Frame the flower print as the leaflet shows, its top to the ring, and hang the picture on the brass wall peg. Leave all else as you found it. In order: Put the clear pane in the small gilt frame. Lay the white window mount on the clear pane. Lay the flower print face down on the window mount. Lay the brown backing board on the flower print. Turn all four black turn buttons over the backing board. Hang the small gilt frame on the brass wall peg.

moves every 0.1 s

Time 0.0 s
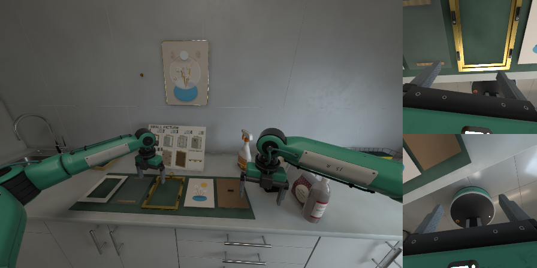C522 R552592338500600500596500471110e629549287 L444607379500600500596500472110e372563320

R501499499 L501499499
B500504503
B498514509
B496528517
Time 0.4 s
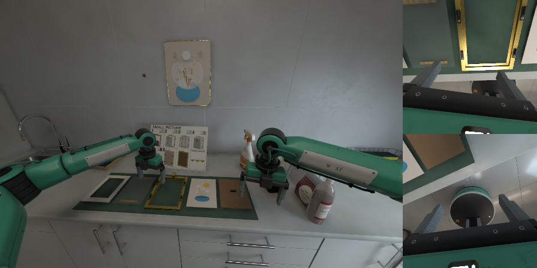C522 R552592339500600500596501471110e629549287 L443607379500600500596500471110e372563320

B494542526
B493553533
B491560537
L499499499 B491562539
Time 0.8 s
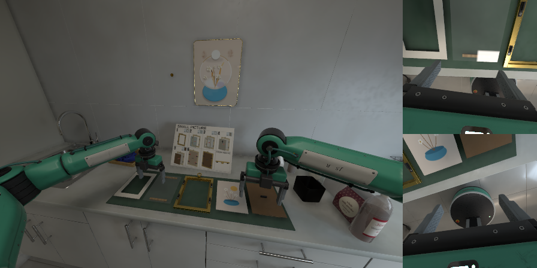C522 R552592338500600500596500471110e633549285 L444607379500600499596500472110e377563320

B491561539
B491557537
B492549531
B495538524
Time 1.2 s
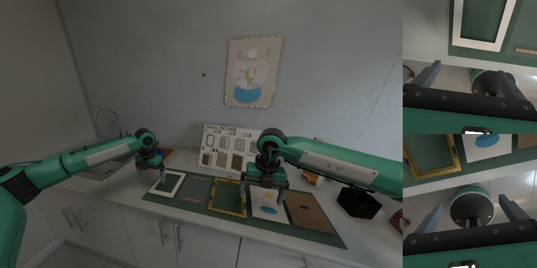C522 R553592338501600500596499471110e633549285 L444607379501600499596499472110e376563320

B497524516
B499510507
hold
hold
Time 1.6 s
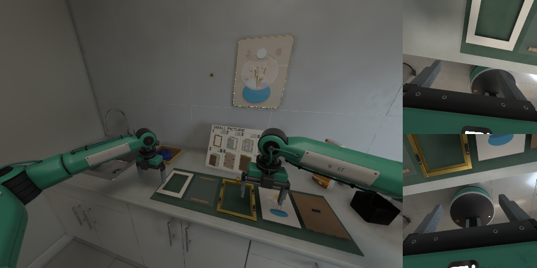C522 R553592338500600500596500471110e629550287 L444607379500600500596500471110e372563320

hold
R496499499
hold
hold
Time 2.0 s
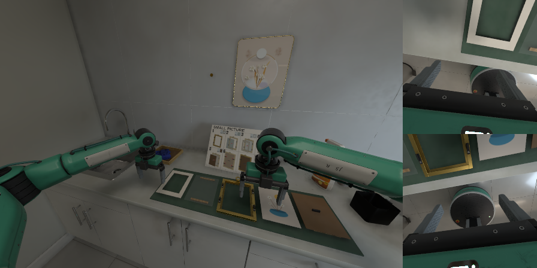C522 R552592338500600500596500471110e629549287 L444607379500600499596499472110e372563320

hold
R493500514501523502460 L520499508500499495460
R485500529503547504460 L538500518501499490460
R481502535503558506460 L548503523501499487460
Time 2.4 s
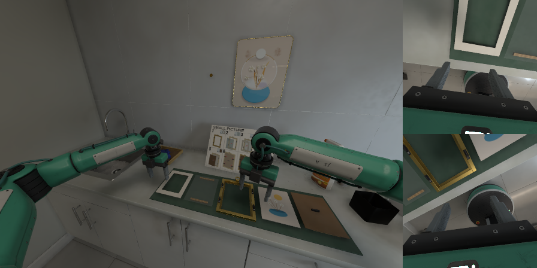C522 R548592346497600503575504434070e625549290 L454608385509600500596491472066e376564323

R483503534502558507460 L549505522501499486470
R483503531501558507460 L549505518501498484500
R483504530501558508481e482500513 L549507515501498483500e519512514
R482506528500559509500e483501511 L545511512501498482500e515514509
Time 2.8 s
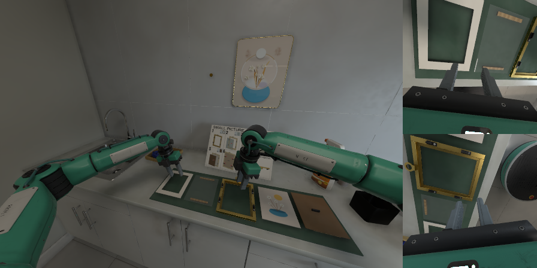C522 R541594358492599508511509401027e618550296 L471610391529596501593472474046e385568330

R484507527499558510500e484505511 L541514509501498482500
R484508526498557511500e485507510 L537517504501498482500
R484509524497558512500 L531517500501498483500
R484511522496558513500 L519511498501499489500
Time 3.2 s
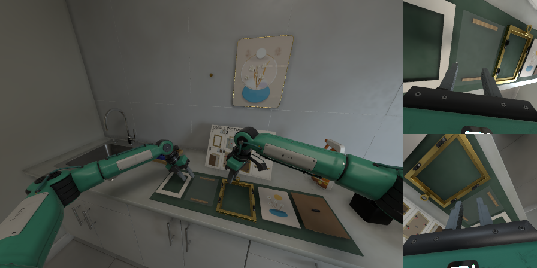C522 R534599371485598514426498433027e611551300 L488618394553585502583449477046e388576331

R484512520495557514500 L507503498
R486513519495557514500 L502498498500500499500
R486514517494556515500
R486515516492556516500
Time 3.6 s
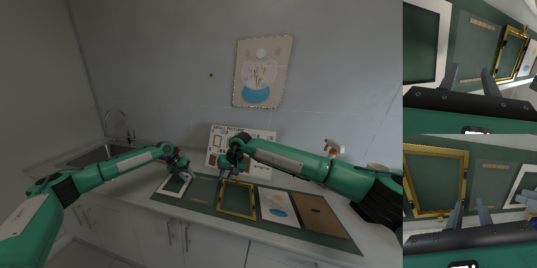C522 R527605379479595521403476508027e607556303 L488618394555584502582447477046e388577331

R486516514491555517500
R486518512490555518500
R487519511490555519500
R487520510489555519500e493514504
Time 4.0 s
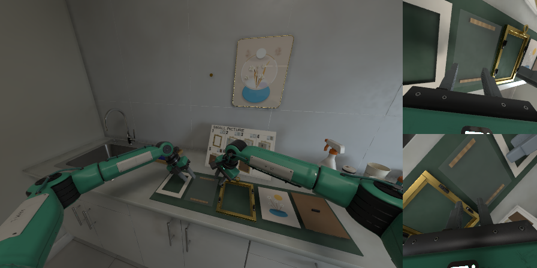C522 R521613385472592526448463576027e603562305 L488618394555584502582447477046e388577331

R487520508488554520500
R487522506487553521500
R489522504487549521500
R494513502492531514500
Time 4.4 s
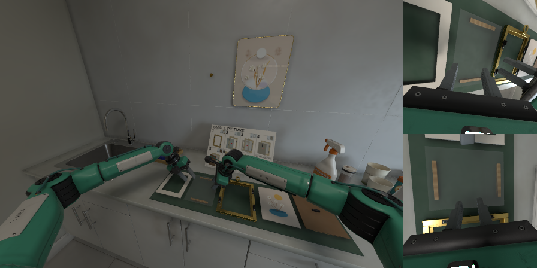C522 R516622388467589532522475594027e602568305 L488618394555584502582447477046e388577331

R498504500497512505500
hold
R500499498500500500500
hold
hold
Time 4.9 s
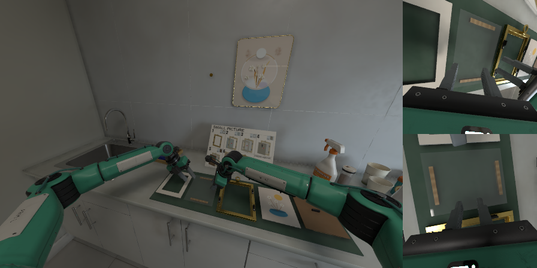C522 R516622388467589532527476593027e601570305 L488618394555584502582447477046e388577331

R501498498
L501498498
hold
R500498498
hold
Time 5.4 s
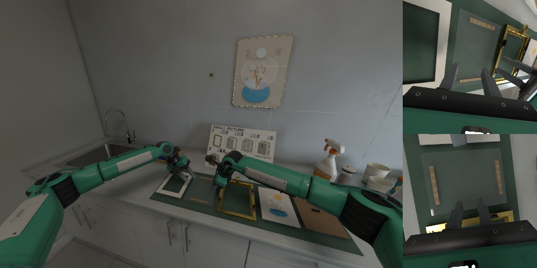C522 R516622387467589532526476593027e602569305 L489618393554584502582447477046e388577331

hold
R502507501 L503505500
R503514503500501500500 L506511501501501499500
R503518504 L506509501
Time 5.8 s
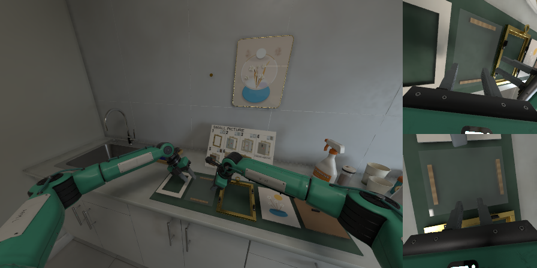C522 R516625388467589532527476593027e601571305 L490620394555584502581447476046e388578331

R503516504501501500500
R502512501 L500498499
R501508499
R501506499
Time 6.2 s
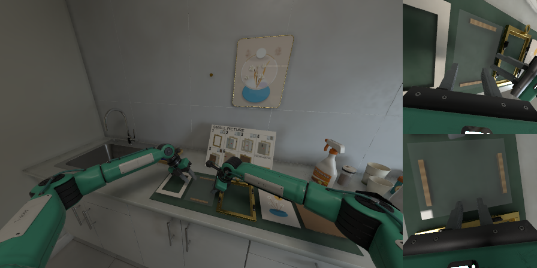C522 R517630390467589533528476593027e601574305 L490621394555583502581447476046e389579331

R501506499 L501499499
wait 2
R501501499
hold
L501500499
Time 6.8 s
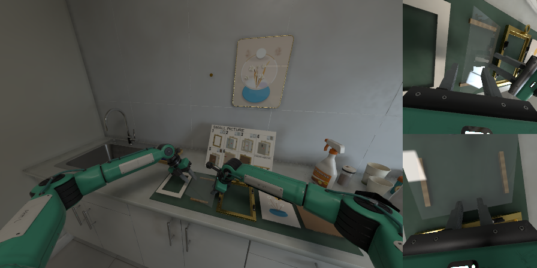C522 R517632390467588533528476593027e600575305 L490621394555583502581447476046e389579331

L505504497
L510509496
L513512495
L512512496499500501500
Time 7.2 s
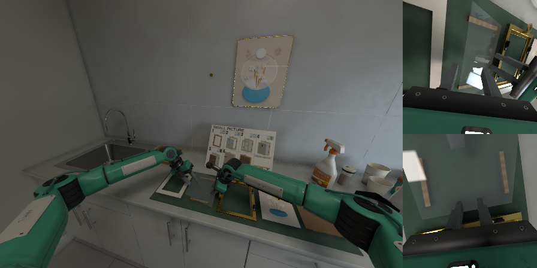C522 R517632390467588533528476593027e600575305 L493624393555583502581447476046e390581332

L510506496
R502499498 L507499497
R506489497 L505494498
R512478495 L504492498
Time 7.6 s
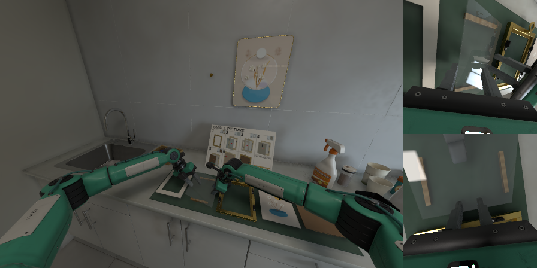C522 R517632389467589533528476593027e601574305 L496626392555584501582447476046e392581333

R520468494 L507485497
R527466491500500500500 L511479495
R536472488497500498500 L515474494e509489507
R542481486494500497500 L517473494e511488508
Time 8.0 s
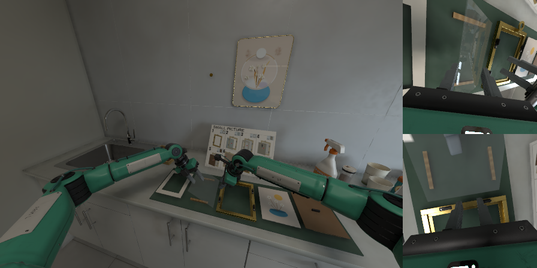C522 R529619386468589532528476593027e611568301 L500618391555584501582447476046e394578335

R546487486492501496500 L519475494e512489508
R548489485491501496500 L519479494500500500460
R549491484491501495500 L512487495500500500460
R550491485491500495500 L505494498500500500460
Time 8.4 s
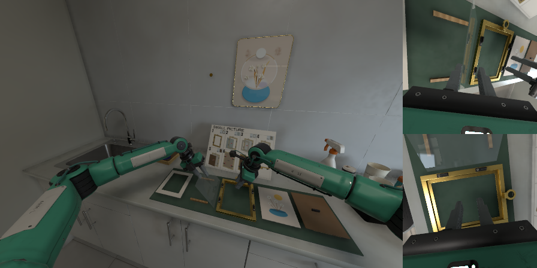C522 R548614380474594521528486595027e620564295 L507610389555584502582447476021e398574337

R549491484491501495500 L501498499500500499480
R548491484491501495500 L500499499
R549491484491501495500
R546491486492500495500 L500501499501500501500
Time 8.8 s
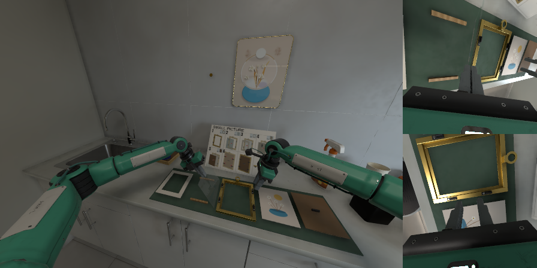C522 R568611374481598510528496596027e628560289 L507610389556583501581446477001e398575337

R530494490495500497500
hold
L499501499
hold
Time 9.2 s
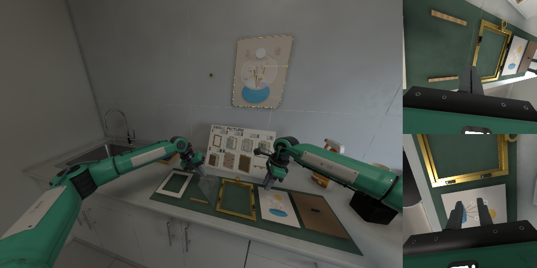C522 R576609372483598505528500596027e630559287 L507610389556583501581446477001e398575338

hold
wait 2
R499499500
hold
hold
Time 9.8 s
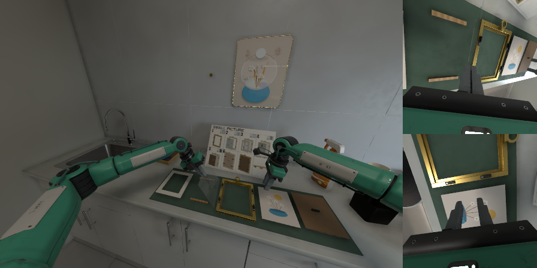C522 R575609372483598505528500596027e629559288 L507610389556583501581446477001e398575338

hold
L500483499501501501500
L503467498
L520467493502501501500
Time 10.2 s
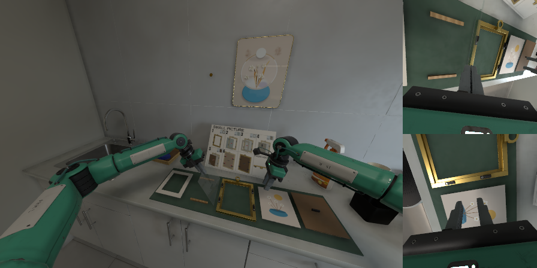C522 R575609372483598505528500596027e630559287 L507603389555583501581446476001e399572338

L537482486502500501500
R501500499 L549494483502499500500e533496514
Re498498502 L551498482503499499500e534497513
L551499482503499499500e536498512
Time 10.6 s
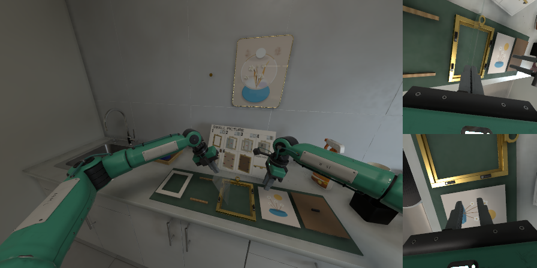C522 R575610372483598505528500596027e629559287 L525599383555584504581448475001e410570343

L549501481502499500500e538499511
L543505484501499500500e535500509
L535508488e528501506
L520506493e517504503
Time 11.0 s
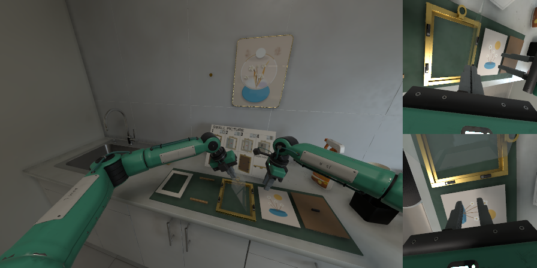C522 R575609372483598505528500596027e629558287 L543601377555584506582448475001e423569347

hold
hold
L499499499
hold
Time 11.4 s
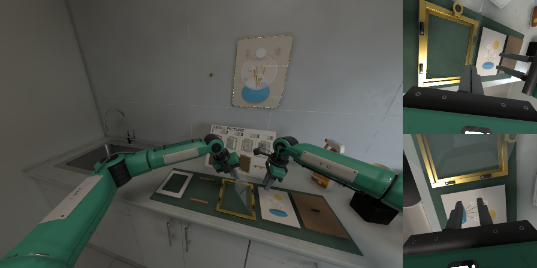C522 R575609372483598505528500596027e630558287 L545602376555583506582448475001e425569347

hold
hold
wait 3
L498499499
hold
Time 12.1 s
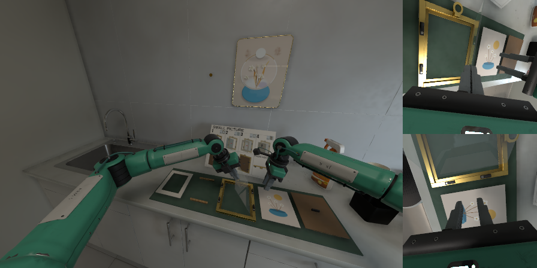C522 R575610372483598505528500596027e629558287 L544602376555583506582448475001e425570347

hold
hold
L501502499
L502506498500500499500
L503509498
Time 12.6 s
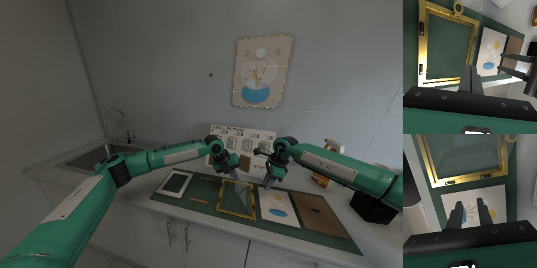C522 R575610372483598505528500596027e629558287 L545604376555583506582448475001e425570347

L502508497
L501504495
L500501493
L502502497498501500500
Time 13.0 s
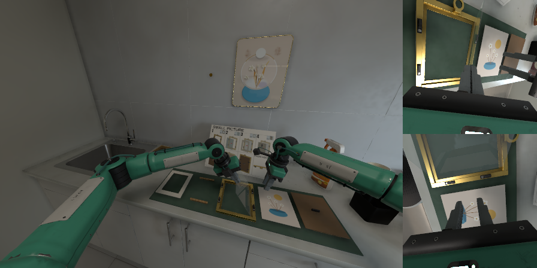C522 R575610372483598505528500596027e629558287 L545606375555583506581447475001e425572347

L504504502496502501540
L504503503497502501540
L502501501499501500540
L500499499500501500537
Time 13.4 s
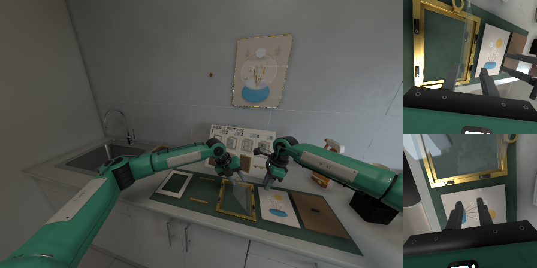C522 R575610372483598505528500596027e629558287 L547608375555584502581447475049e427573347

hold
L499498499500500500500
L498501499
L494509501501499503500
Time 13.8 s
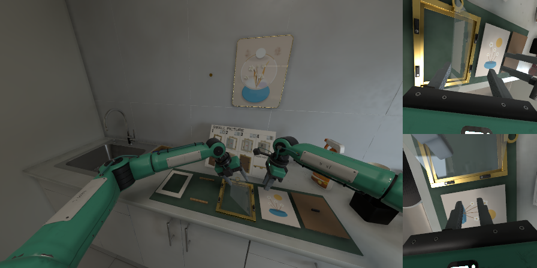C522 R575610372483598505528500596027e629558287 L547608375555584501581447475072e427573347

L489517502503499506500
L486523503503499507500e499500500
L487526503502500507500
L489526502502500507500
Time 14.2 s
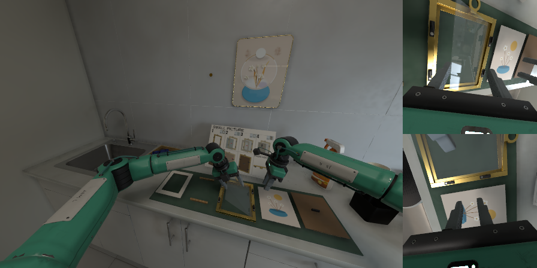C522 R575609372483598505528500596027e629558287 L542617377547588505586456474072e426573347

L492525501502500508500
L495522500502500507500
L496518500502500505500
L494511500
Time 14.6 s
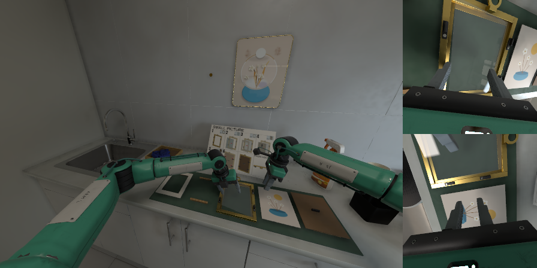C522 R575609372483598505528500596027e629558287 L539627378538592507590465473072e428575347

L493503501501500501500
L492498502
L492498501
hold
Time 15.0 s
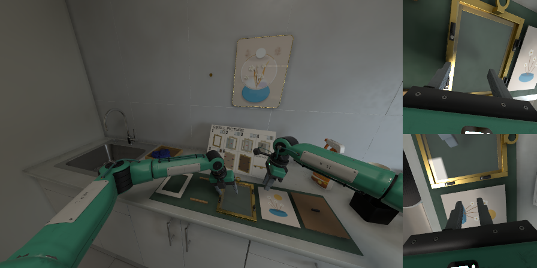C522 R575609372483598505528500596027e629558287 L536628379537592508590466473072e426576347

L498499499
hold
hold
R488510506498500495500 L492481501500500501496
R476522513497500491500 L480465503499500503500e490480500
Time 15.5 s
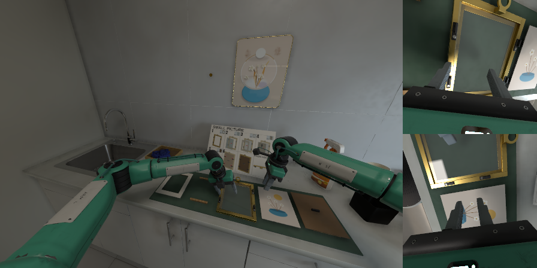C522 R574611373485599504528500596027e627558289 L535625379537593508590467473068e424575347

R468529516497500488500 L458467508499500506500e477477497
R471530515497500489500 L438482511498501509500e467485493
R476535511498500493500 L427492513497501511500e463491490
R483537507500500497500 L424496514497501512500e463492488
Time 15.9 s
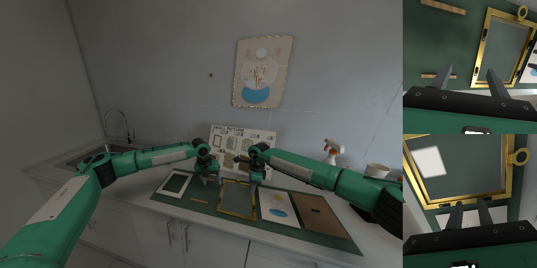C522 R563625379499600499528501596027e612562300 L513616383526596505593476473068e412567344

R492528502 L424500514497501512500e466491488
R498515499 L424501513497501513500
R500507499 L425504513498500513500
R500504499 L429508512498501513500
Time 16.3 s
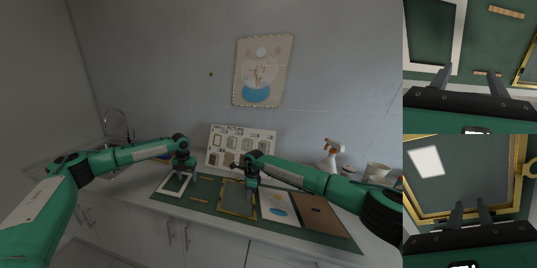C522 R560632380500600500528500596027e609566301 L485616389511599502596489472068e397563337

R501503498 L442520510498501510500e482503490
R503501497500501500500 L458527508499500506500e488507493
R505502497499502500500 L478520504e495506497
R506501497 L492507501500500501500
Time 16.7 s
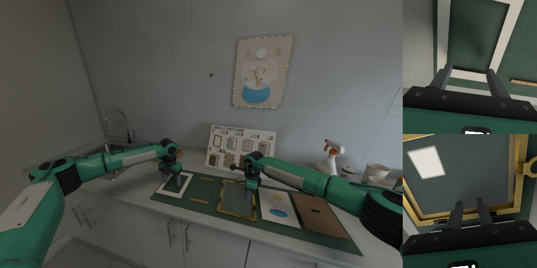C522 R561634380500600500529500596027e610567301 L463626393500600500596500472068e391567334

R505499498500501500500
R503494498
R503483497501500502500
R504473495502499505500
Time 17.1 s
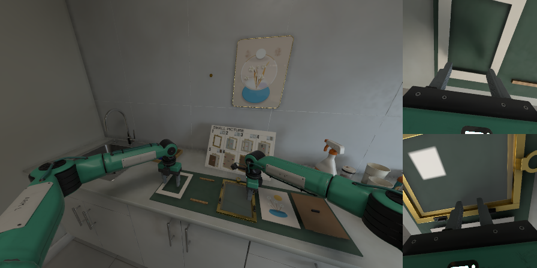C522 R562632379499600500530500595027e612566300 L463627394500600500596500472068e390567333

R507471492504499512500
R509476489505499518500
R512480488506500521500
R511481489506500520500
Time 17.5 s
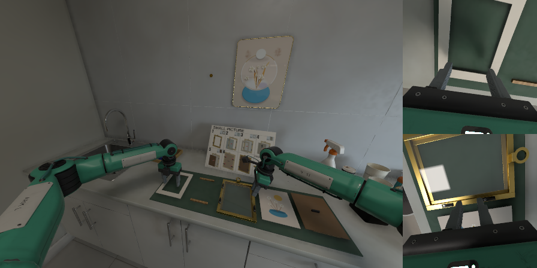C522 R565622376477597507529500596027e625566292 L463626394500600500596500472068e390567334

R507487492504500514500
R502494496
hold
L500500499
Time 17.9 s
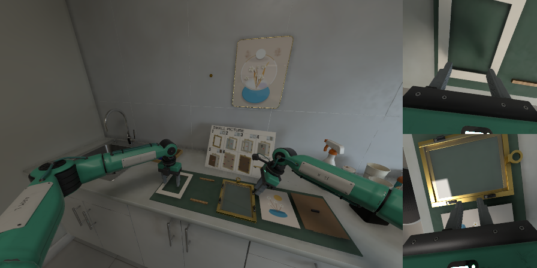C522 R567618374466593510529500596027e631568287 L462627394500600500596500472068e390567334

hold
hold
R501500498 L501498498
L502498498
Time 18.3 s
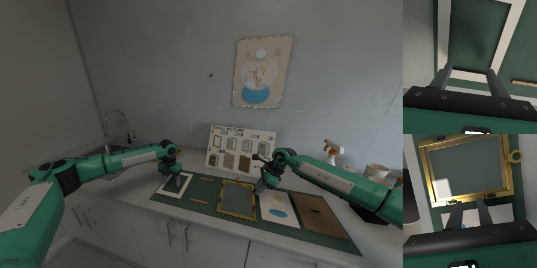C522 R567618374466593510529500596027e631568287 L463627394500600500596500472068e390567334

hold
hold
hold
R498507499 L521498497
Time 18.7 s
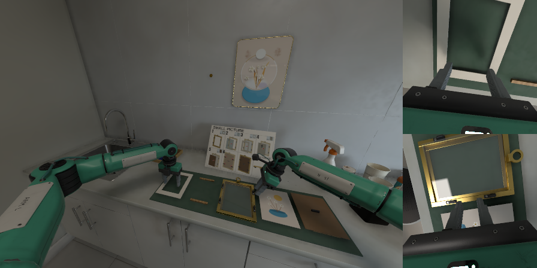C522 R567619374466593510529500596027e631568286 L463626393500600500596500472068e390567334

R496514499 L542497496500500499500
R496518499 L554497495
R497517500 L552497495500500499500e536499517
R495516499 L551497494e538499516
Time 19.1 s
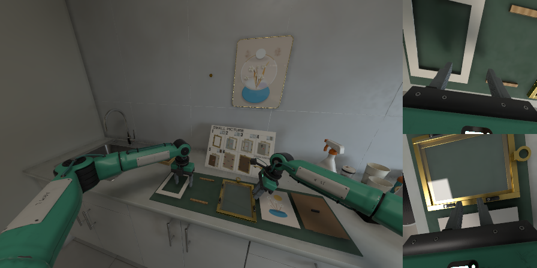C522 R565625374466593510529500596027e629571287 L482626392501600499596499472068e403567340

R495516499 L551497494500500499500e540499515
R497511500 L551498494500500499500
R499507499 L551499495500500499500
R500503499 L552500494500500498500
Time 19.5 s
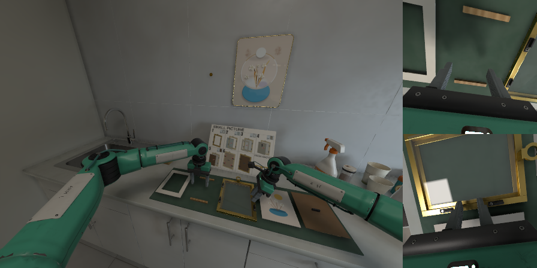C522 R564629375466593510529500596027e629574288 L503624390502600499596498472068e419566346

R500503498 L551502494
R500504499 L550503494e546504506
R500504499 L550503495500501499500e548503504
L551503495500501498500e549503502
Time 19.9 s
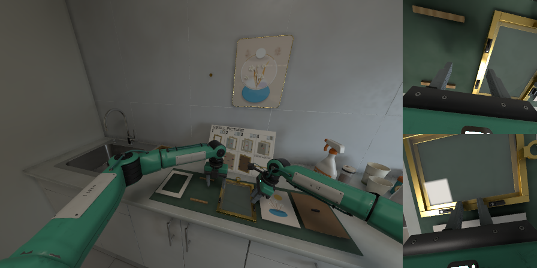C522 R564632375466593510529500596027e628575288 L524626388503600498596496472068e437568348

L548504495e547503500
L530502496
L510500498
R500502499 L499498500
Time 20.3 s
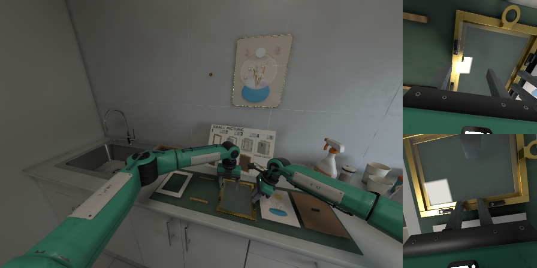C522 R564631375465593510529500596027e628574288 L537627386504600498596495471068e449567348

hold
hold
hold
L499499500
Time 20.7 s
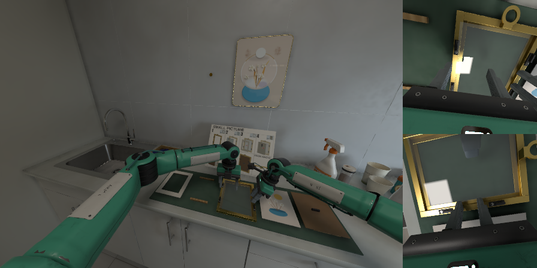C522 R564631375465593510529500596027e628574288 L538627386505600498596495471068e449568349

L498500501
hold
hold
hold
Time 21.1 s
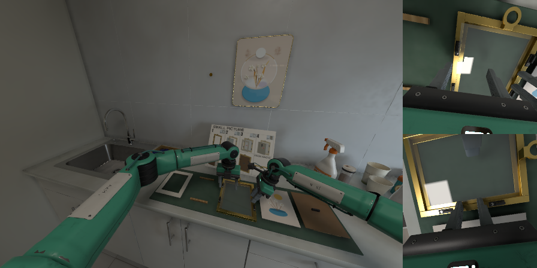C522 R564631375465593510529500596027e628574288 L537627387505600498596495471068e449568349

L500506498
L501513497
L501514498
L501509499
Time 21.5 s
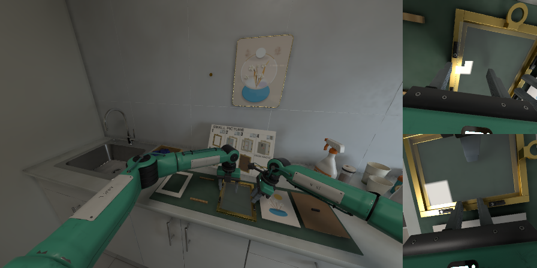C522 R564631375465593510529500596027e628574288 L538631386505600498596495471068e449570348

L501504499
L502500498
L503499498
L504499498
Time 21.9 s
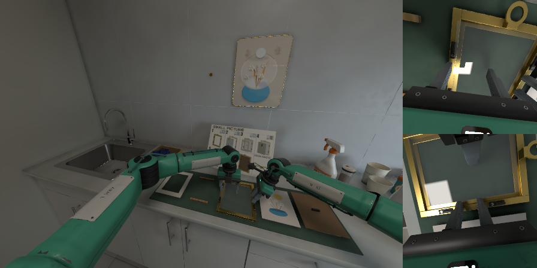C522 R564631375465593510529500596027e628574288 L539632386505600498596495471068e450571348

L505499498
L505499498
hold
hold
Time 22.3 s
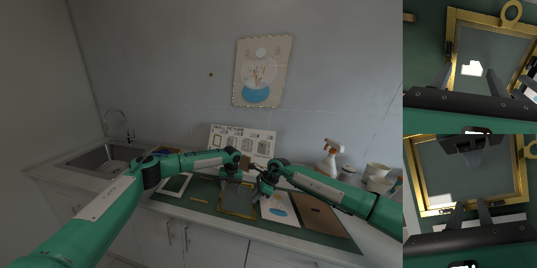C522 R564631375465593510529500596027e628574288 L540632386505600498596495471068e452571348

L498498500
L496496500
L495494501
L495491501
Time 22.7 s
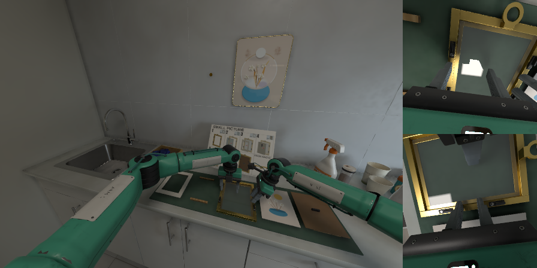C522 R564631375465593510529500596027e628574288 L539631386505600498596495471068e451570348

L495487500
L496485500
L497490500
L499496499
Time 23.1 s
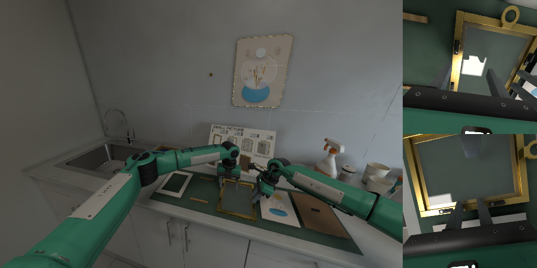C522 R564631375465593510529500596027e628574288 L538626386505600498596495471068e449568349

hold
hold
R502490498 L479497502500499500500
R507479497 L458495503e463496501
R516476495 L446493504e455494500
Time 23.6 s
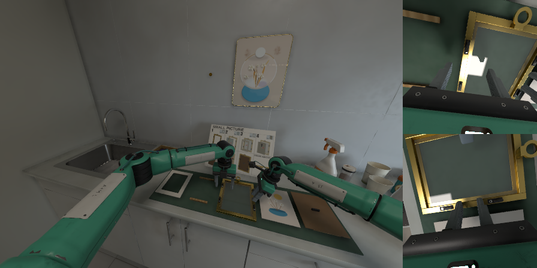C522 R565628374466593510529500596027e629573287 L529626387505600498596495472068e441568348

R525483492501500501500 L447493503501500501500
R535493490 L448495503
R539499490500500502500 L449497504
R539500490 L449498504500500501500
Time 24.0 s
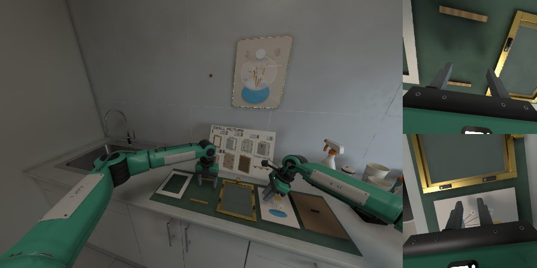C522 R578625371464593511529500596027e637572280 L508625389504600500596496472068e422568347

R539500490500500501500 L448500504500500502500e464498491
R539499489501500501500 L447500503e465497490
R538500489e513502483 L448500503e466499488
R539500489500500502500e512499484 L448501504500500501500e467501485
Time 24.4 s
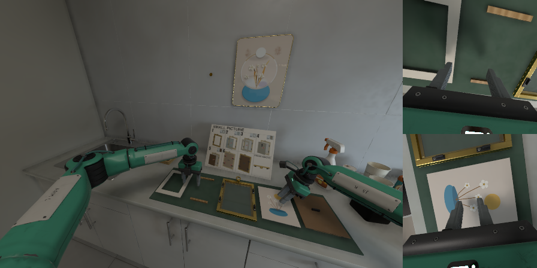C522 R595624367463592511529500596027e643572271 L487624391502600500596498472068e405565342

R536499490 L448502504e469502486
R523500493 L448503503500500502500e470501485
L452502503e474500486
L469501502
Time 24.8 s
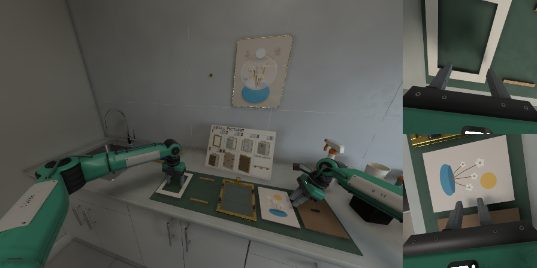C522 R605624364461591511529500596027e647572267 L466625393501600500596499472068e391566335

hold
L500499499
hold
hold
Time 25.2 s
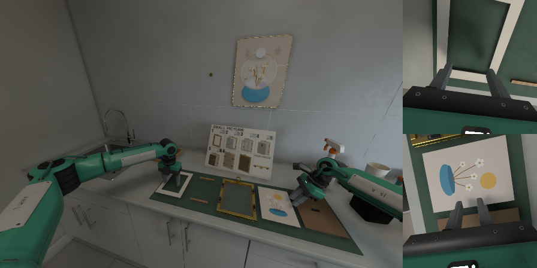C522 R605624364461591511529500596027e646572267 L463625394501600500596500472068e390566334

hold
hold
R499499500
hold
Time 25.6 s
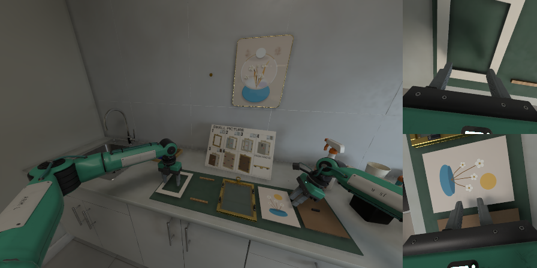C522 R605624365461591511529500596027e646572267 L463625394500600500596500472068e390566334

hold
hold
L499510500
L498520501
L498522501
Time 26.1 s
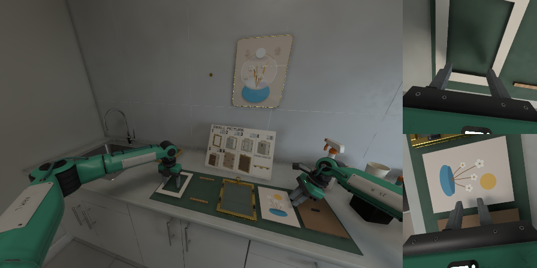C522 R605624365461592511529500596027e646572267 L462630394500600500596500472068e390567334

L499516500500500500517
L500508499
hold
hold
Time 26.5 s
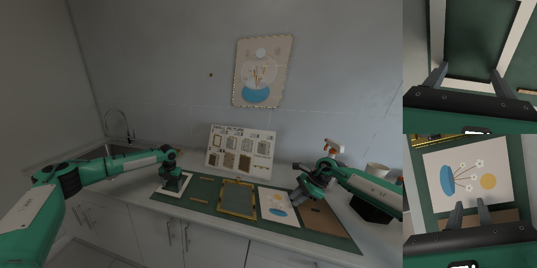C522 R605624365461591511529500596027e646572267 L462634394501600500596499472084e390569334

L500502499
hold
hold
L500502499501500501484
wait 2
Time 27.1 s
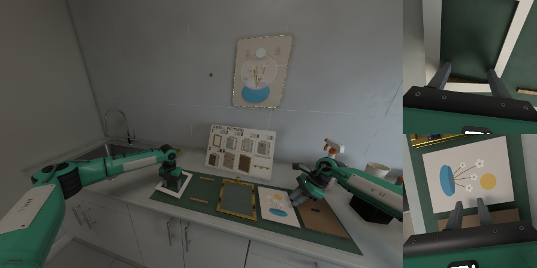C522 R605624365461591511529500596027e646572268 L463634394501600500596499472068e390569334

hold
L500494499
L500486498500500501500
L500481499
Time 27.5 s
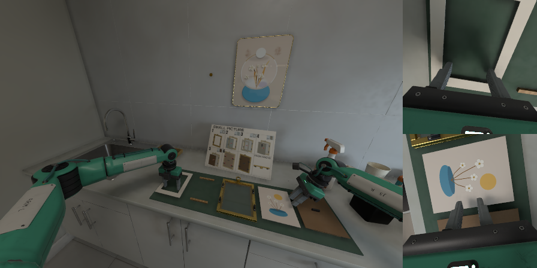C522 R605624365461592511529500596027e646572267 L462632394500600500596500472068e390569334

L500479499
L500483499
hold
hold
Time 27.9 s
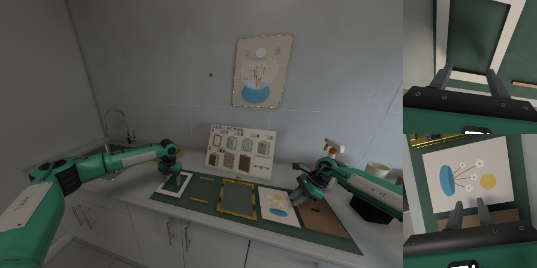C522 R605624365461592511529500596027e646572267 L462626394500600500596501472068e390567334

hold
L498509500e502501501
L497519501500501500500e504506502
L497521500e504508502
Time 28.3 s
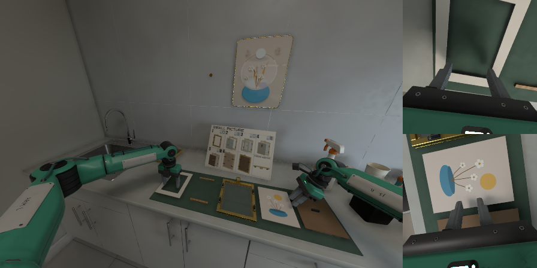C522 R605625365461591511529500596027e646572267 L462631395499600500596501472068e390568334

L499515499500501500517e502506501
L500508499500500500500
hold
hold
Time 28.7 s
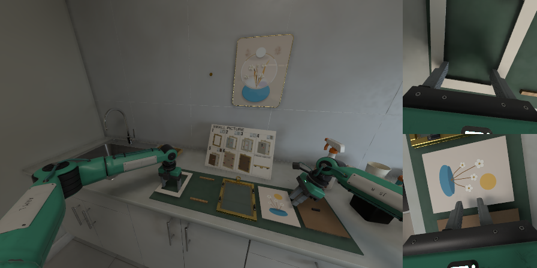C522 R605623365461591511529500596027e646571267 L462634395499600500596501471082e390568334

hold
hold
L508485496
L519473493500501500500
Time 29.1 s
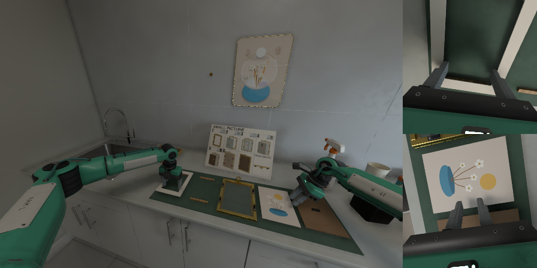C522 R605623365461592511529501596027e647571267 L464631394500600500596500471082e391568334

L540476486500501499500
L556490480499500499500
L566497477e542501520
L567498477499500500500e547499520
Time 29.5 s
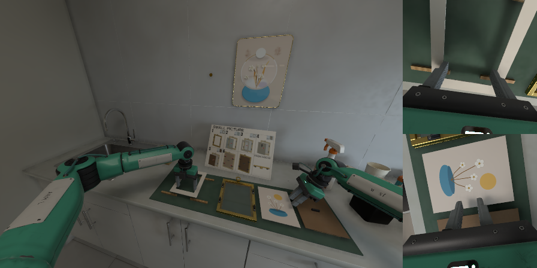C522 R605625365461592511529501596027e646572267 L487627386500600499596499471082e402568340

L567498476499500499500e549501518
L566498476498500499500e549502515
R499497499501500500500 L567496477e553502513
L566498477499500499500e554502510
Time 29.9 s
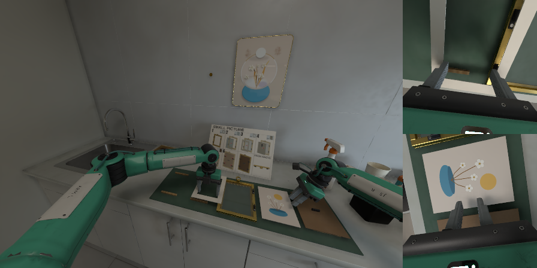C522 R604624364461591512529500596027e646572267 L515626376501600497596498471082e422567347

L566498477499500498500e556504507
L564499478e558505504
L557504481e553504501
L544508485500500499500
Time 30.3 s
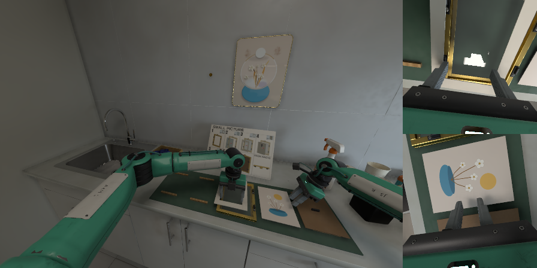C522 R604623364461591512529500596027e646571267 L540627368502600496596497471082e445568349

L524506491
L508501496
L499499499
hold
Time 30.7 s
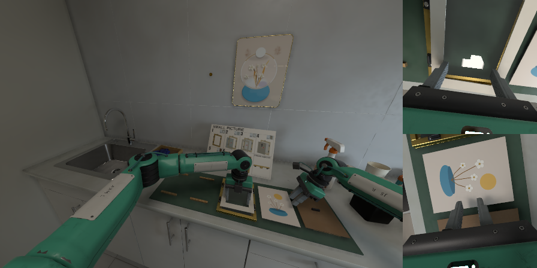C522 R604623364461591512529500596027e646571267 L544628366502600495596496471082e451569348

hold
hold
L499502501
R499499499 L500506502500499500500
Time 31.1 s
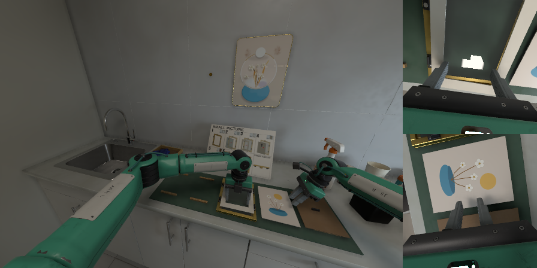C522 R604623365461591512529500596027e646571267 L544629367503600495596496471082e451569348

L500509502
L500509501
L498505502
L497501503
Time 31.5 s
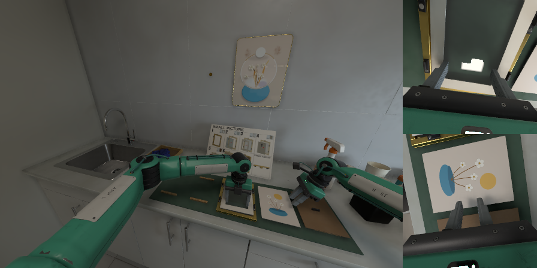C522 R604623364461591512529500596027e646571267 L544632368502600495596496472082e452571348

L497501503502500499500
L498502501504500498500
L498502499
L497500499501500500500
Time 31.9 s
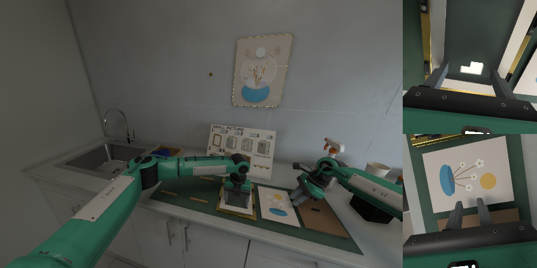C522 R604623364461591512529500596027e646571267 L544633368504600499596496472082e450571348

L497500499500500501500
L498501500501500502500
L499501500501500503500
L499501499501500503500
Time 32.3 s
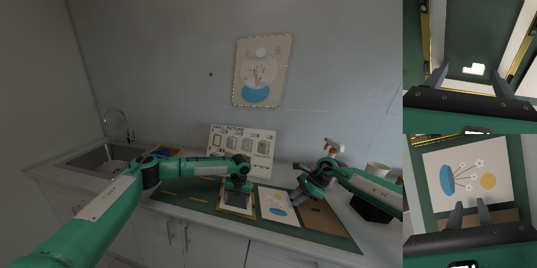C522 R604623364461591512529500596027e646571267 L543634368501600500596499472082e451571348

hold
hold
hold
L499499500500500500490
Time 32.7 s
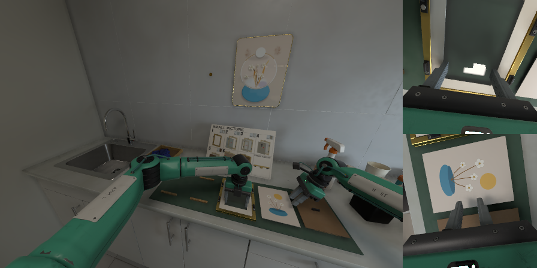C522 R604623364461591512529500596027e646571267 L543634368500600500596500472082e452571348

hold
L499499499
hold
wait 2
L499482499500500500474
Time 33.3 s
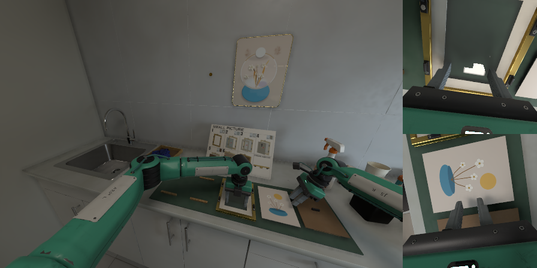C522 R604623364461591512529500596027e646571267 L543634368500600500596500471072e452571348

L501466499500500499500
L509462500500499495500e501484500
L519472500500499490500e504491500
R499499500 L530485501501498484500
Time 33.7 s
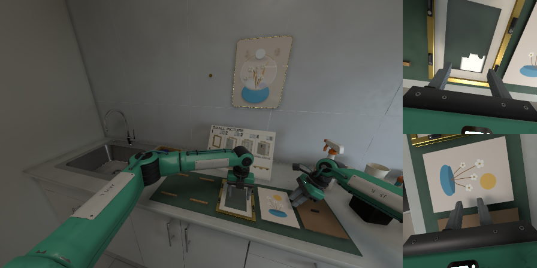C522 R604625365461591512529500596027e646572267 L548622369506600500596494472060e452567348

L537497501501498479500
L541500502500498477500
L542501502501498476500
L543501501501498476500e505524497
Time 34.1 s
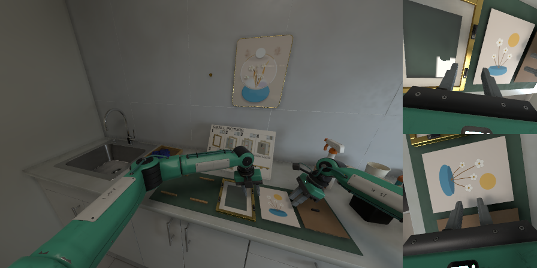C522 R604624365461591512529500596027e646572267 L564621369536593501590465475046e453574348

L540501501501498478500
L526500501501499485500
hold
hold
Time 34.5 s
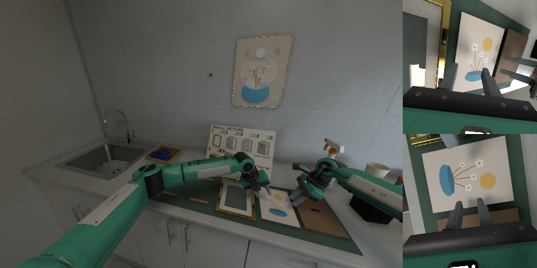C522 R604624365461591512529500596027e646572267 L576621370555584502582447477046e454580347

hold
hold
hold
R498505500 L500499496
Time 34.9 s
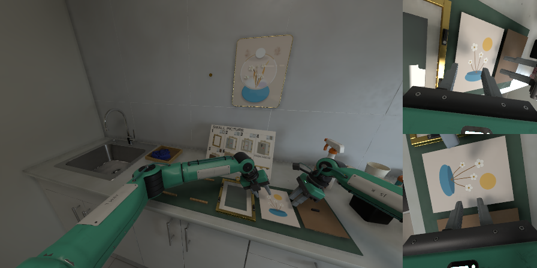C522 R604624365461591512529500596027e646572267 L576621370555583502581447476046e454580347

R497512500 L500499493
R497516500500499500500 L500499494
R498514500 L499499498499500500500
R498511500
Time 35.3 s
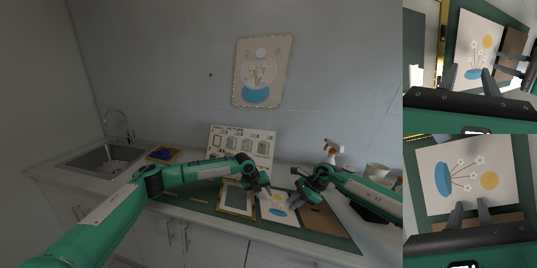C522 R604631365461591511528500596027e645574268 L576621368555583502581447477046e454580347

R498508499
R498506499
R499505499
R499503499
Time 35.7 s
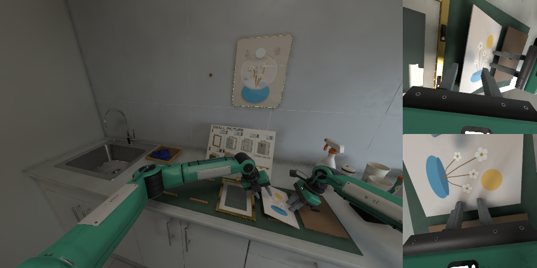C522 R604633365461591512528500596027e645576268 L576621368555583502581447477046e454580347

hold
hold
L504505498
L508510497501500500500
L510513496
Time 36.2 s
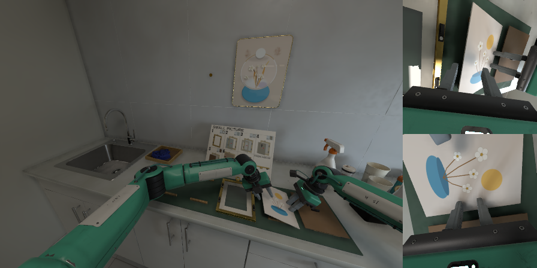C522 R604633365461591512528500596027e645576268 L578624368555583502581447477046e456581346

L509511496
L508505497
R500499499 L506499498
R505490498 L504494498
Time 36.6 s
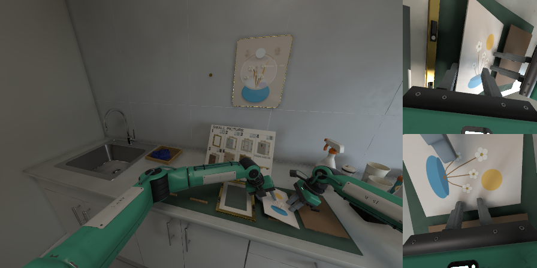C522 R604633365461591512528500596027e645576268 L581627367555584502581447476047e459583345

R511478496 L503492498
R520467493 L505484497
R527466491499500499500 L508477496
R530476491498500493500 L512472495e516482500
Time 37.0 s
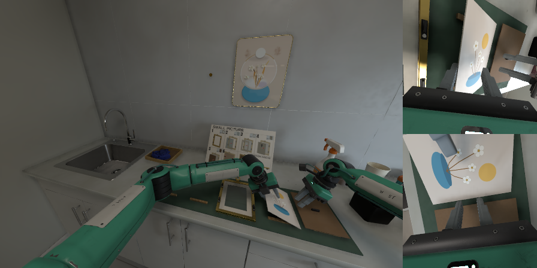C522 R612622363461592511528500596027e648571264 L584621366555583502581447476046e462580345

R528491493496500486500 L516473495e519483498
R527500494495500482500 L518473495
R528503494494500481500 L518477494500500500460
R529505493494500481500 L511486495500500500460
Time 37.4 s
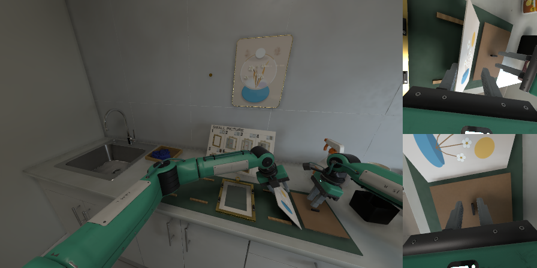C522 R624621360483598505528500596027e648566265 L591611364555584502582447476038e469573344

R527504493495500482500 L504495497500500500462
R516502496497500488500
R505499498
L498500500
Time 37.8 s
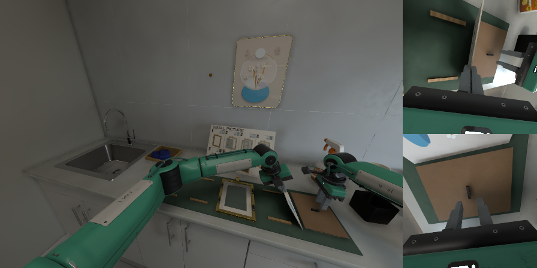C522 R632623359499600500528500596027e647564266 L593609363555583502581447477001e471573344

L498500500
hold
hold
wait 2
R498499500
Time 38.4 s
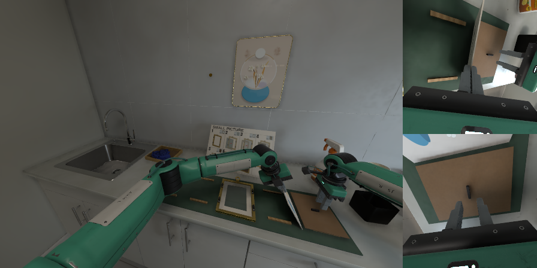C522 R632623358500600500528500596027e647564266 L593609363555583501581446477001e471573344

hold
R498499500
hold
hold
L498483500502501504500
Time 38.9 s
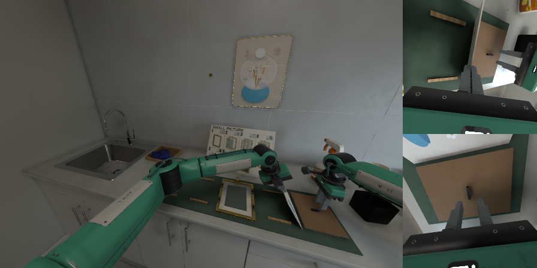C522 R631623359499600500528500596027e647564266 L593609363555583501581447477001e471573344

L495467501503501507500
L487461503505501512500
L475469505506501518500e509461496
Re498499504 L465478508507501523500e508462495
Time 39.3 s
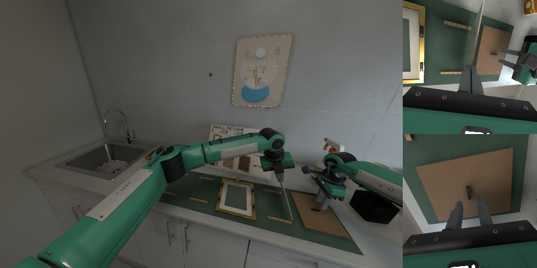C522 R631622359499600500528500596027e647563266 L586595366537593507590466472001e474559344

L459484510507500525500e509469495
L458489509508500526500e508472494
L458495508509500526500e509478494
L458500508509500526500e507483494
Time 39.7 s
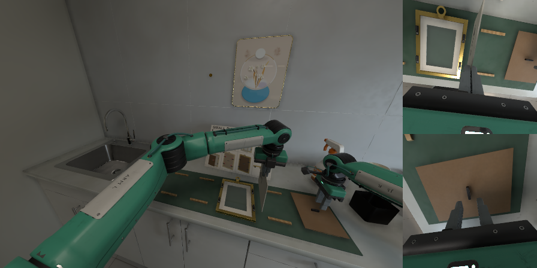C522 R631623359499600500528500596027e647563266 L569593370502598519595504470001e476548342

L457504508509500525500e506488496
L457508507510500525500e503491496
L458512507510500525500
L464517506509501523500e508499497
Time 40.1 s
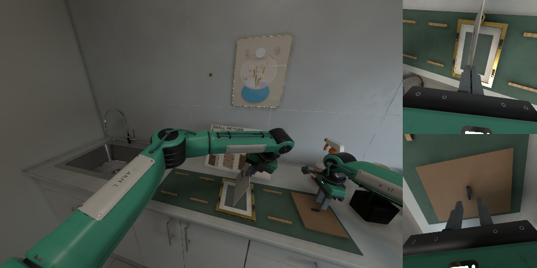C522 R631623359499600500528500596027e647563267 L552597373468589532587541473001e477543341

L472520505507501519500e511495495
L483513502504500512500e510495495
L493504500e506499497
Le503501499
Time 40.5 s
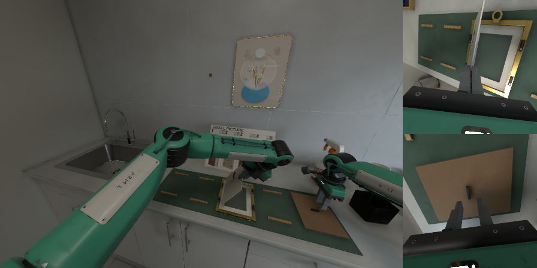C522 R631623359499600500528500596027e647563266 L547602374456582537580554475001e479541339

hold
hold
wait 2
L498505501
L498511503500500499500
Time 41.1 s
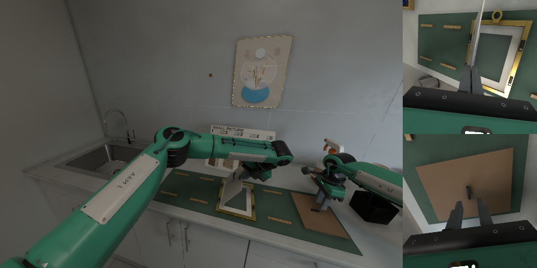C522 R631623359499600500528500596027e647563267 L547603375456582537580554475001e479542339

L497514504
L497512503500500499500
L497507499
L496502495499500499500
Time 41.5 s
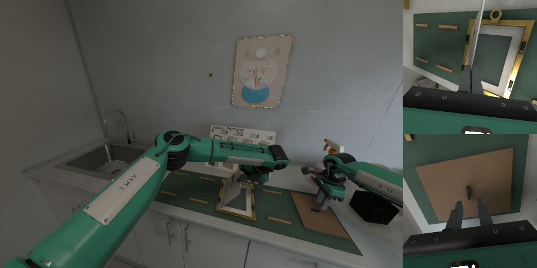C522 R631623359499600500528500596027e647563266 L546607376457583536581553475001e478545340

L495502498497499500500
L495503504496497500540
L497502504497498500540
L498501501499499500540
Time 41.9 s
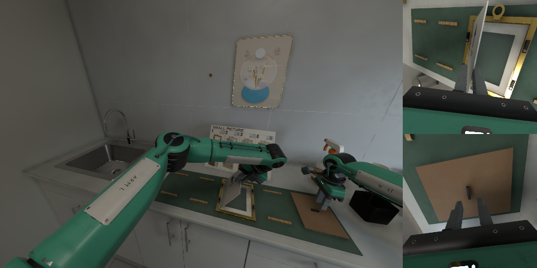C522 R631623359499600500528500596027e647563266 L545609376456584531581552474022e478546340

L499499499500500500540
L499498499500500500531
hold
hold
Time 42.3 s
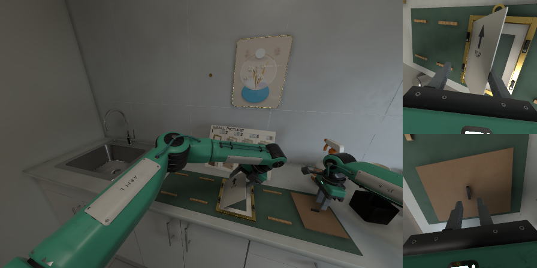C522 R631623359499600500528500596027e647563266 L545609377455584531581552474072e478546340

hold
L499501499501500499500
L504509497500500497500
L510518496499500495500
L513524495499500493500
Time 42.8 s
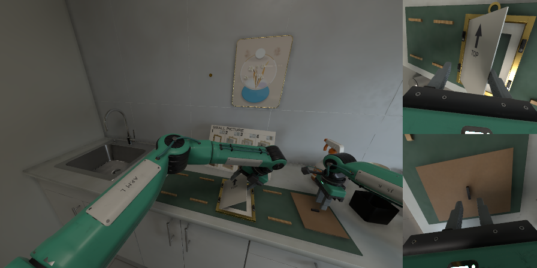C522 R632623359500600500528500596027e647563266 L547612376459586531583549474072e479549341

L512526495498500492500e502516501
L509526496498500492500e500514501
L506526497498500492500
L504524498498500493500
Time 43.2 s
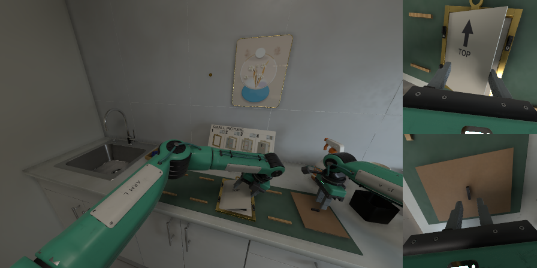C522 R631623359499600500528500596027e647563266 L552623374468590528588539473072e478554341

L503519499498500494500
L504511498
L505503497
L507499496
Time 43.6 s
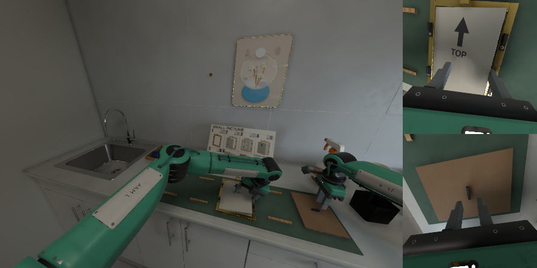C522 R631622359500600500528500596027e647563266 L554628374473593526590534473072e478558342

L507499497
L504499498
hold
hold
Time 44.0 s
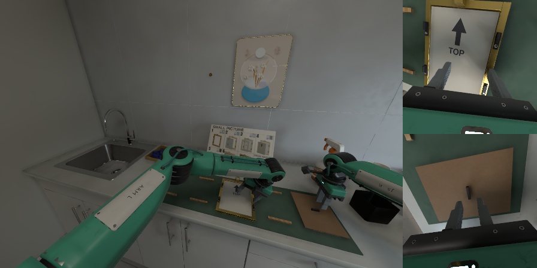C522 R631622359499600500528500596027e647563266 L556628373473592527590534472072e480558341

hold
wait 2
R494510500500500499500 L491483503498507499500
R491520500 L482468508496516499519
R491522500499500499500 L472470513494525498500e458480512
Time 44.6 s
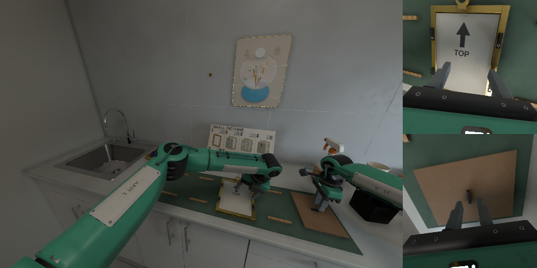C522 R630627359500600500528500596027e646564267 L553622375476593527587533462085e474555343

R496515500500500499472 L468484514492532498500
R499508500500500500500 L464494516490536498500
L462500517490538499500
R499499499 L460502517490539498500
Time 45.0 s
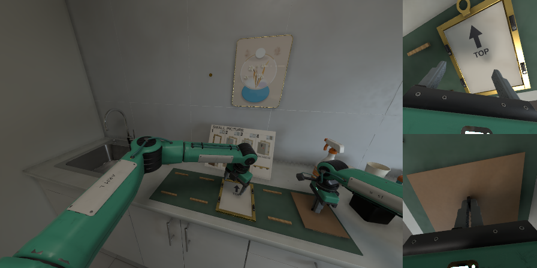C522 R629632359500600499528500596005e646566268 L539619382492597523557523421091e453553348

L460502517490539498500e453508503
L459502516489539498500e459508501
L459502515489540499500
L459502515490540498500
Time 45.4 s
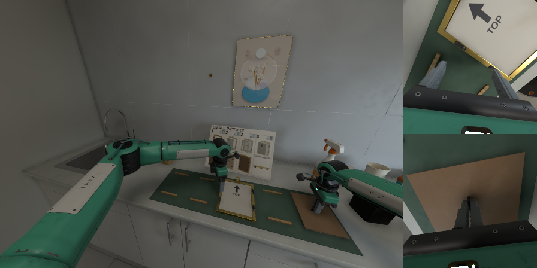C522 R629632359500600499528500596005e646567268 L523620389504600508506508400091e434557348

L462501515491537498500
L475501509494524499500
hold
hold
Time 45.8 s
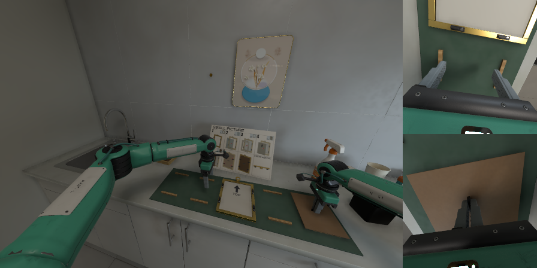C522 R629632359501600499528500596005e646567268 L513621393507600497470500405091e427560347

hold
L499499499
hold
hold
R500499499
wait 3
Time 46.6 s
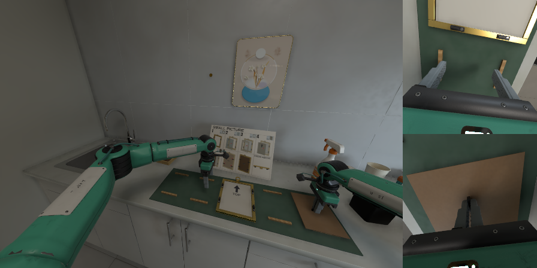C522 R630632359500600499528500596005e646567268 L513621393507600498471500404091e427560348

R492486501500501500500
R480474504500502500500
R459476509
R442488512500500501500
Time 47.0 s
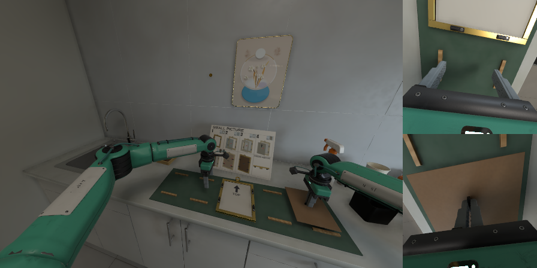C522 R618625362500600500530500595005e644564271 L513621393507600498471500404091e427560348

R433496514499500501500
R432497514
R432497513500500501500
R433497513500500502500
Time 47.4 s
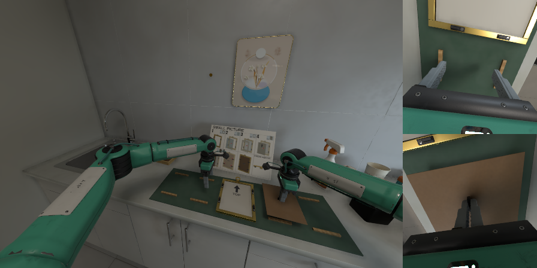C522 R590624367499600499530502595005e634564283 L513621393507600498471500404091e427560347

R432497514
R432497514500500501500
R432498513500500501500
R435499513500500502500
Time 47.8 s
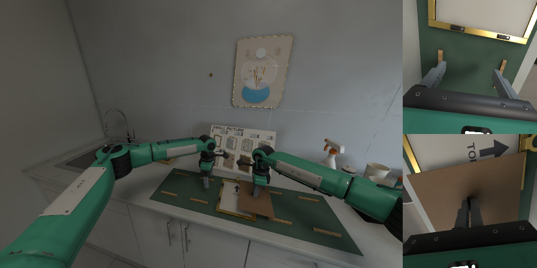C522 R562623374497600498530503595005e618565296 L513621393507600498471500404091e427560347

R444503512
R456507510
R475506506
hold
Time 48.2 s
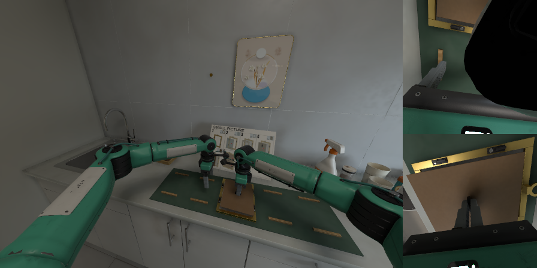C522 R547626378496600498530503595005e605567304 L513621393507600498471500404091e428560347

R501499499
hold
hold
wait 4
R501499498
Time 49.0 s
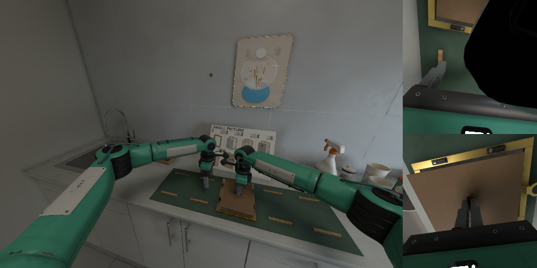C522 R547626378496600498530503595005e605567304 L513621393507600498471500404091e427560347

hold
hold
hold
R499501504
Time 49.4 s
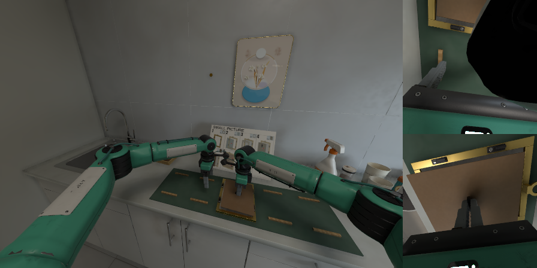C522 R547626378496600498530503595005e605567304 L513621393507600498471500404091e427560347

R497504508500499500500
R497508507
R499510502
R503507501
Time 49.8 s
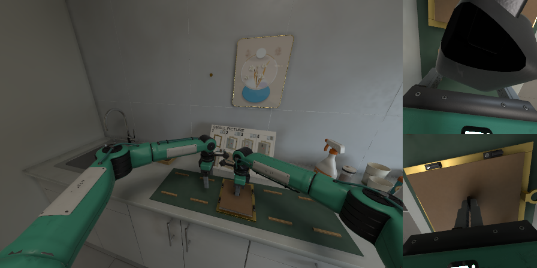C522 R546630380496600498529503596005e602568305 L513621393507600498471500404091e428560347

R504502501501500500500
R503500501502500500500
R501501499503500499500
R502500498
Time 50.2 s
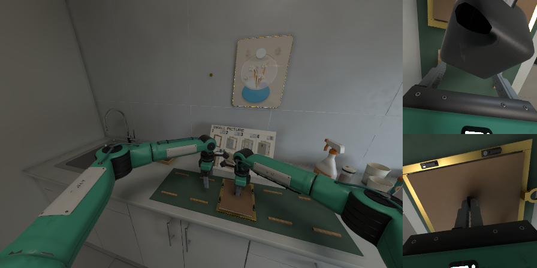C522 R547631381497600500529500596005e603569305 L513621393507600498471500404091e427560347

R502499498
R502499498500500499500
R501500498499500498500
R500501499499500498500
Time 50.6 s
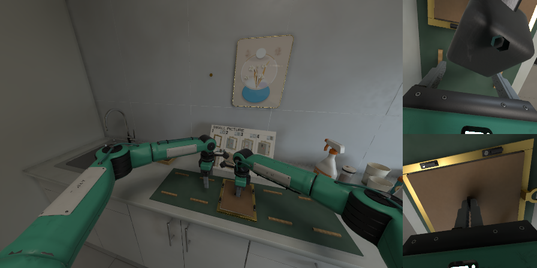C522 R548631380499600500529501596005e603569305 L513621393507600498471500404091e427560347

R500501499499500498517
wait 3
R500499499
hold
hold
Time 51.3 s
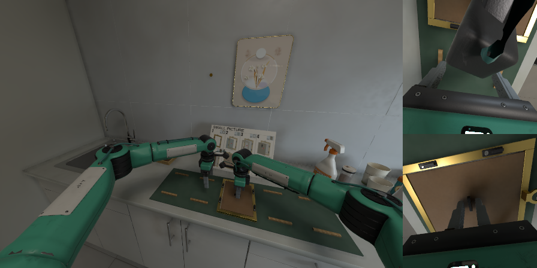C522 R548631381500600499529501596022e601569305 L513621393507600498471500404091e427560347

R504490498501500500540 L509502496
R509482497501500500540 L518506494
R517482496501500501540 L523508493
R522490496500500502540 L522508493e521502502
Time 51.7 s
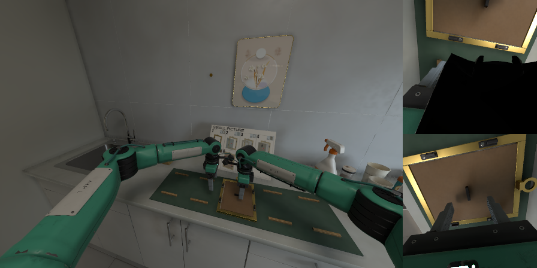C522 R552626380499600500529500596076e605566304 L520624391507600497471499404091e432561348

R525495496500500502526 L522508493
R526498496501500502500 L520507494
R526499496501500502500 L513505495
R526500496501500503500
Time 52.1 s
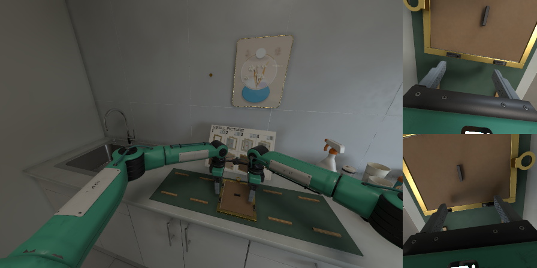C522 R563625379496600501529500596092e613566299 L526627389506600498471500404091e438562348

R526499496
R524499497501501502500e513500492
R515499498
hold
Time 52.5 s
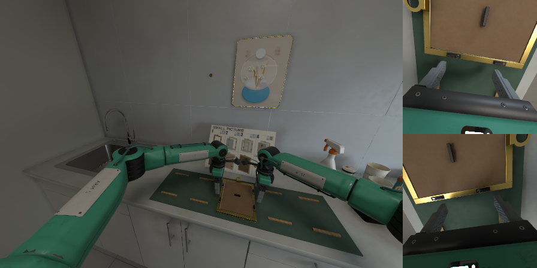C522 R571626378494600502530500595092e620566295 L526627389507600498471500404091e438562349

hold
R499499499
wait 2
L500498499
hold
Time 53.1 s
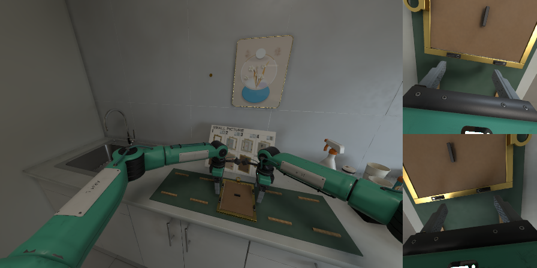C522 R571626378494600502530500595092e620566295 L526627389507600498471500404091e438562349

hold
hold
R501506496500499500500 L498506499501499500500
R503512493 L497513499
R503514494500499501500 L497515499
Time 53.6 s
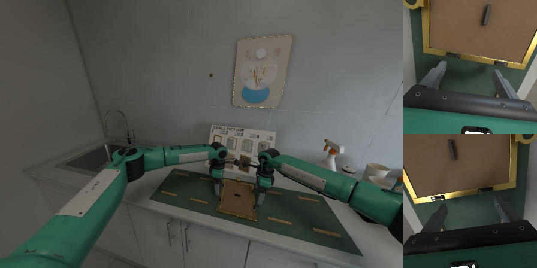C522 R571629377494600502529500596092e621568294 L526629389507600498472500404091e438564349

R500510498 L499511498
R494506500500500500500 L505505497
R488502502 L511501495
R485499502 L513499493
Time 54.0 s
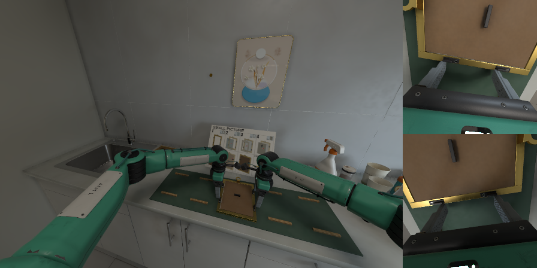C522 R569632377493600502529500596092e620569295 L528633388507600498472500404091e440566349

R486499500 L512499492
R489499498 L508499490
R492499496 L505499489
R495499496 L501499490
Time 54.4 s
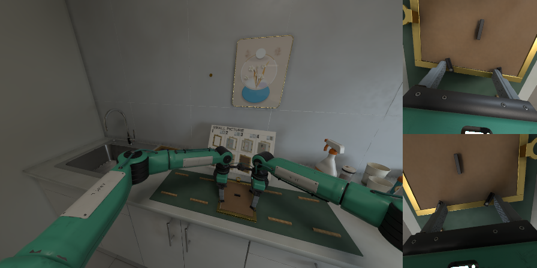C522 R565632377493600502529500596092e617570296 L531633385507600499472500404091e442566349

R496499495 L499499492
R497499494 L499499495
R497499493 L499500497
R499499493
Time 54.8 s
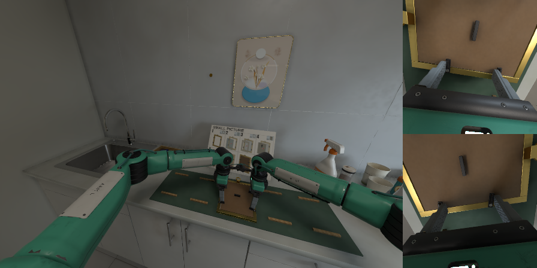C522 R564632375493600502529500596092e618570296 L531633383507600499472500404091e441566349

R500498494 L499499499
R503495499 L498496502e502496500
R506491505 L497491506
R509486511 L498485513
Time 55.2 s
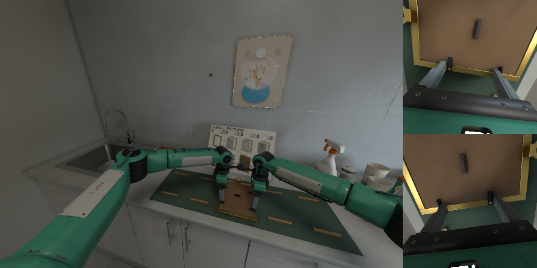C522 R565630375493600502529500596092e619569295 L530631384507600498472500404091e441564349

R510484513 L499484515
R507488509 L499489511
R502494503
hold
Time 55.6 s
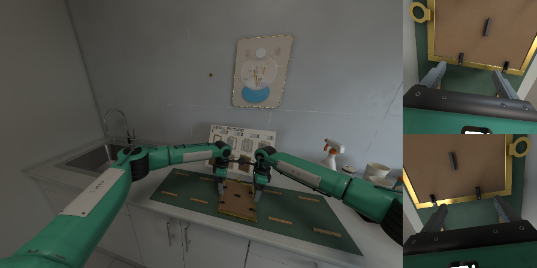C522 R568626379493600502529500596092e617567296 L530627389507600498471500404091e442562349

L499498499
hold
hold
L500499499
R499500499
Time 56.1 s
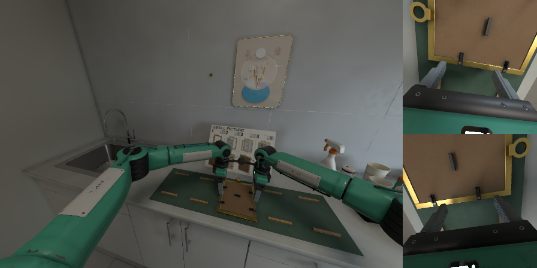C522 R567626379493600502529500596092e617567297 L530627389507600498472500404091e442562349

hold
hold
hold
R487499498500500498460 L484483501493489494460
R473500498499500496460 L471468502485478488460
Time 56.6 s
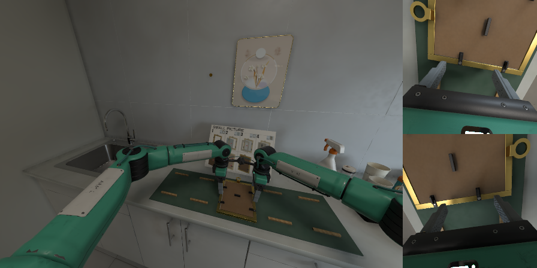C522 R565626379494600502529500596090e616567297 L528625389509599496476498403087e439562349

R464500498498500495460 L472461503479470484462
R466501499499500495465 L487464501477467482500e472506497
R471505501 L501464502476465481500e478508497
R474507503 L507463503476464481500e478508496
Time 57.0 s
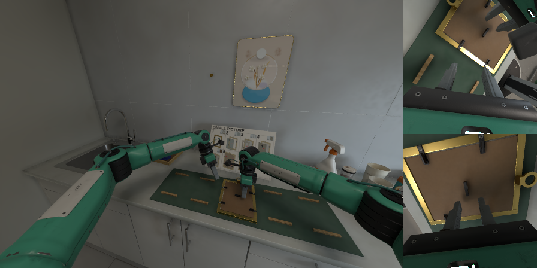C522 R552627379500600500529500596033e607566303 L522610390540589477518468407049e425564347

R482511502 L508463503475464481500
R491512501500500500467 L508462504475464481500
R498509499 L507462506475464481500
L507461507476465481500e474509492
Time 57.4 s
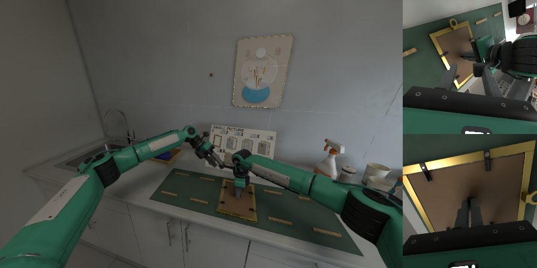C522 R547631380500600500529500596005e602568305 L525594393573565479545431443049e414568344

L506461508476465480500e472507490
L506464508478467482500e473503489
L503477505486478488500
L502491501494492495500
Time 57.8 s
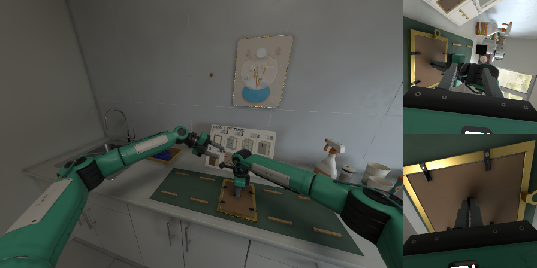C522 R547631380500600500529500596005e603568305 L527580396591542499542410487049e403568340

hold
hold
L500499498501500500500
L500499498
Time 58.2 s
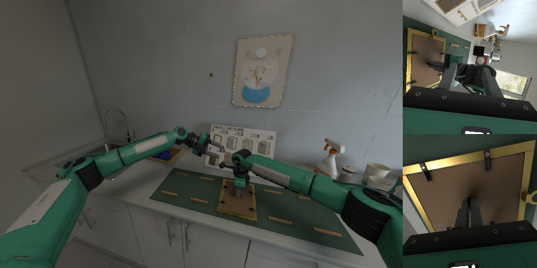C522 R547631380500600500529500596005e602568305 L527579396591541499540409489049e403569340

R501495499500499500500
R502484499500496500500
R504473497500486500500
R506466494500470500500
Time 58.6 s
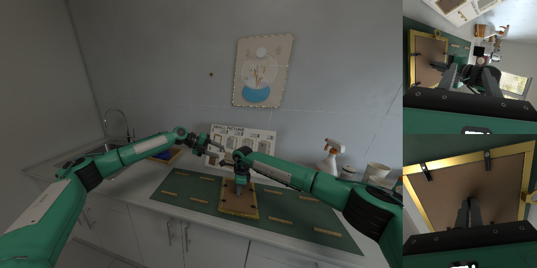C522 R548626379500600500520500598005e603565304 L527580396591541500541409488049e402569340

R508466492500457501500
R510467492501451502500
R511470492502449503500
R511471492504448505500
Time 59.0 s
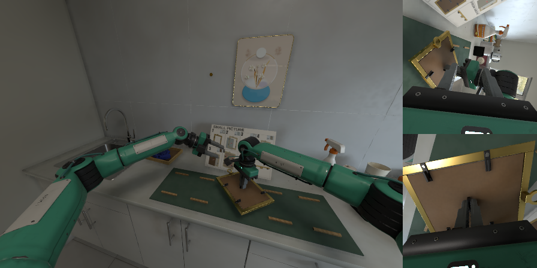C522 R551613377498600501455498589005e609560302 L527580396591541500541409488049e402569340

R511474492505448506500
R512476492507449507500e521496487
R511478492508449506500
R511479492510448506500
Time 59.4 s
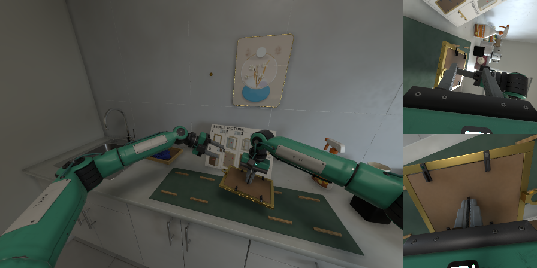C522 R556603374487599505407486534005e618557296 L527579396591541500541409488049e402568340

R509481493511448505500
R508484495512449505500
R504486497514450504500
R502488499515450504500
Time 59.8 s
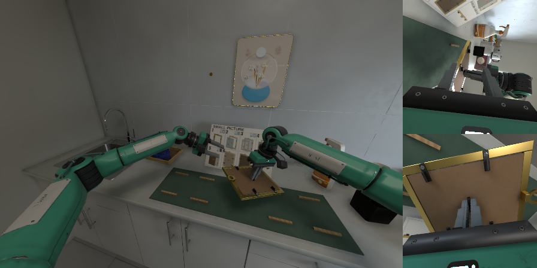C522 R559597372476597508411481459005e624559292 L527579396591541500541409488049e402568340

R501490499517450504500
R501491499518450503500
R501493499520452503500
R500495499521452502500
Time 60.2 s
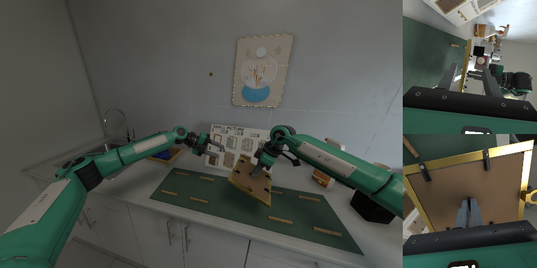C522 R559594372465593511462496408005e627564289 L527579396591541500541409488049e402568340

R500497499517463502500
R500498499509481501500
hold
R500497499
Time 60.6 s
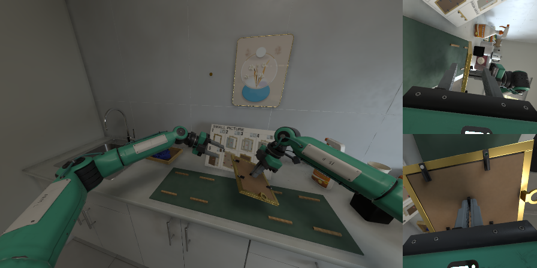C522 R559594373459590512495511401005e628567288 L527579396591541500541409488049e402568340

hold
hold
L516506499
L531513499501500500500
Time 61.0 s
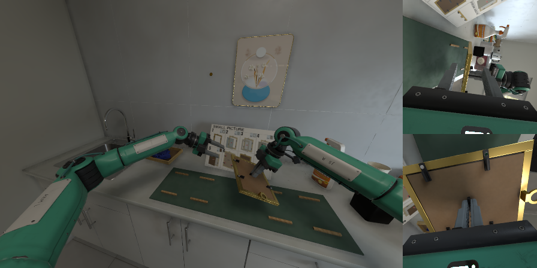C522 R559594373459591512495511401005e629567289 L529580397591541500540409488049e404569341

L541518499e534506512
L541518500501499500500e533505510
L541517499e536506510
L540518498e536510508
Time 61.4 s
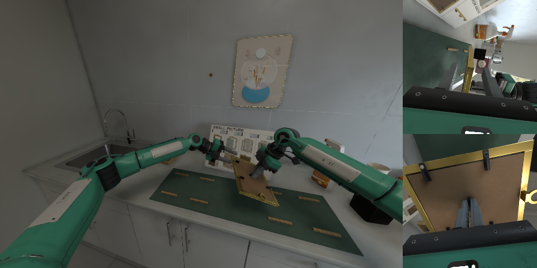C522 R559595373459591512495511401005e628567288 L544588396591541500541409488049e417572345

L534514499e532508506
L526511499
L513505499
hold
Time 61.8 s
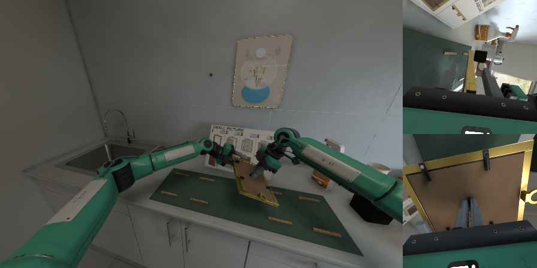C522 R559595373459591512495511401005e628567288 L557594396591541500541409488049e427574347

L499498499
L499498499500500500460
L500499499500500500460
L500499499500500500460
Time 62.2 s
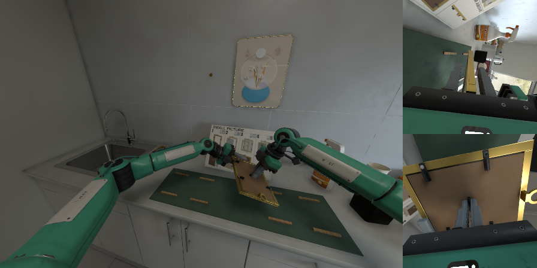C522 R559595373459591512495511401005e628567288 L557594397591541500541409488022e427574347

L500499499500500500478
hold
hold
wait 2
R500499499500500500523
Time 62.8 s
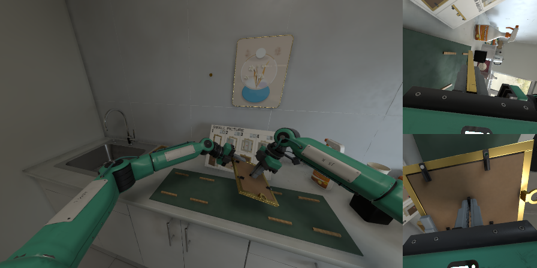C522 R559595373459590512494511401005e628567288 L557594397591541500540409488012e427575347

hold
hold
L499496498
R503491497
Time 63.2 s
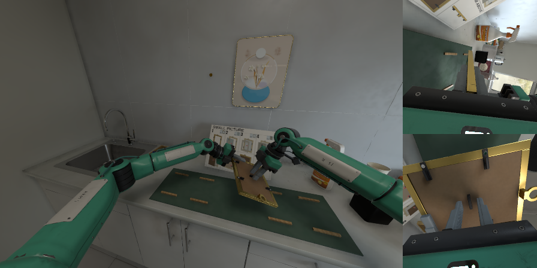C522 R559595373459590512494511401028e628567288 L557594397591541501541410487012e427574347

R510477495
R520460493502501504500 L491493500496499499500
R530449491504504511500 L474485503491498498500
R537441490506506519500 L460478505487497497500
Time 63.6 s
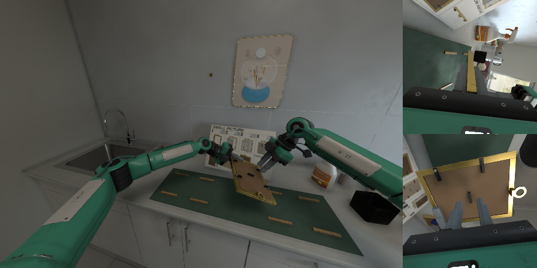C522 R567581370454587516491513401028e633563283 L552592397591541500540409492012e423574346

R539433491508508525500 L456476506486496496500e472498494
R525428499509510530540 L457476506486496496500e473497493
R500426512510511533540 L457476507486496496500e475496493
R473430524511511533540 L457477507483496496500e478497493
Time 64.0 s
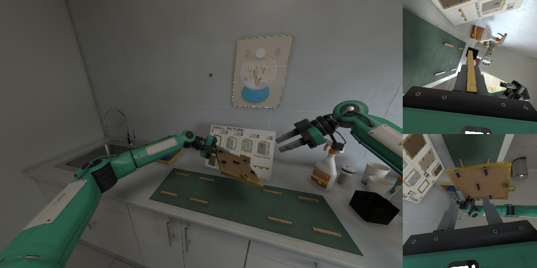C522 R576552371427559534472518406060e641565275 L534583401593536498536407511012e410572343

R454438532510510530540 L457478507478495495500e479499492
R445444534509509529531 L458477507473493493500e481505492
R444447534509509528500 L459478507469491493500e482512491
R446447534509510527500 L459478506467491492500e483514491
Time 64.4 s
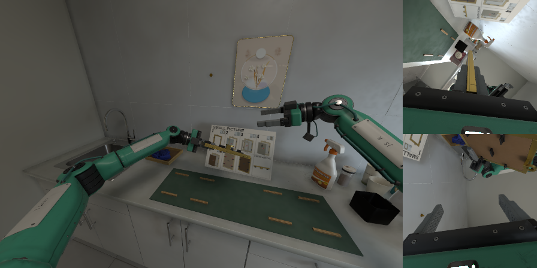C522 R557528384416521549453514413109e633568284 L517574404596527495526416547012e401574339

R446446534509510527500 L460477506467491492500e486518491
R446446533509509527500 L460476507467491492500e488518491
R447447532510509527500 L460477507467492492500e488516490
R459458525508508521500 L460476507467492492500e489513491
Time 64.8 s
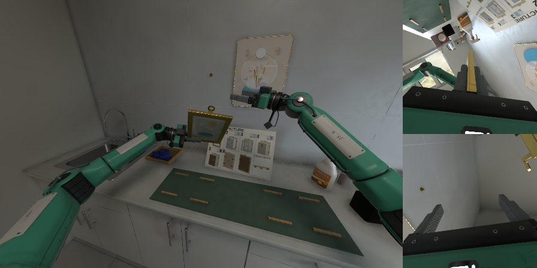C522 R539509397420488559440505420109e616568298 L503566407599516497512441580012e394580334

R478478511504504512500 L460477507467491492500e488511491
L461477507467491493500e489510491
L462477507467492492500
L462477508467492492500e487501490
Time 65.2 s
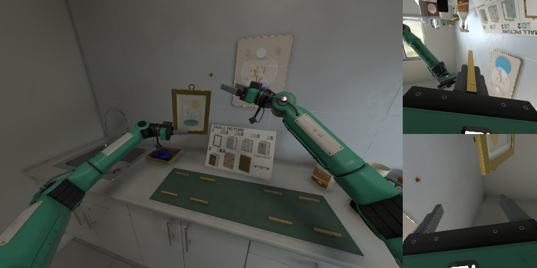C522 R531501402426473562436500423109e611568301 L484556412600505506495491600012e387583330

L459477509467491492500e488501491
R498499498 L468481506475493494500e493503494
L484490502488496496500
hold
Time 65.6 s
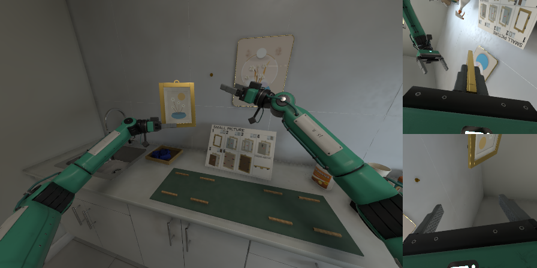C522 R531501402426473562436500423109e611568301 L471550415599500515486528595012e383583326

hold
L502497498
hold
hold
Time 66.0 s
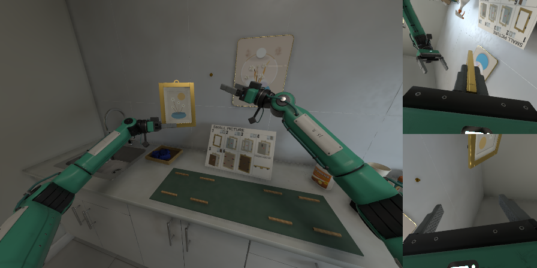C522 R531501402426473562436500423109e611568301 L471550415599500514486527595012e383583326

R501498496 L502497497
hold
hold
hold
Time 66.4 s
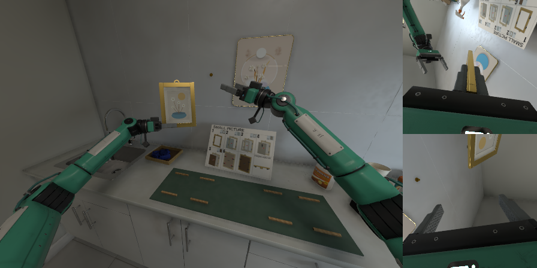C522 R531501401426473562436500423109e611568301 L471550415599500515486527595012e383583326

hold
B502503498
B507511491
B514522481
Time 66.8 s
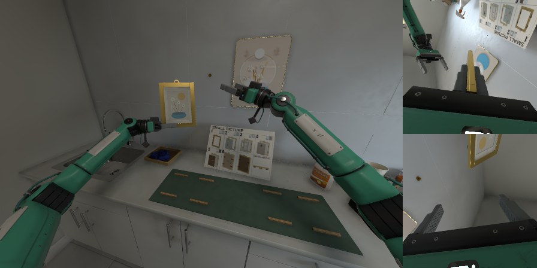C522 R531500402426473562436500423109e610568302 L471549415599500515486527595012e382583325

B521533472
B527542464
R498499500 B533549457
B536553453
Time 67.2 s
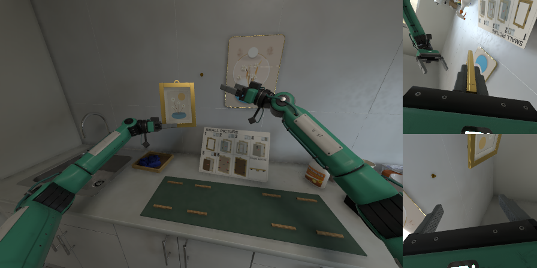C522 R531500402426473562436500423109e611568301 L471550415599500514486527595012e383583322

L501497498 B536554452
B535552454
B532548458
B528541463
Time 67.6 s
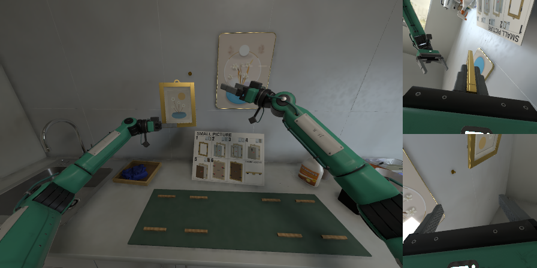C522 R531501401426473562436500423109e612567300 L471550415599500514486527595012e384583322

B521532471
B514522481
B506510491
hold
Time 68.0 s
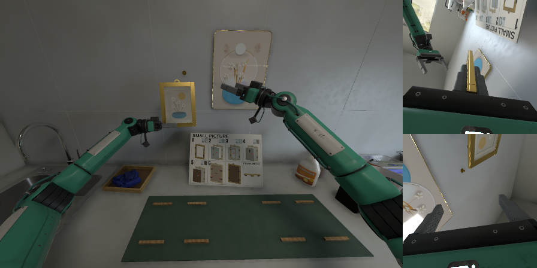C522 R531501401426473562436500423109e612567300 L472550414599500514486528595012e383583325

hold
hold
hold
R499500500
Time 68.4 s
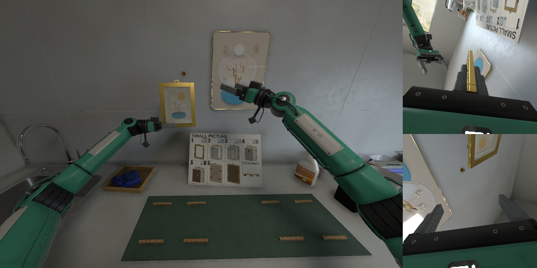C522 R531501402426473562436500423109e611567301 L471550415599500514486527595012e383583326

hold
hold
hold
hold
hold
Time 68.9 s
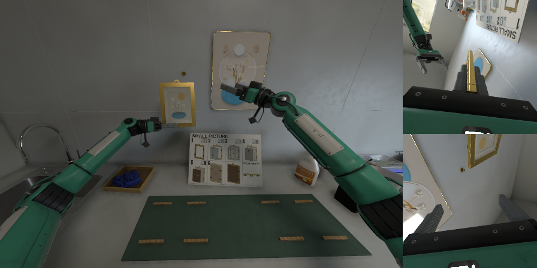C522 R531500401426473562436500423109e611567301 L471550415599500515486527595012e383583326

L508496509
L515495520
L520494525
L518495524500499499500
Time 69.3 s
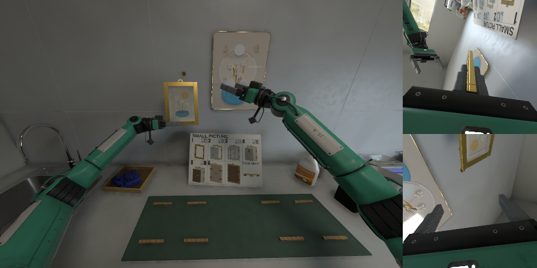C522 R531500402426473562436500423109e611567301 L476549422599500514486528595012e391582332

L511495514
hold
hold
hold
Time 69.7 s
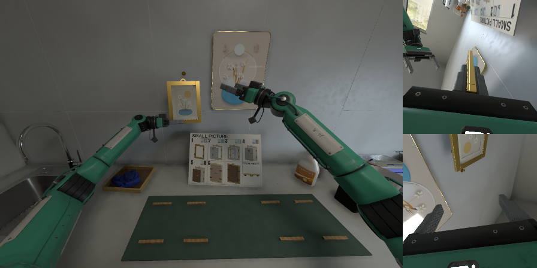C522 R531500401426473562436500423109e611567301 L478548426599500515486528595012e395581334

L502498498
hold
hold
hold
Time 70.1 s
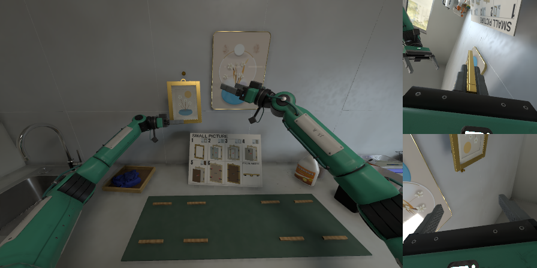C522 R531500401426473562436500423109e611567301 L479548426599500515486528595012e395581334

L500488503
L500479507501499500500
L501473509
L501475509
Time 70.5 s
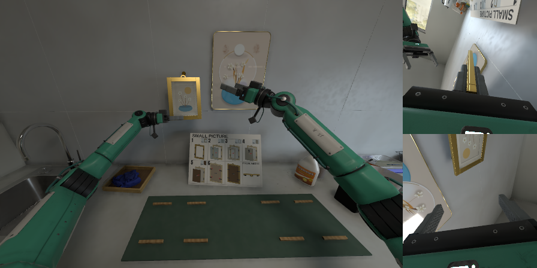C522 R531500401426473562436500423109e611567301 L479542429599500516485528595012e398577337

L501481510
L500489510501500499500
L501495508
L500497507
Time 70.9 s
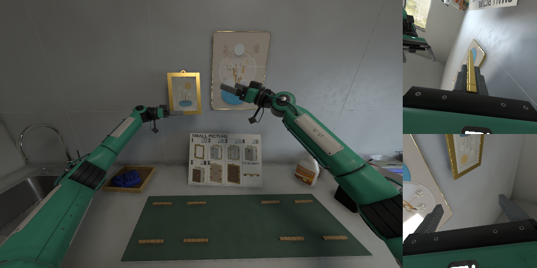C522 R531500401426473562436500423109e611567301 L478538434599500515485528595012e404572340

L501498505
L501498505
L501501503
L501504499
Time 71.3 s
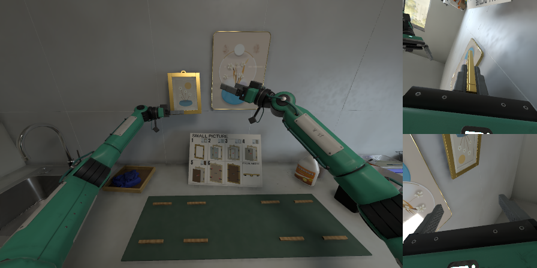C522 R531500401426473562436500423109e611567301 L479538437599500515485527595012e407571341

L500504498
hold
hold
hold
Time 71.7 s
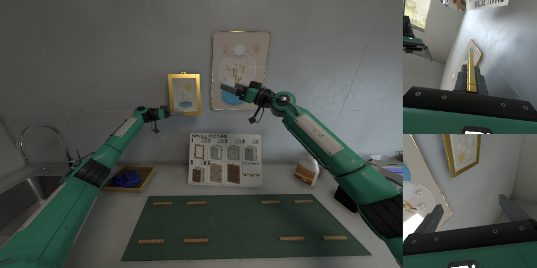C522 R531500401426473562436500423109e611567301 L478540437599500515485527595012e407571341

L500499499500500500540
L500500500500499500540
L503500504500494501540
L505500509500489503540e493498497
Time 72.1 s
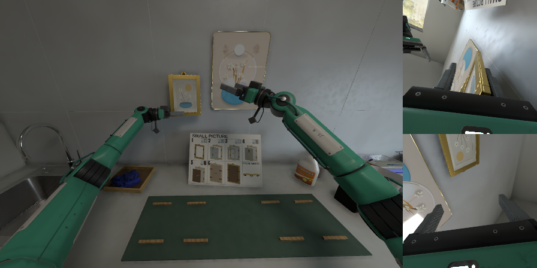C522 R531500401426473562436500423109e611567301 L479540438598501519482527595063e406572341

L506500511500486504540
L504501511499486503526
L497505506499491503500
L488509501499496504500
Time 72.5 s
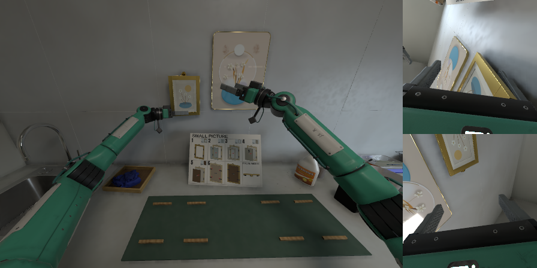C522 R531500401426473562436500423109e611567301 L480541443593506535465526590110e402571339

L482511498499499504500
L482511496499501504500
L480509492
L476506486500503501500
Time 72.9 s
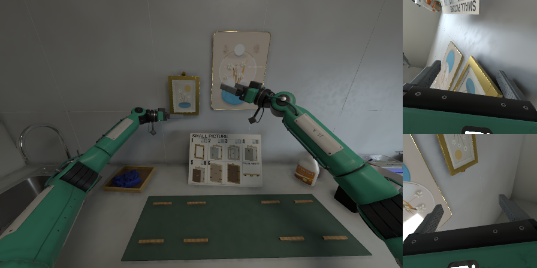C522 R531500401426473562436500423109e611567301 L472546442593511535463526589110e397572337

L473503477500504499500
L472500470501506497500
L476498461501508496500
L480496454501510495500e472511478
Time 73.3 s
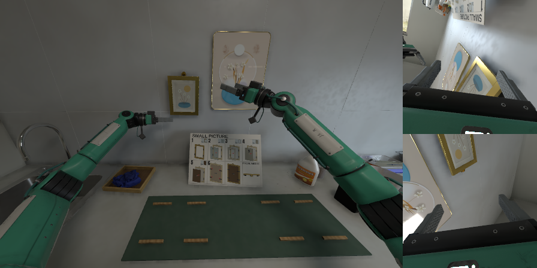C522 R531500401426473562436500423109e611567301 L460547430596508528471526592110e386577330

L484495450501510494500
L487494452501510494500
L493496469
L498497487500503499500
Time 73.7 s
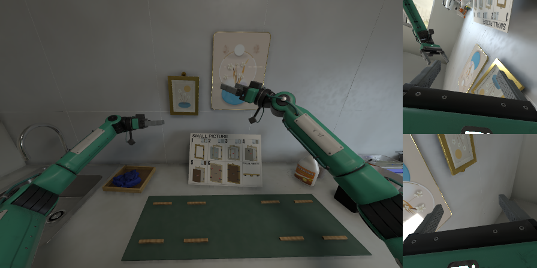C522 R531500402426473562436500423109e611567301 L454546413599500517484527595110e376580321

hold
hold
hold
hold
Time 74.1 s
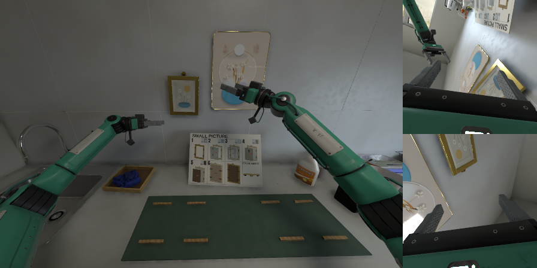C522 R531501402426473562436500423109e611567301 L454546413599501516485527595110e375580320

hold
L501499499
hold
hold
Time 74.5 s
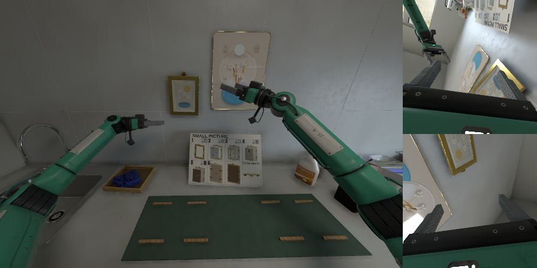C522 R531500402426473562436500423109e611567301 L454546413599500516485527595110e376580321

hold
hold
hold
hold
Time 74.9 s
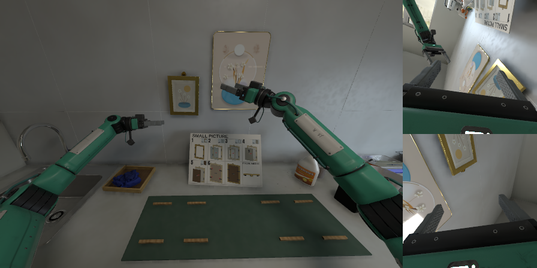C522 R531500402426473562436500423109e611567301 L454546413599500516485527595110e376580321

hold
hold
hold
hold
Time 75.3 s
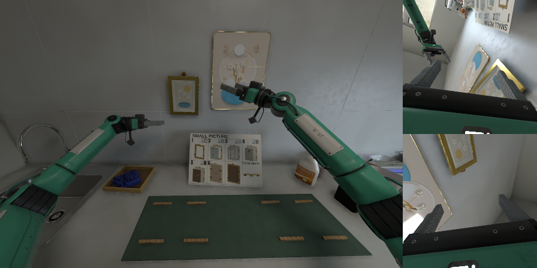C522 R531500402426473562436500423109e611567301 L454546413599500516485527595110e376580321

done
